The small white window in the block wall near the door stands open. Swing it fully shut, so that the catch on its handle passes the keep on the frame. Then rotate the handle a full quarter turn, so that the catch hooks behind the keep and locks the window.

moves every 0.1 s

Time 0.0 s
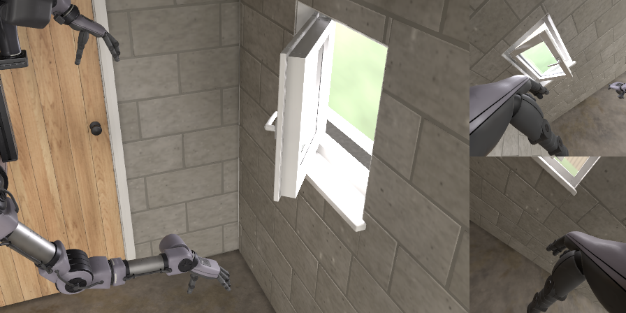C529 R478803569500600499594500534096t515488623i526605624m505606625r484606622l460602603e395733510 L395634638500600500406500466096t515512623i526395624m505394625r484394622l460398603e291595633

hold
B502500503
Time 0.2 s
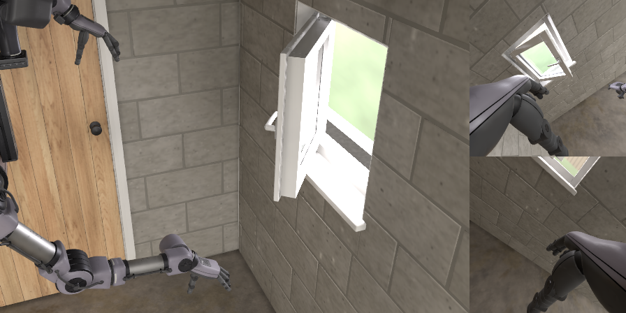C529 R478803569500600499594500534096t515488623i526605624m505606625r484606622l460602603e395733510 L395634638500600500406500466096t515512623i526395624m505394625r484394622l460398603e291595633

B507501510
B514502521
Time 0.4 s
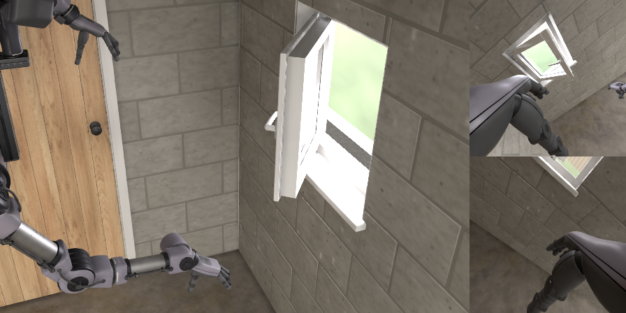C529 R478803571500600499594500535096t515488623i526605624m505606625r484606622l460602603e396733511 L394635639500600500406500465096t515512623i526395624m505394625r484394622l460398603e291595633

B522503532
B529504541
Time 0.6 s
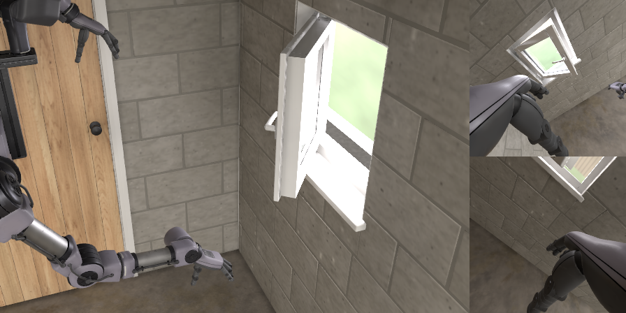C529 R481803582500600499592500540096t515488623i526605624m505606625r484606622l460602603e400733515 L393635645500600500409500459096t515512623i526395624m505394625r484394622l460398603e290595633

B535505550
B541506559
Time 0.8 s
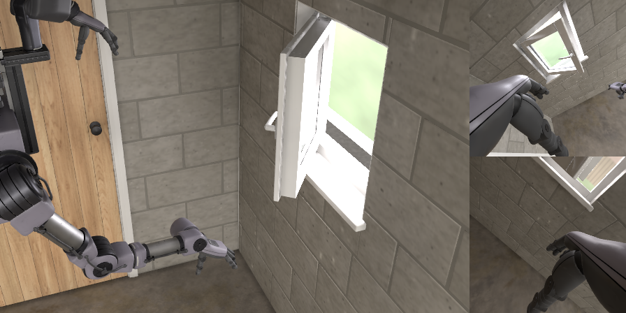C529 R483803597501600499588500547096t515488623i526605624m505606625r484606622l460602603e407733523 L391635653500600500412500452096t515512623i526395624m505394625r484394622l460398603e289595634

B545508566
B549509573
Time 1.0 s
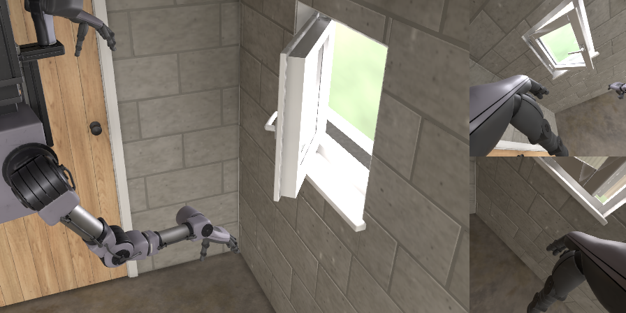C529 R484803617501600499583500556096t515488623i526605624m505606625r484606622l460602603e416733535 L387635663500600500417500444096t515512623i526395624m505394625r484394622l460398603e288595633

B552509577
B555510581
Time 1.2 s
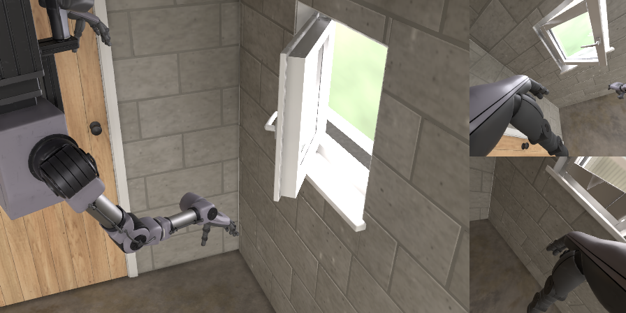C529 R483803639501600499576500565096t515488623i526605624m505606625r484606622l460602603e424733550 L381635673500600500424500435096t515512623i526395624m505394625r484394622l460398603e286595633

B556510582
B557510583
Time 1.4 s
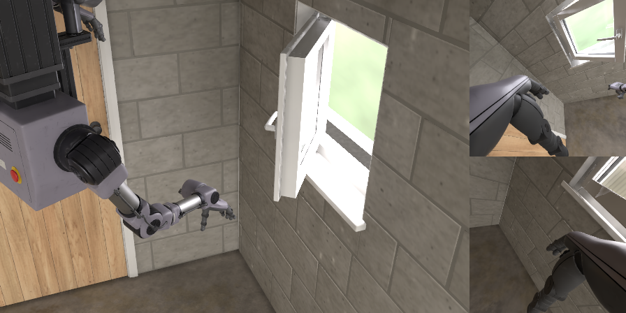C529 R479803662501600499568500574096t515488623i526605624m505606625r484606622l460602603e432733566 L374635684500600500433500426096t515512623i526395624m505394625r484394622l460398603e284595633

B556510583
B554510579
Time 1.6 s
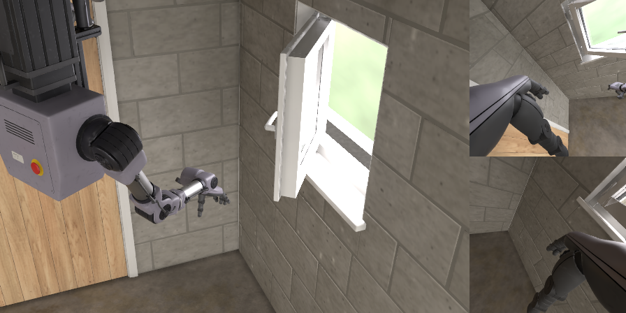C529 R473803684501600499558500581096t515488623i526605624m505606625r484606622l460602603e437733584 L365635694500600500442500418096t515512623i526395624m505394625r484394622l460398603e283595632

B552510577
B548509570
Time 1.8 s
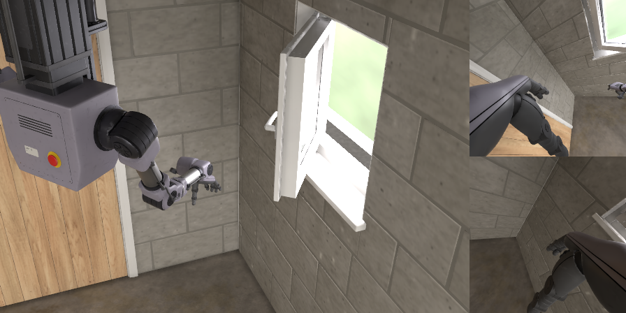C529 R464803705501600500549500587096t515488623i526605624m505606625r484606622l460602603e440733601 L357634702500600500451500413096t515512623i526395624m505394625r484394622l460398603e281595631

B544507565
B540506558
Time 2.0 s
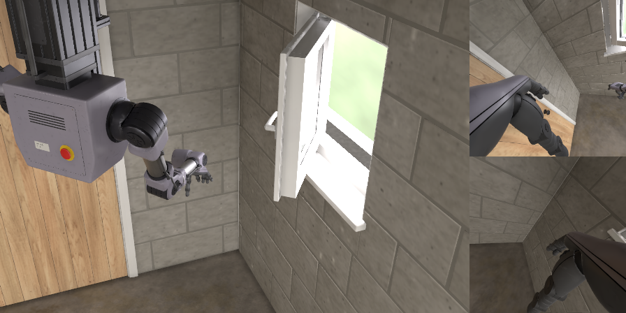C529 R455803720501600500541500591096t515488623i526605624m505606625r484606622l460602603e441733615 L349634707500600500460500408096t515512623i526395624m505394625r484394622l460398603e280595630

B534505549
B527504539
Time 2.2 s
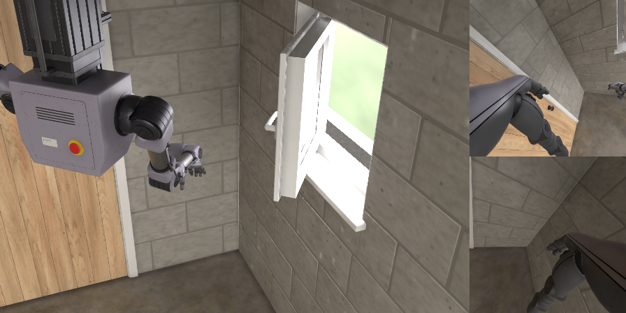C529 R448803731501600500535500594096t515488623i526605624m505606625r484606622l460602603e441733627 L343634711500600500466500406096t515512623i526395624m505394625r484394622l460398603e280595629

B520503530
B513502519
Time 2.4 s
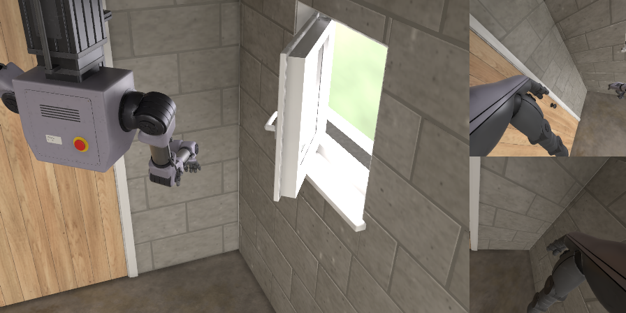C529 R444803737501600500531500595096t515488623i526605624m505606625r484606622l460602603e440733634 L339634713500600500470500405096t515512623i526395624m505394625r484394622l460398603e279595629

B506501509
hold
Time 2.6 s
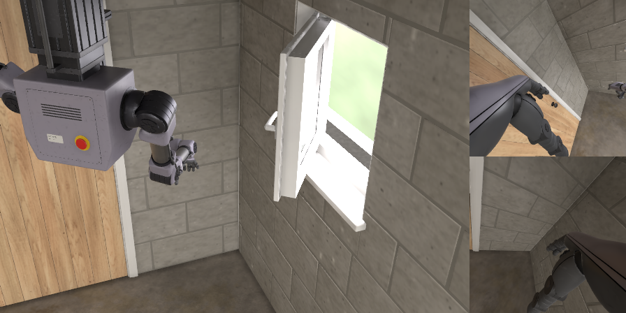C529 R442803739501600500530500595096t515488623i526605624m505606625r484606622l460602603e440733636 L338634714500600500471500404096t515512623i526395624m505394625r484394622l460398603e279595629

hold
hold
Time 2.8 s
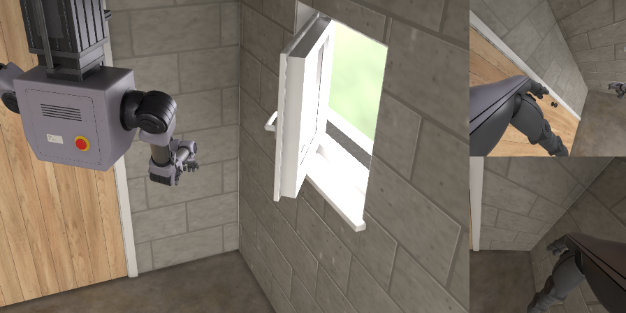C529 R443803738501600500530500595096t515488623i526605624m505606625r484606622l460602603e440733636 L338634713500600500470500404096t515512623i526395624m505394625r484394622l460398603e279595629

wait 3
Rm500495500r500499500
Rm500471496r502482501l501495503
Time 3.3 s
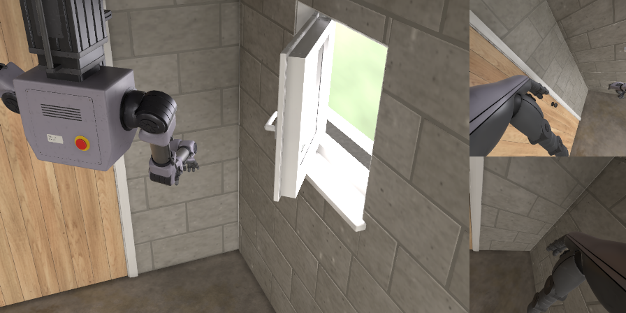C529 R443803739501600500530500595096t515488623i526605624m505603625r484605622l460602603e440733636 L338634714500600500470500404096t515512623i526395624m505394625r484394622l460398603e279595629

Rm500447477r504452490l507468506
Ri500499500m500448460r505438461l512441488
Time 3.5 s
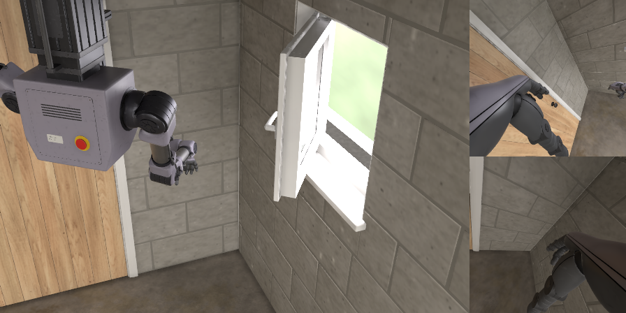C529 R443803739501600500530500595081t515488623i526605624m505563612r487570618l465580610e440733636 L338634714500600500470500404096t515512623i526395624m505394625r484394622l460398603e279595629

Rm500469456r503457449l511445461
Rm500490472l505471452
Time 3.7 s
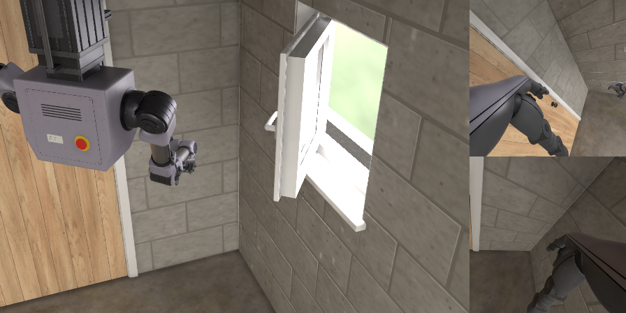C529 R443803739501600500530500595072t515488623i526604625m505544581r489540578l473538580e440733636 L338634714500600500470500404096t515512623i526395624m505394625r484394622l460398603e279595629

Rm500499489r500498481
Rm500499496r500500492l500500491
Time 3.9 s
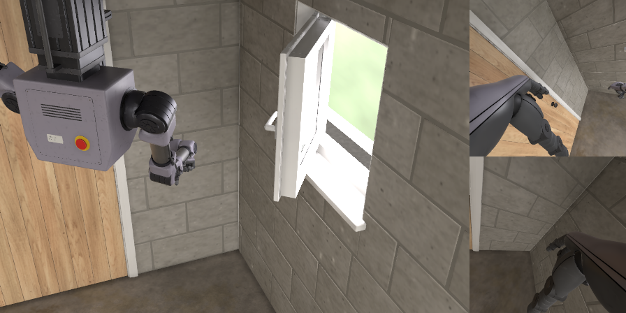C529 R443803739501600500530500595072t515488623i526604624m505544576r489540569l473537561e440733636 L338634714500600500470500404096t515512623i526395624m505394625r484394622l460398603e279595629

Rt500501500i499495501l500500497
R504497501500500498500t500504501i499491501
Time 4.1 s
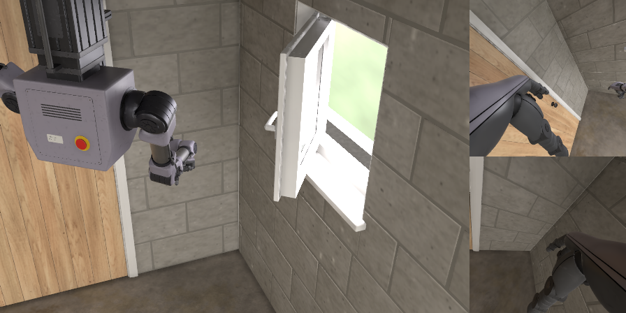C529 R443803739501600500530500595069t515489623i526601625m505543574r489540566l473537561e440733636 L338634714500600500470500404096t515512623i526395624m505394625r484394622l460398603e279595629

R509493502500501496500t500508501i499489501
R517487503500503493500t500510501i499489500
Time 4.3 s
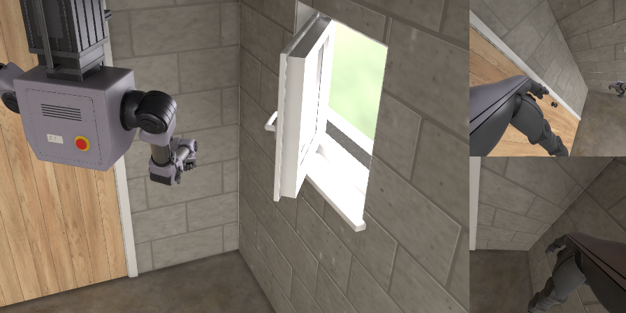C529 R445801739505600500531499595060t515494624i525594626m505543574r489540566l473537560e440733636 L338634714500600500470500404096t515512623i526395624m505394625r484394622l460398603e279595629

R525480504500504489500t500511500i499490500
R533473505500506486500t500510500i500495500
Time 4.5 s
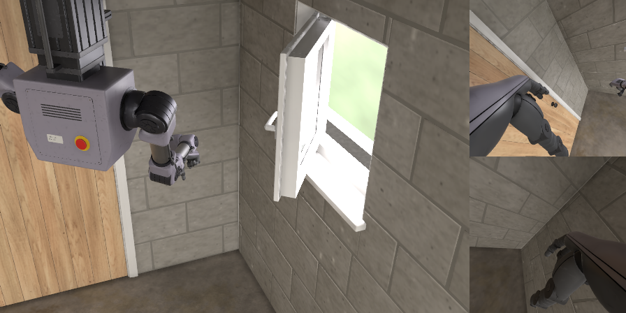C529 R452796740513599500534496594049t515501624i524587626m505543574r489540566l473537560e440733636 L338634714500600500470500404096t515512623i526395624m505394625r484394622l460398603e279595629

R538469505500507484500t500505500i500496500
R538467502500508485500t500505500
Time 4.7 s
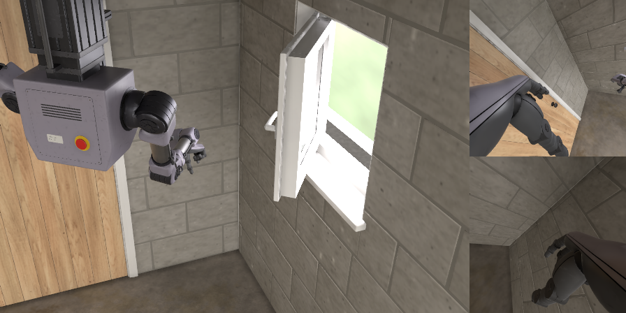C529 R460790741524597499538491592045t515504624i524586626m505543574r489540566l473537560e440733637 L338634714500600500470500404096t515512623i526395624m505394625r484394622l460398603e279595629

R538465500501509485500t500507500i499493500r500500499
R537464498501511485500t500501500i500499500r500499500
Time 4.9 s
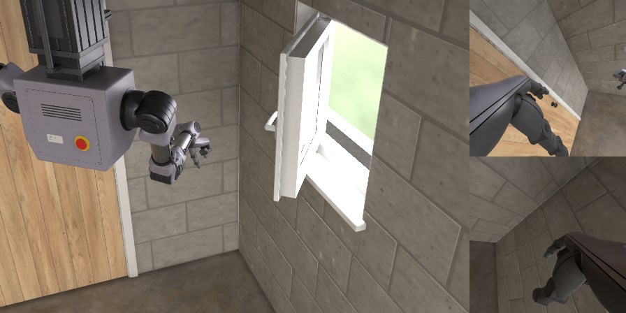C529 R468782741534594498543486589039t515508624i524582626m505543574r489540566l473537560e440732637 L338634714500600500470500404096t515512623i526395624m505394625r484394622l460398603e279595629

R537462497502512485500t500501500i500501500r500499500
R534462494502512487500r500500501
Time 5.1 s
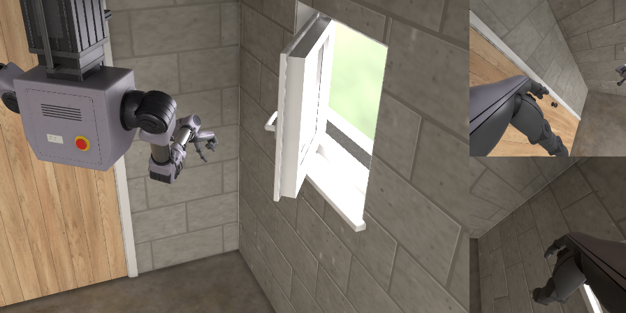C529 R476774740542591497549480585041t515508624i524584626m505543574r489539566l473537560e440732637 L338634714500600500470500404096t515512623i526395624m505394625r484394622l460398603e279595629

R534461492502512487500
R533459490503513487500
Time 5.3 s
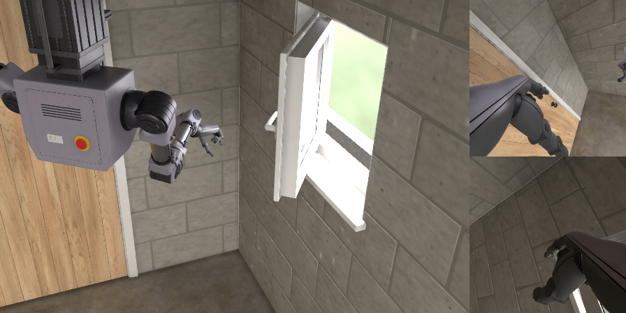C529 R483766738550587494554474580041t515508624i524584626m505543574r489540567l473537560e440732638 L338634714500600500470500404096t515512623i526395624m505394625r484394622l460398603e279595629

R531460488503513488500
R530459485503514488500
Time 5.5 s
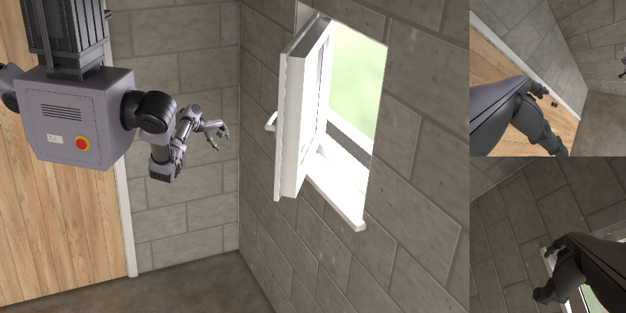C529 R490757735556583492559468574041t515508624i524584626m505543574r489540567l473537560e440732638 L338634714500600500470500404096t515512623i526395624m505394625r484394622l460398603e279595629

R529459483504514488500
R526459481505515489500
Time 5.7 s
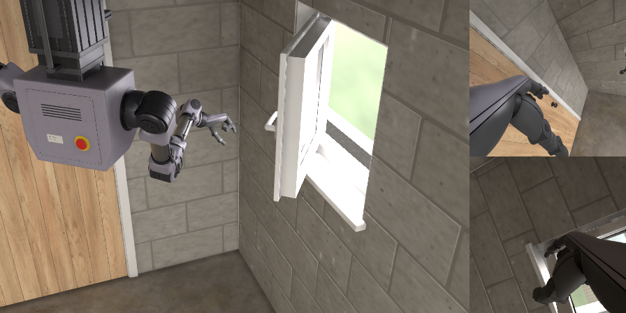C529 R496749731561578488563460566041t515508624i524584626m505543574r489540567l473537560e440732638 L338634714500600500470500404096t515512623i526395624m505394625r484394622l460398603e279595629

R525459478505515490500
R523460477505515490500
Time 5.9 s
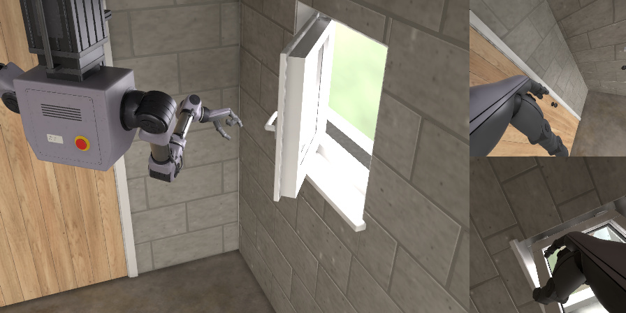C529 R501740727565575485567453557041t515508624i524584626m505543574r489540567l473537560e439731639 L338634714500600500470500404096t515512623i526395624m505394625r484394622l460398603e279595629

R522460474505516490500
R519461473506516491500
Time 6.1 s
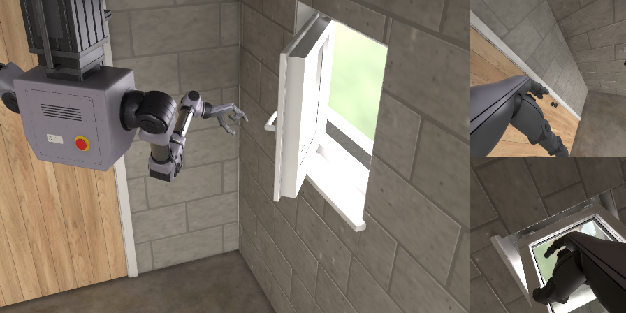C529 R506732721568571480570447548041t515508624i524584626m505543574r489540567l473537560e439731639 L338634714500600500470500404096t515512623i526395624m505394625r484394622l460398603e279595629

R517461471507516491500
R515464470507516492500
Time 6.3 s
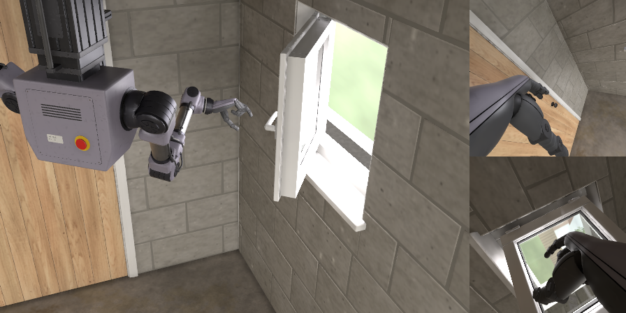C529 R509724715569568477571440537041t515508624i524584626m505543574r489540567l473537560e439731639 L338634714500600500470500404096t515512623i526395624m505394625r484394622l460398603e279595629

R513465468507516492500
R511466467507516492500
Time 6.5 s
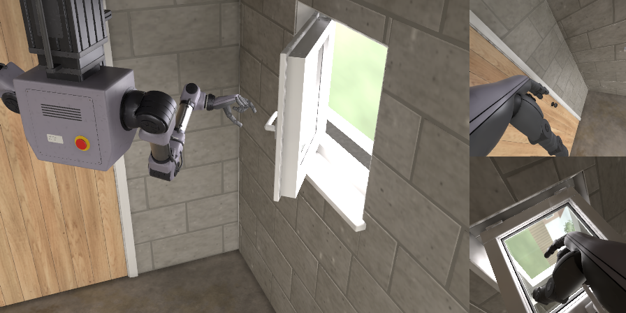C529 R512716708570566473571435525041t515508624i524584626m505543574r489540567l473537560e439731640 L338634714500600500470500404096t515512623i526395624m505394625r484394622l460398603e279595629

R508467466507516493500
R506469466507516493500
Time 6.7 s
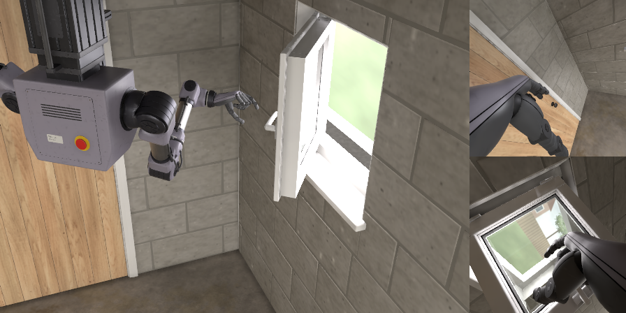C529 R514709701570564469571430513041t515508624i524584626m505543574r489540567l473537560e439731640 L338634714500600500470500404096t515512623i526395624m505394625r484394622l460398603e279595629

R505470465508517493500
R503474465508516494500
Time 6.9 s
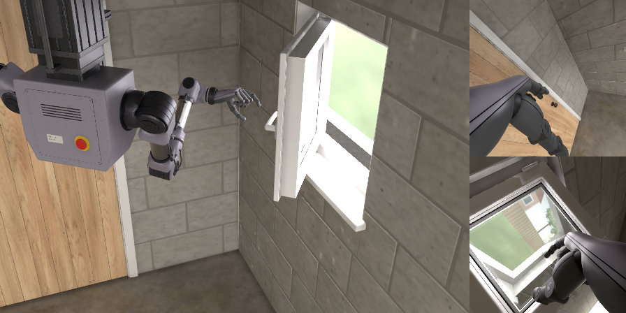C529 R515703693569563464568427501041t515508624i524584626m505543574r489540567l473537560e439730640 L338634714500600500470500404096t515512623i526395624m505394625r484394622l460398603e279595629

R502475466508515494500
R500480470507513495500
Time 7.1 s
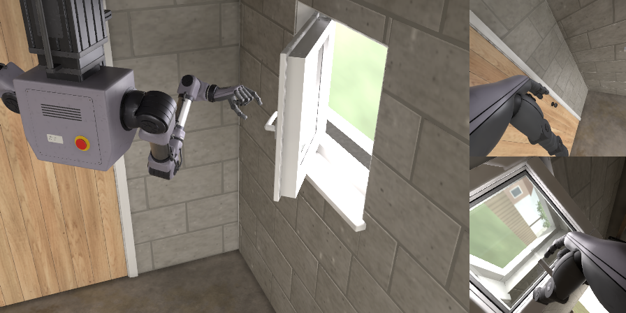C529 R515698686567563461565424490041t515508624i524584626m505543574r489540567l473537560e439730641 L338634714500600500470500404096t515512623i526395624m505394625r484394622l460398603e279595629

R499484475506511496500
R499490483504508498500
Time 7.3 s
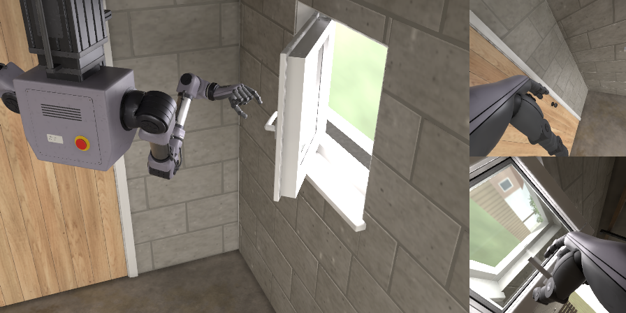C529 R515696681566563459562424482041t515508624i524584626m505543574r489540567l473537560e439730641 L338634714500600500470500404096t515512623i526395624m505394625r484394622l460398603e279595629

R499494489502505499500
R500497495501503499500
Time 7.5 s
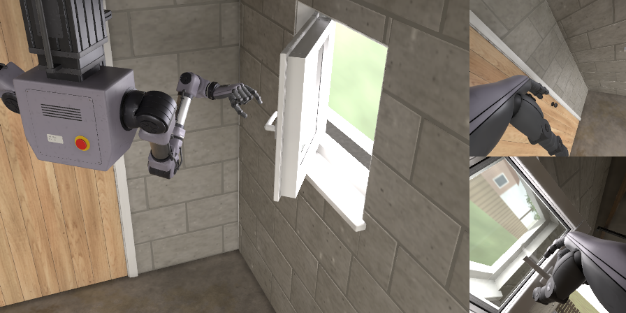C529 R515695679565563458561424479041t515508624i524584626m505543574r489540567l473537560e439730641 L338634714500600500470500404096t515512623i526395624m505394625r484394622l460398603e279595629

hold
R500500500
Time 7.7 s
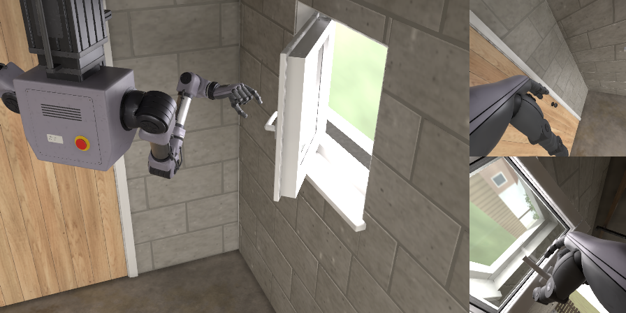C529 R515695679565563458561423479041t515508624i524584626m505543574r489540567l473537560e439730641 L338634714500600500470500404096t515512623i526395624m505394625r484394622l460398603e279595629

hold
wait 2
R509498500t500503500i500497500
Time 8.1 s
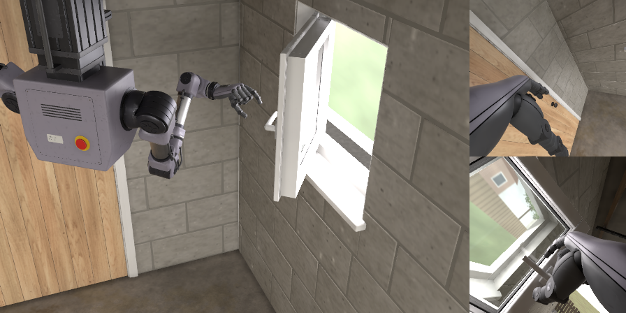C529 R515695679565563458561423479041t515508624i524584626m505543574r489540567l473537560e439730641 L338634714500600500470500404096t515512623i526395624m505394625r484394622l460398603e279595629

R519497499t500504500i500495500
R531499496t500504500i500495500
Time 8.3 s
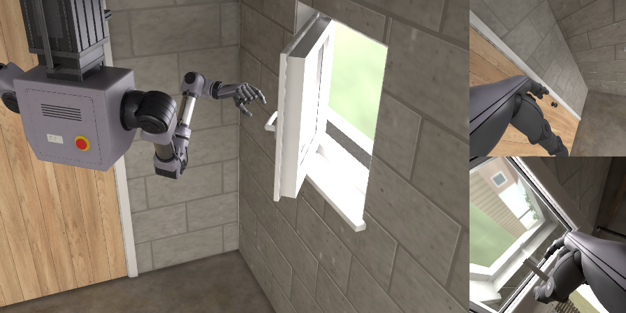C529 R520694679565563458560423479036t515511624i524581626m505543574r489540567l473537560e444730641 L338634714500600500470500404096t515512623i526395624m505394625r484394622l460398603e279595629

R536505493t500504500i500495500
R536512490i500495500
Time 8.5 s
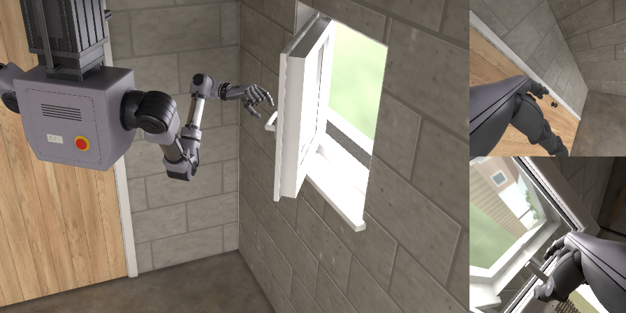C529 R528695677565563458560423479033t515513624i523578626m505543574r489540567l473537560e454731639 L338634714500600500470500404096t515512623i526395624m505394625r484394622l460398603e279595629

R531517489i500495500
R522518490t500503500i500495500
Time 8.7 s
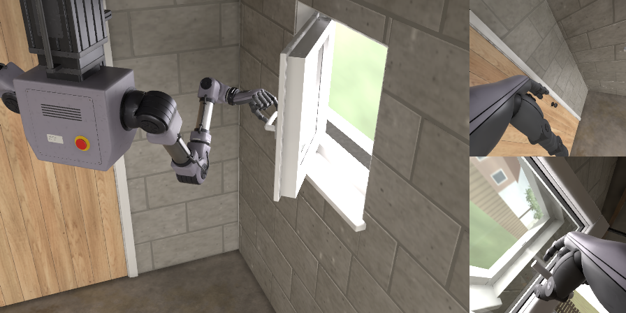C529 R534699675565563458560423479030t515514624i523575626m505543574r489540567l473537560e463732634 L338634714500600500470500404096t515512623i526395624m505394625r484394622l460398603e279595629

R516515491t500504500i500495500
R510511494t500504500i500495500
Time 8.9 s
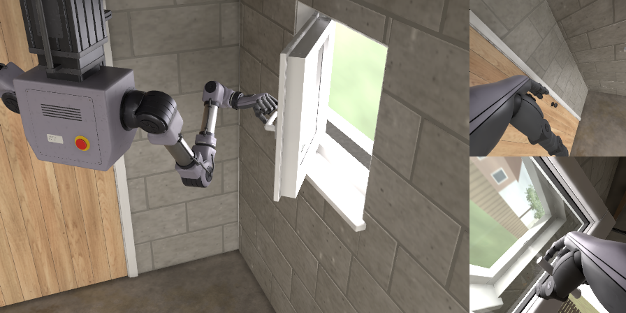C529 R537702673565563458560423479026t515517624i523572626m505543574r489540567l473537560e468732630 L338634714500600500470500404096t515512623i526395624m505394625r484394622l460398603e279595629

R506507496t500504500i500495500
R502503499t500504500i500495500
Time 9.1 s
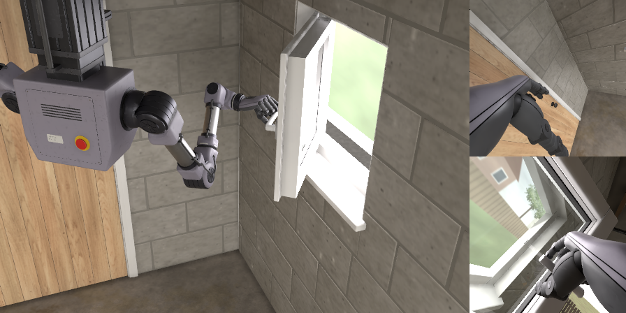C529 R538703673565563458560423479022t515519624i522569626m505543573r489540567l473537560e470733628 L338634714500600500470500404096t515512623i526395624m505394625r484394622l460398603e279595629

Rt500504500i500495500m500500501
Rt500504500i500495500
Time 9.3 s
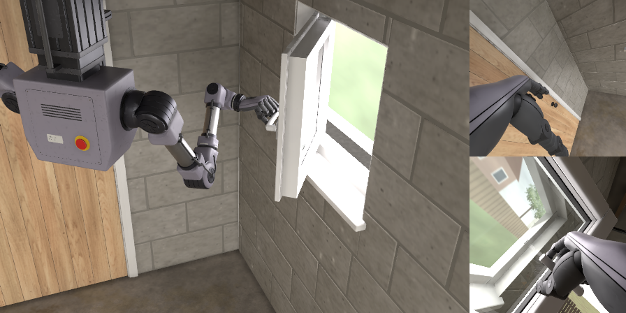C529 R538703673565563458561423479018t516521624i522566626m505543573r489540567l473537560e470733628 L338634714500600500470500404096t515512623i526395624m505394625r484394622l460398603e279595629

Rt500504500i500495500
Rt499504500i499495500
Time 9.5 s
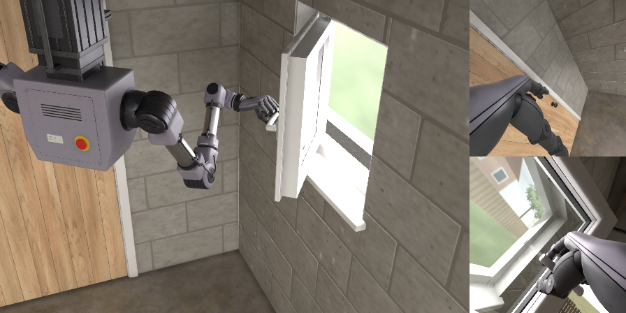C529 R538703673565563458561423479015t516523624i522563626m505543574r489540567l473537560e470733628 L338634714500600500470500404096t515512623i526395624m505394625r484394622l460398603e279595629

Rt499504500i499495500
Rt500505500i500495500
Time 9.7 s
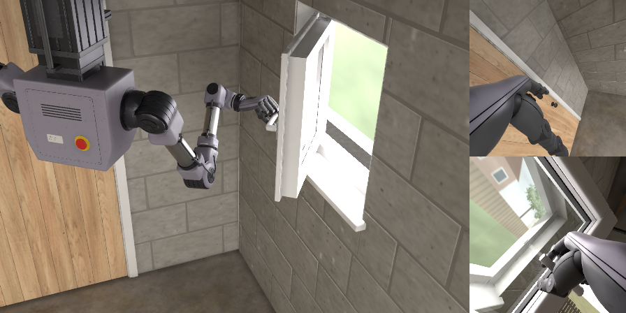C529 R538703673565563458561423479011t515526624i522559626m505543574r489540567l473537560e470733628 L338634714500600500470500404096t515512623i526395624m505394625r484394622l460398603e279595629

Rt500505500i499495500
Rt500505500i499494500
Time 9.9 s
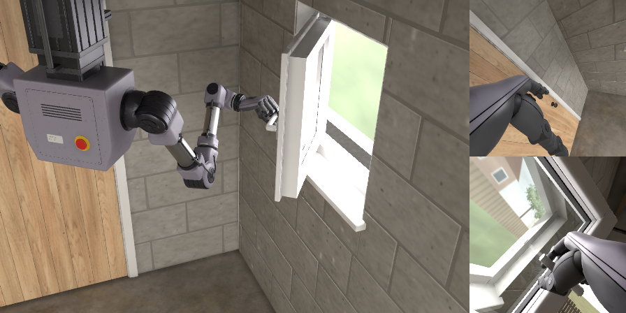C529 R538703673565563458561423479007t515529624i521558626m505543574r489540567l473537560e470733628 L338634714500600500470500404096t515512623i526395624m505394625r484394622l460398603e279595629

Rt500505500i500499500
R501501499500499500500t500505500
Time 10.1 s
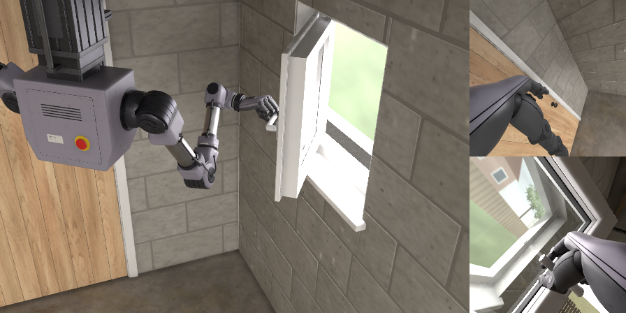C529 R538703673565563458561423479004t515532624i521558627m505543574r489540567l473537560e470733628 L338634714500600500470500404096t515512623i526395624m505394625r484394622l460398603e279595629

R505502497500498500500t500505500
R511501495500496499500t500505500
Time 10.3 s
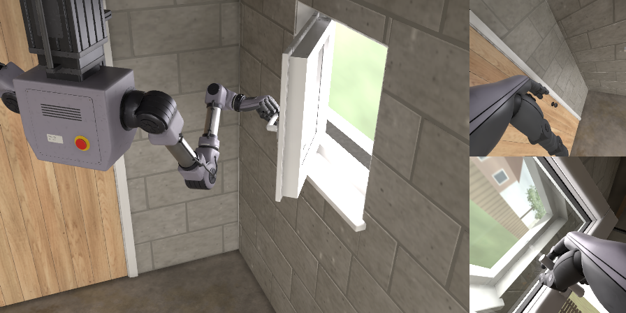C529 R539703672566563459561423480000t515535624i521558626m505543573r489540567l473537560e471733627 L338634714500600500470500404096t515512623i526395624m505394625r484394622l460398603e279595629

R521501491499493498500t500505500i500500499
R531501488499491498500t500505500
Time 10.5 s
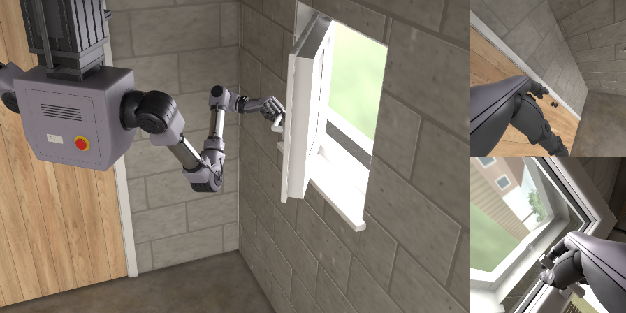C529 R544703670569562463560422484000t515538624i521557626m505543573r489540567l473537560e476733622 L338634714500600500470500404096t515512623i526395624m505394625r484394622l460398603e279595629

R540501486499489498500t500505500
R546501486500486497500t500502500i500499500r500500499
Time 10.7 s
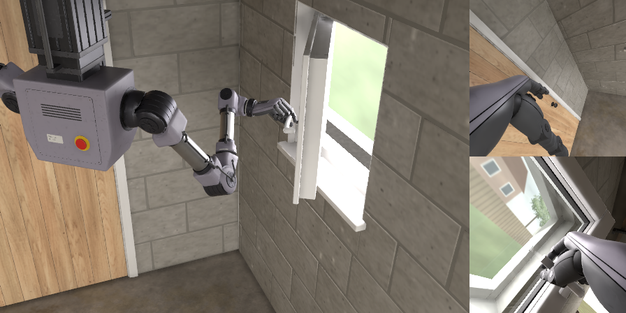C529 R553703668573560468560421489000t515541625i521558625m505543573r489540567l473537560e488730613 L338634714500600500470500404096t515512623i526395624m505394625r484394622l460398603e279595629

R548501487500485497500t501510496i499489496m500501500r500500498l500500499
R549501489500485497500t503522489i498476489m500500498r500500497l500500498
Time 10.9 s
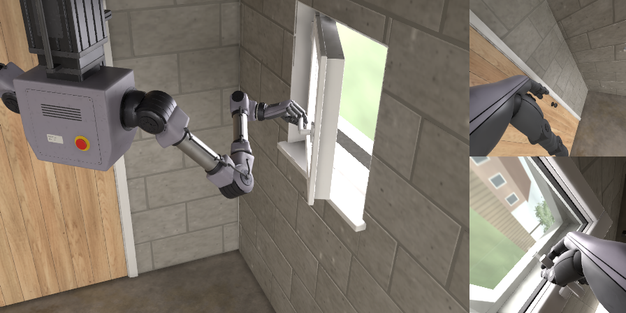C529 R563703666578558476559419495000t515544623i521554624m505544572r489540565l473537559e501723601 L338634714500600500470500404096t515512623i526395624m505394625r484394622l460398603e279595629

R549501492500486497500t505532481i498467480m500500497r500500497l500500497
R548501495500486497500t505532481i497468479m500500497r500500497
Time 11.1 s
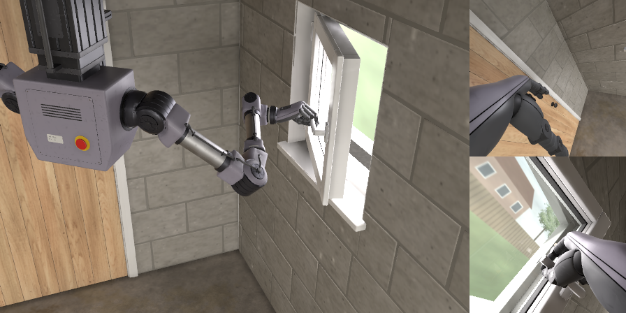C529 R573703665581556484557418501000t513546622i521551623m505544570r489540563l473537557e510713592 L338634714500600500470500404096t515512623i526395624m505394625r484394622l460398603e279595629

R549501497500486497500t507531482i498470481m500500497r500500497l500500498
R549500499501485497500m500500497r500500497l500500498
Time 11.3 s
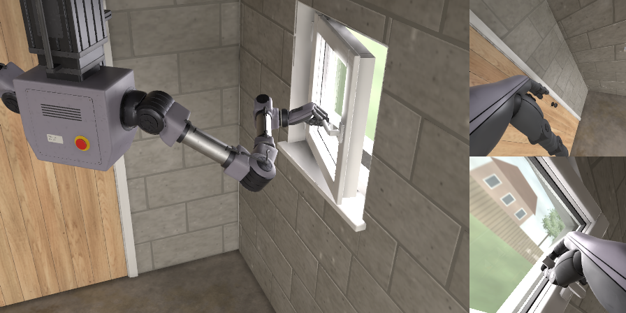C529 R583703665584554492554416507000t513547622i521551623m505544568r489540561l473537556e516704586 L338634714500600500470500404096t515512623i526395624m505394625r484394622l460398603e279595629

R546499501501486498500m500500497r500500497l500500498
R541499503501487498500m500500497r500501497l500500498
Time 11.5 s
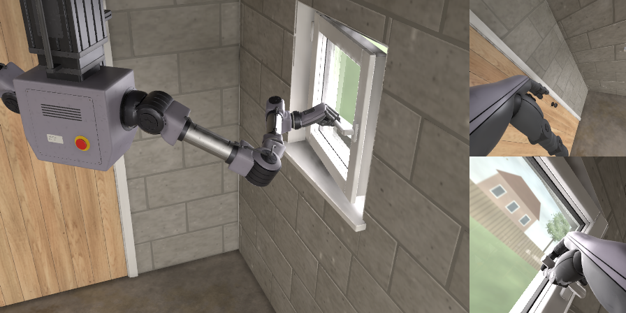C529 R593703666585553500552415511000t513547622i521551623m505544566r489540559l473537555e520697582 L338634714500600500470500404096t515512623i526395624m505394625r484394622l460398603e279595629

R534499504501489498500m500500497r500501497l500501498
R527499503500491498500m500501498l500501498
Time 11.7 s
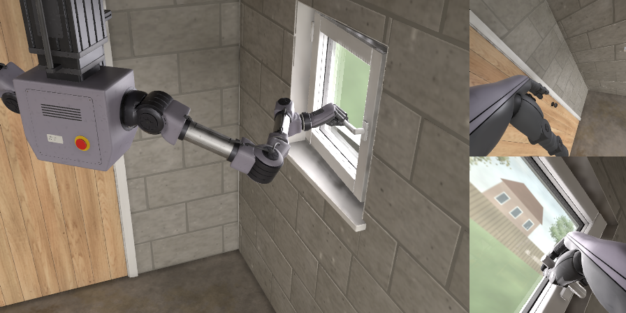C529 R599703667586551506550415514000t512547622i521551623m505544564r488541558l473538553e521694581 L338634714500600500470500404096t515512623i526395624m505394625r484394622l460398603e279595629

R519499503500494498500t509530482m500501498r500501498l500501498
R515499502500495499500
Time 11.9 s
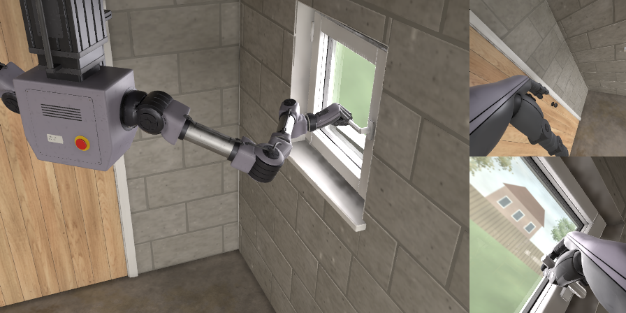C529 R603703668586550509549414516000t513547622i521551623m505545563r488542556l473538552e522693581 L338634714500600500470500404096t515512623i526395624m505394625r484394622l460398603e279595629

R512499502501496499500r500501499l500501499
R509499501500497499500r500501499
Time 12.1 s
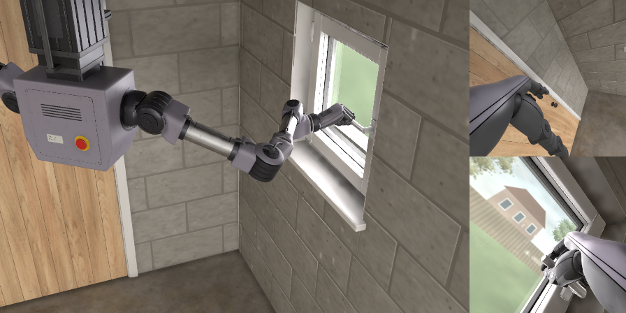C529 R605703669586550512548414517000t513547621i521551623m505545563r488542556l473539552e522693581 L338634714500600500470500404096t515512623i526395624m505394625r484394622l460398603e279595629

R507499501500498499500l500501499
R507499501500498499500l500501499
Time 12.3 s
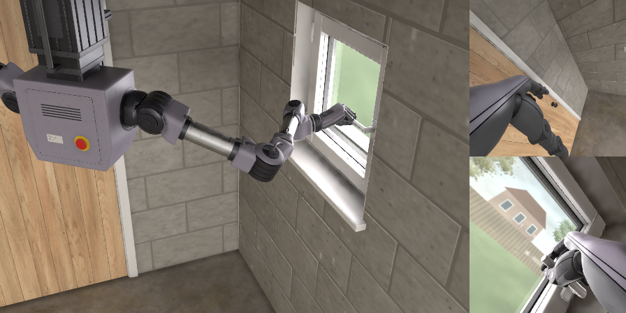C529 R606703669586550513547414517000t513547621i521551623m505545562r488543555l472539551e522693581 L338634714500600500470500404096t515512623i526395624m505394625r484394622l460398603e279595629

R507499501500498499500
R506499501500498500500t510530483
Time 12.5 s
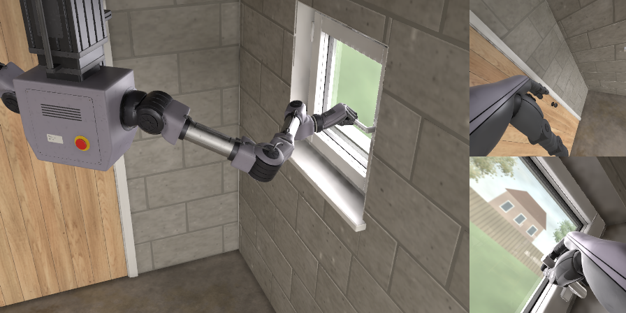C529 R607703669586549514547414518000t512547621i521551623m505545562r488543555l472540551e522693582 L338634714500600500470500404096t515512623i526395624m505394625r484394622l460398603e279595629

R506499501500498500500i498471481
R506498501t510530482
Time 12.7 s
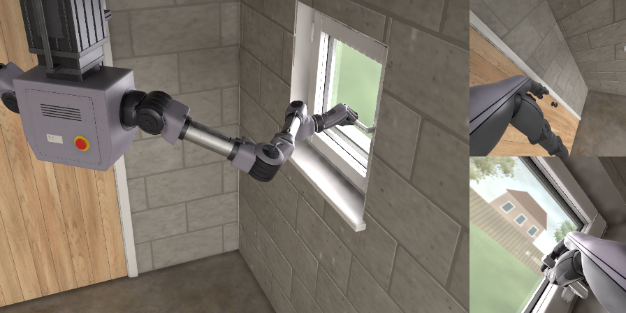C529 R608703669586550515547414518000t512546622i521549623m505545561r488543555l472540551e522693582 L338634713500600500470500404096t515512623i526395624m505394625r484394622l460398603e279595629

hold
Rt511531481i498473482
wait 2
R505499500499500500500
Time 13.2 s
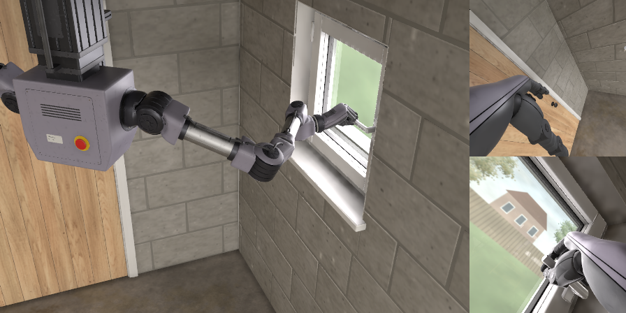C529 R608703669586549515547413518000t512546622i521549623m505545561r488543555l472540551e522693581 L338634713500600500470500404096t515512623i526395624m505394625r484394622l460398603e279595629

R504502500496500499500
R504506500491500497500
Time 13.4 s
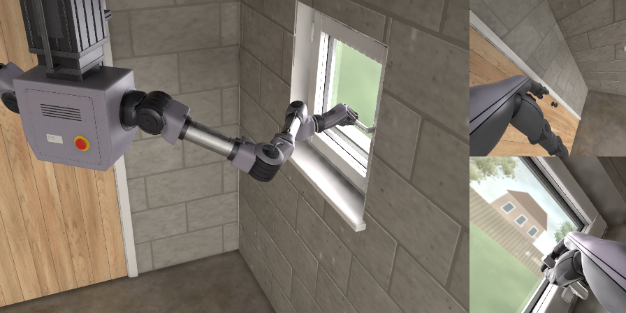C529 R608704669586549514546413520000t512547622i521549623m505545561r488543555l472540551e522693581 L338634714500600500470500404096t515512623i526395624m505394625r484394622l460398603e279595629

R504511499487499495500
R504517498484499494500t511530482
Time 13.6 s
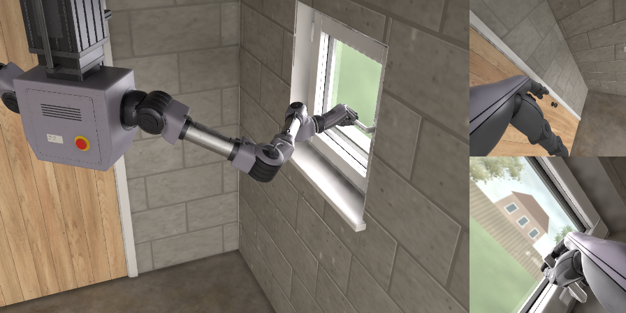C529 R608704669588546510542414528000t513547621i521550623m505546561r488543555l472540551e522693581 L338634714500600500470500404096t515512623i526395624m505394625r484394622l460398603e279595629

R504522496482500494500t507529483i498472481
R504522495481501494500
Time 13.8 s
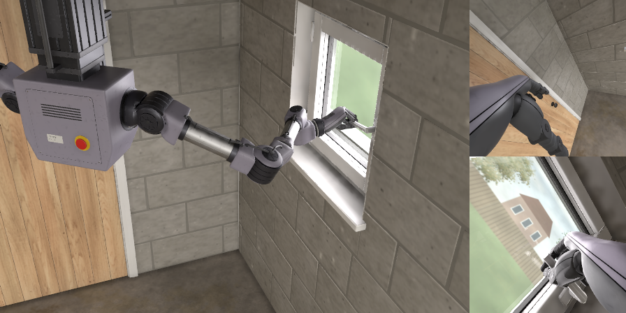C529 R608706668590544506539415535000t513547621i521550623m505546561r488543555l472540551e521695581 L338634714500600500470500404096t515512623i526395624m505394625r484394622l460398603e279595629

R505521493481500493500
R505521492481500493500
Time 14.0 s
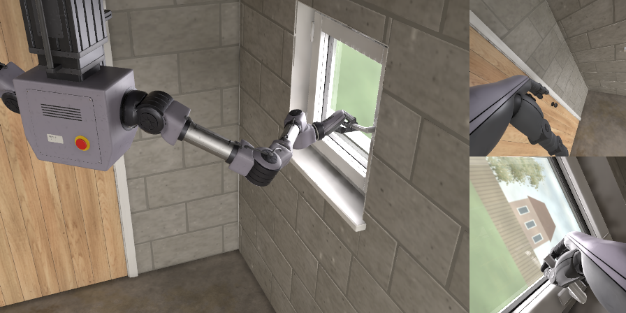C529 R609710667592539499534420549000t512547621i521549623m505546561r488543555l472540551e520697581 L338634714500600500470500404096t515512623i526395624m505394625r484394622l460398603e279595629

R506520491481500493500
R506519490481500493500
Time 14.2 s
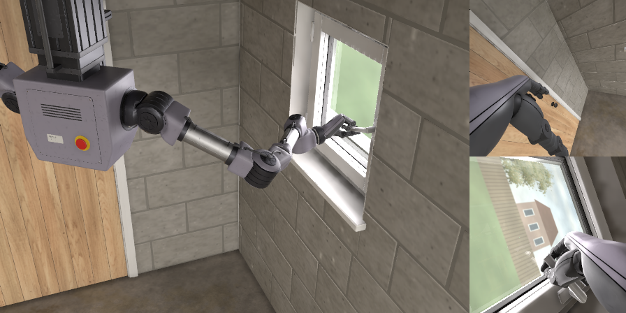C529 R609713666594533495530425559000t512547621i521549623m505546561r488543555l472540551e519698581 L338634714500600500470500404096t515512623i526395624m505394625r484394622l460398603e279595629

R507518488481500493500
R507518487481500493500t509529483
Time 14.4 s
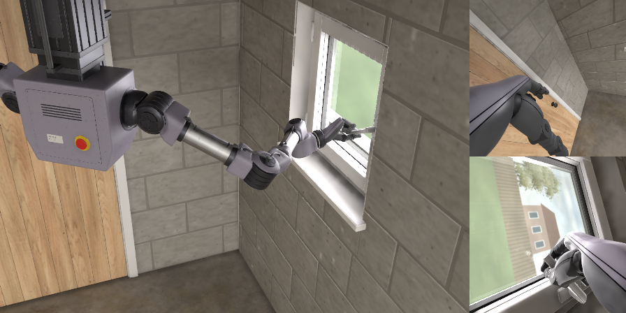C529 R610715664596528491526431568000t512547621i521549623m505546561r488543555l472540551e519699580 L338634714500600500470500404096t515512623i526395624m505394625r484394622l460398603e279595629

R508517486480500493500
R508516485480500493500
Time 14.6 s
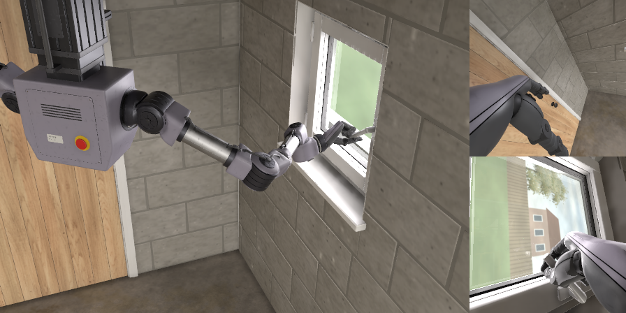C529 R611717662597521488523439576000t512547621i521549623m505546561r488543555l472540551e518700579 L338634714500600500470500404096t515512623i526395624m505394625r484394622l460398603e279595629

R509514484480500493500
R509513483481500493500
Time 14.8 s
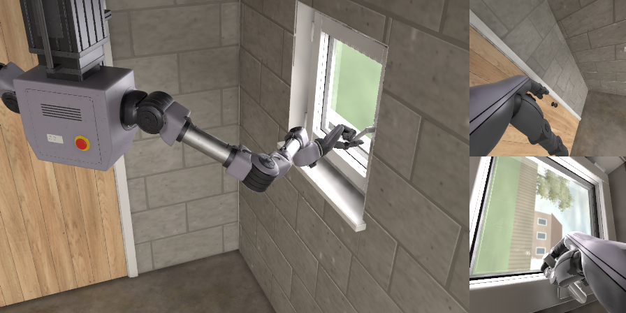C529 R612719659598514485520449584000t512547621i521549623m505546561r488543555l472540551e518700578 L338634714500600500470500404096t515512623i526395624m505394625r484394622l460398603e279595629

R510511482481500493500
R510510482481500493500
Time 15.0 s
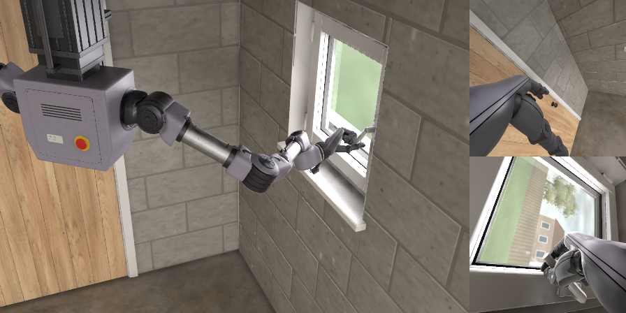C529 R612721657598507484517459589000t512547621i521549623m505546561r488543555l472540551e518699576 L338634714500600500470500404096t515512623i526395624m505394625r484394622l460398603e279595629

R511508481480501493500
R511507481481501493500
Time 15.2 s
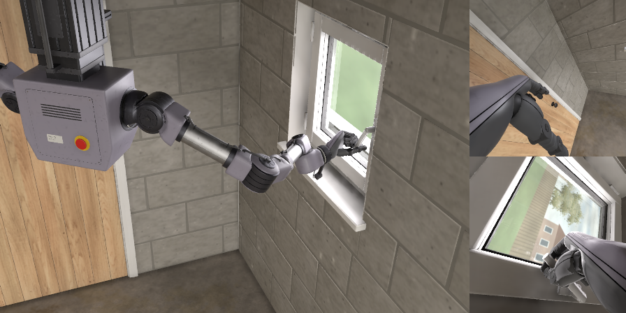C529 R614722654599500483516470594000t512547621i521549623m505546561r488543555l472540551e518698575 L338634714500600500470500404096t515512623i526395624m505394625r484394622l460398603e279595629

R511505480481500492500
R511504480481500493500
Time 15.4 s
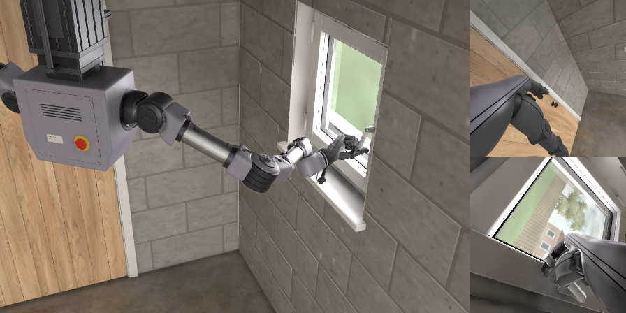C529 R615723651598493484515481597000t512547621i521549623m505546561r488543555l472540551e518697573 L338634714500600500470500404096t515512623i526395624m505394625r484394622l460398603e279595629

R511502481482500493500
R511501483485500494500
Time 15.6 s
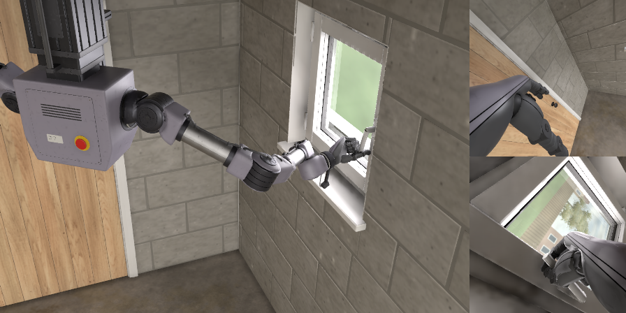C529 R616723648598486485514493599000t512547621i521549623m505546561r488543555l472540551e519695572 L338634714500600500470500404096t515512623i526395624m505394625r484394622l460398603e279595629

R510500485487501495500
R509499487489501496500
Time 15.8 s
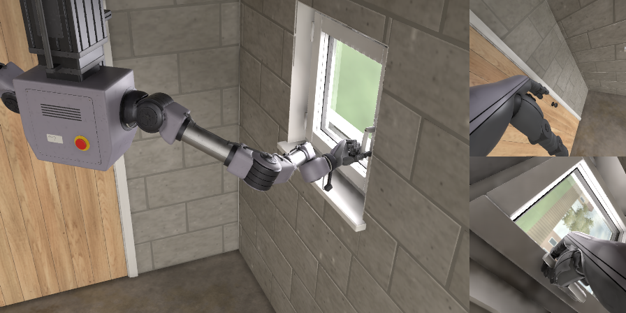C529 R617723646597481487514501599000t512547621i521549623m505546561r488543555l472540551e519694571 L338634714500600500470500404096t515512623i526395624m505394625r484394622l460398603e279595629

R509498489491500497500
R508498490493500497500
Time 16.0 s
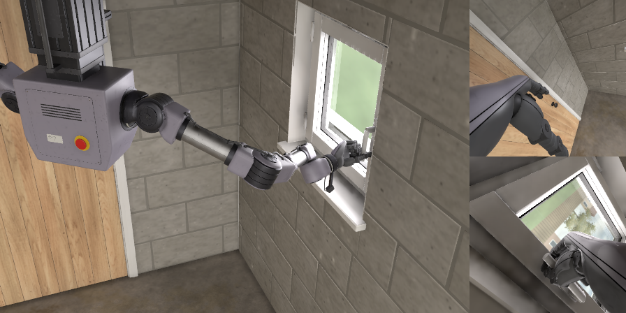C529 R617723645597478488514506599000t512547621i521549623m505546561r488543555l472540551e520692570 L338634714500600500470500404096t515512623i526395624m505394625r484394622l460398603e279595629

R507498491494501498500
R507498492495501498500
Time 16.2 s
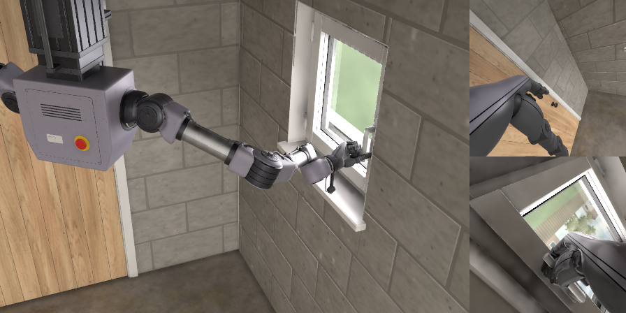C529 R617723644597477489514510599000t512548621i521549623m505546561r488543555l472540551e520691570 L338634714500600500470500404096t515512623i526395624m505394625r484394622l460398603e279595629

hold
Rt508529483
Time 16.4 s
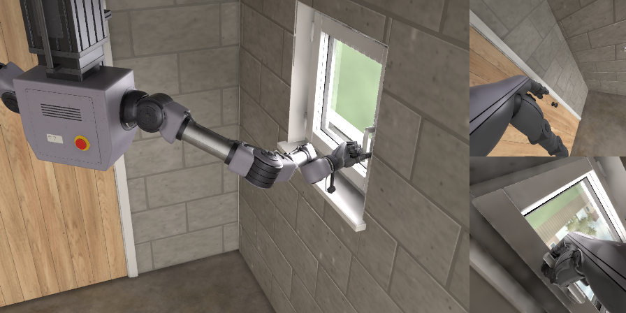C529 R617723644596476489514511598000t512548621i521549623m505546561r488543555l472540551e520691570 L338634714500600500470500404096t515512623i526395624m505394625r484394622l460398603e279595629

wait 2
R506499495502500501500t506521489i499480488m500499501
R505499498505500502500t502506497i500494497m500500501
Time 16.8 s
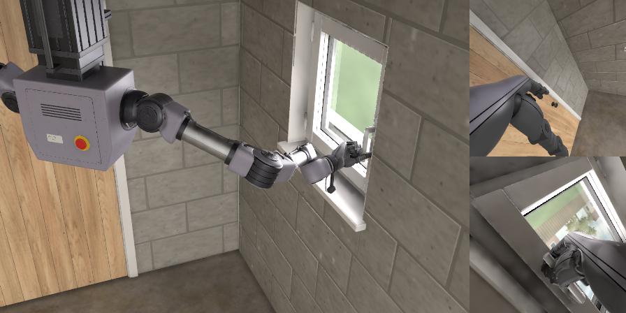C529 R617723644597477488514509599000t512548621i521550623m505546561r488543555l472540551e520692570 L338634714500600500470500404096t515512623i526395624m505394625r484394622l460398603e279595629

R504499501507500503500t500499500i500501500
R503499503507500503500
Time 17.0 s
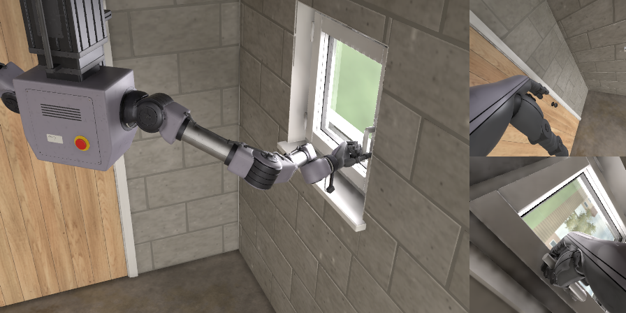C529 R617723645597479487514505599000t511546621i521551623m505547561r488543555l472540551e520693570 L338634714500600500470500404096t515512623i526395624m505394625r484394622l460398603e279595629

R502499504507500503500m500500501
R501499504506500502500t501500500i500500499
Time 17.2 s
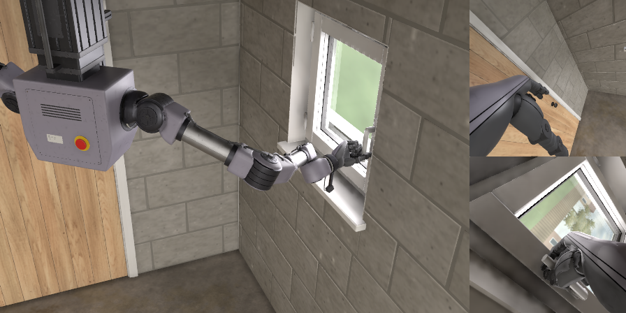C529 R617723645597482486514500599000t511544622i521552623m505547561r488543555l472540551e519694570 L338634714500600500470500405096t515512623i526395624m505394625r484394622l460398603e279595629

R496500504t501497500i500503500m500499502r500500501l500500501
R490501503t503489501i501509502m500500504r500498504l500499504
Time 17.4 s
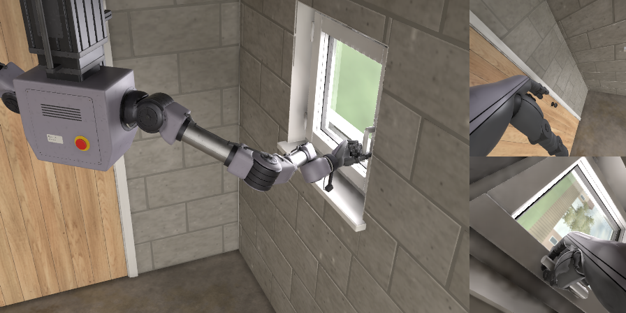C529 R617723646597483485514497599000t511542622i521552623m505546562r488543555l472540551e519694571 L338634714500600500470500404096t515512623i526395624m505394625r484394622l460398603e279595629

R480503504t504483501i501514502m500498507r500497506l500499504
R471506503t504479501i501516502m500499506r500498507l500499505
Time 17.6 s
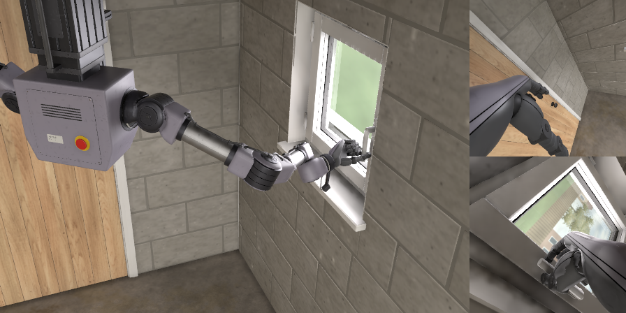C529 R613724646598483486514497599005t514533623i522560624m505546565r488541559l473539554e519693569 L338634714500600500470500404096t515512623i526395624m505394625r484394622l460398603e279595629

R460509502499501500500t504477500i502515501m500498507r500499506l500499504
R453510500t501485500i501514501m500499505r500500504l500499504
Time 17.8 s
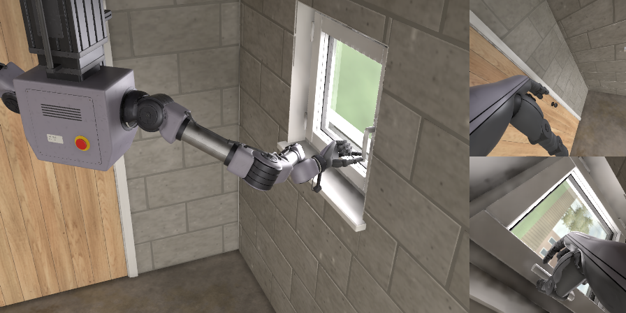C529 R605725647598483485514498599024t516519624i523570625m505544570r489540563l473539557e519692567 L338634714500600500470500404096t515512623i526395624m505394625r484394622l460398603e279595629

R450512498499501499500t499492500i501512500m500499504
R448513495499501499500t498496501i501510500m500500502r500500501
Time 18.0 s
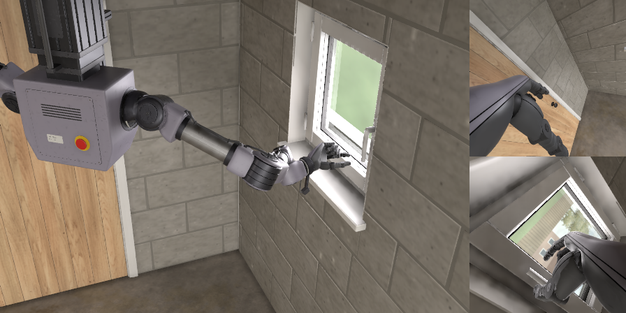C529 R595728647597483485515499599035t516512624i523579626m505544573r489540565l473538559e519691564 L338634714500600500470500404096t515512623i526395624m505394625r484394622l460398603e279595629

R452513493499501500500i501505500r500500501
R460511492499501500500m500500501l500500501
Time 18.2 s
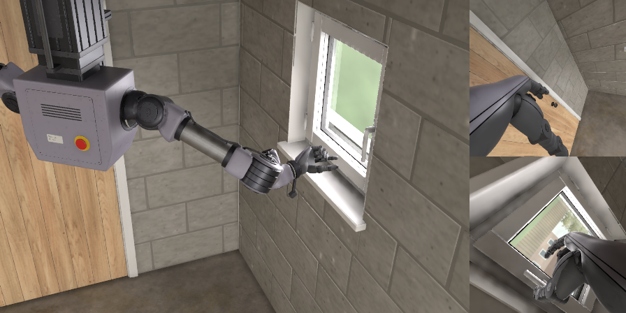C529 R585730645597483485515499599039t515509624i524583626m505544573r489540566l473538559e517691561 L338634714500600500470500404096t515512623i526395624m505394625r484394622l460398603e279595629

R472508494
R482505496
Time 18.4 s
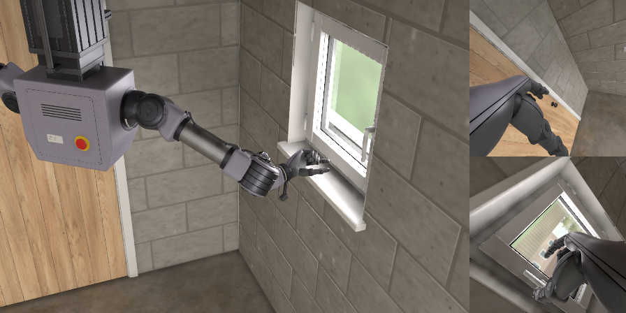C529 R578732643597483485516500599040t515509625i524584626m505544574r489540566l473538560e516692559 L338634714500600500470500404096t515512623i526395624m505394625r484394622l460398603e279595629

R492502498
hold
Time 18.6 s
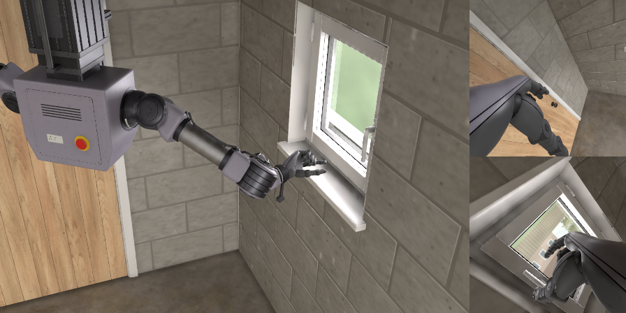C529 R576733643597482484516500599040t515509625i524584626m505543574r489540566l473538560e515693559 L338634714500600500470500404096t515512623i526395624m505394625r484394622l460398603e279595629

hold
hold
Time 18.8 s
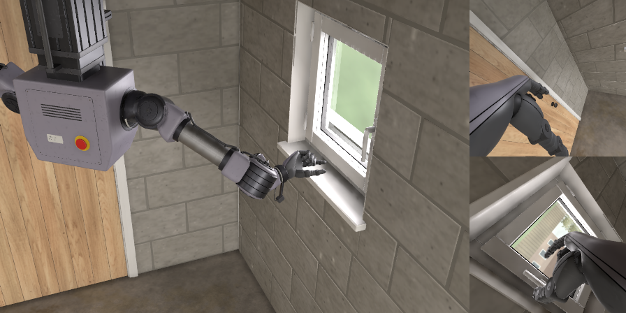C529 R576733643597482484516500599040t515509625i524584626m505543574r489540566l473538560e515693559 L338634714500600500470500404096t515512623i526395624m505394625r484394622l460398603e279595629

hold
hold
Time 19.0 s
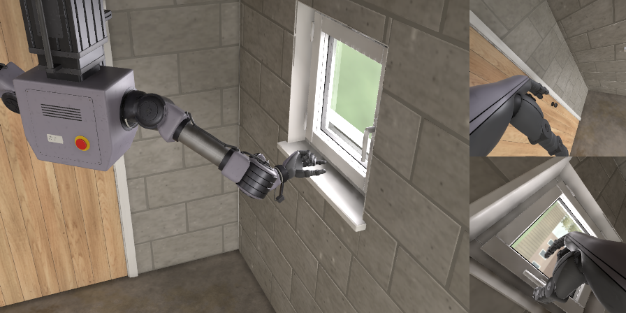C529 R576733643597482484516500599040t515509625i524584626m505543574r489540566l473538560e515693559 L338634714500600500470500404096t515512623i526395624m505394625r484394622l460398603e279595629

hold
hold
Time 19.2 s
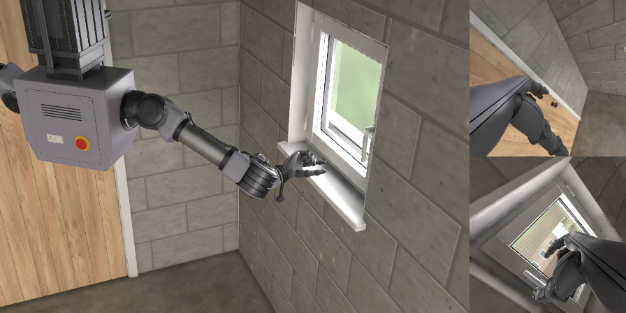C529 R576733643597482484516500599040t515509625i524584626m505543574r489540566l473538560e515693559 L338634714500600500470500404096t515512623i526395624m505394625r484394622l460398603e279595629

hold
hold
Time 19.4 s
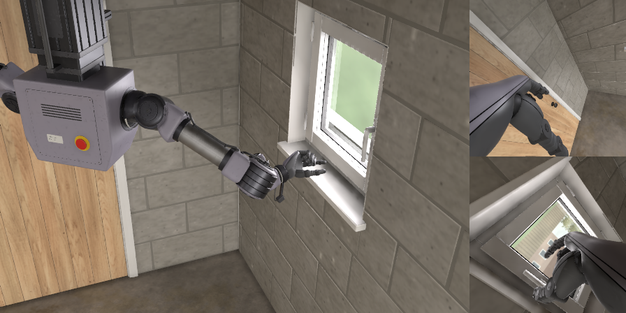C529 R576733643597482484516500599040t515509625i524584626m505543574r489540566l473538560e515693559 L338634714500600500470500404096t515512623i526395624m505394625r484394622l460398603e279595629

done
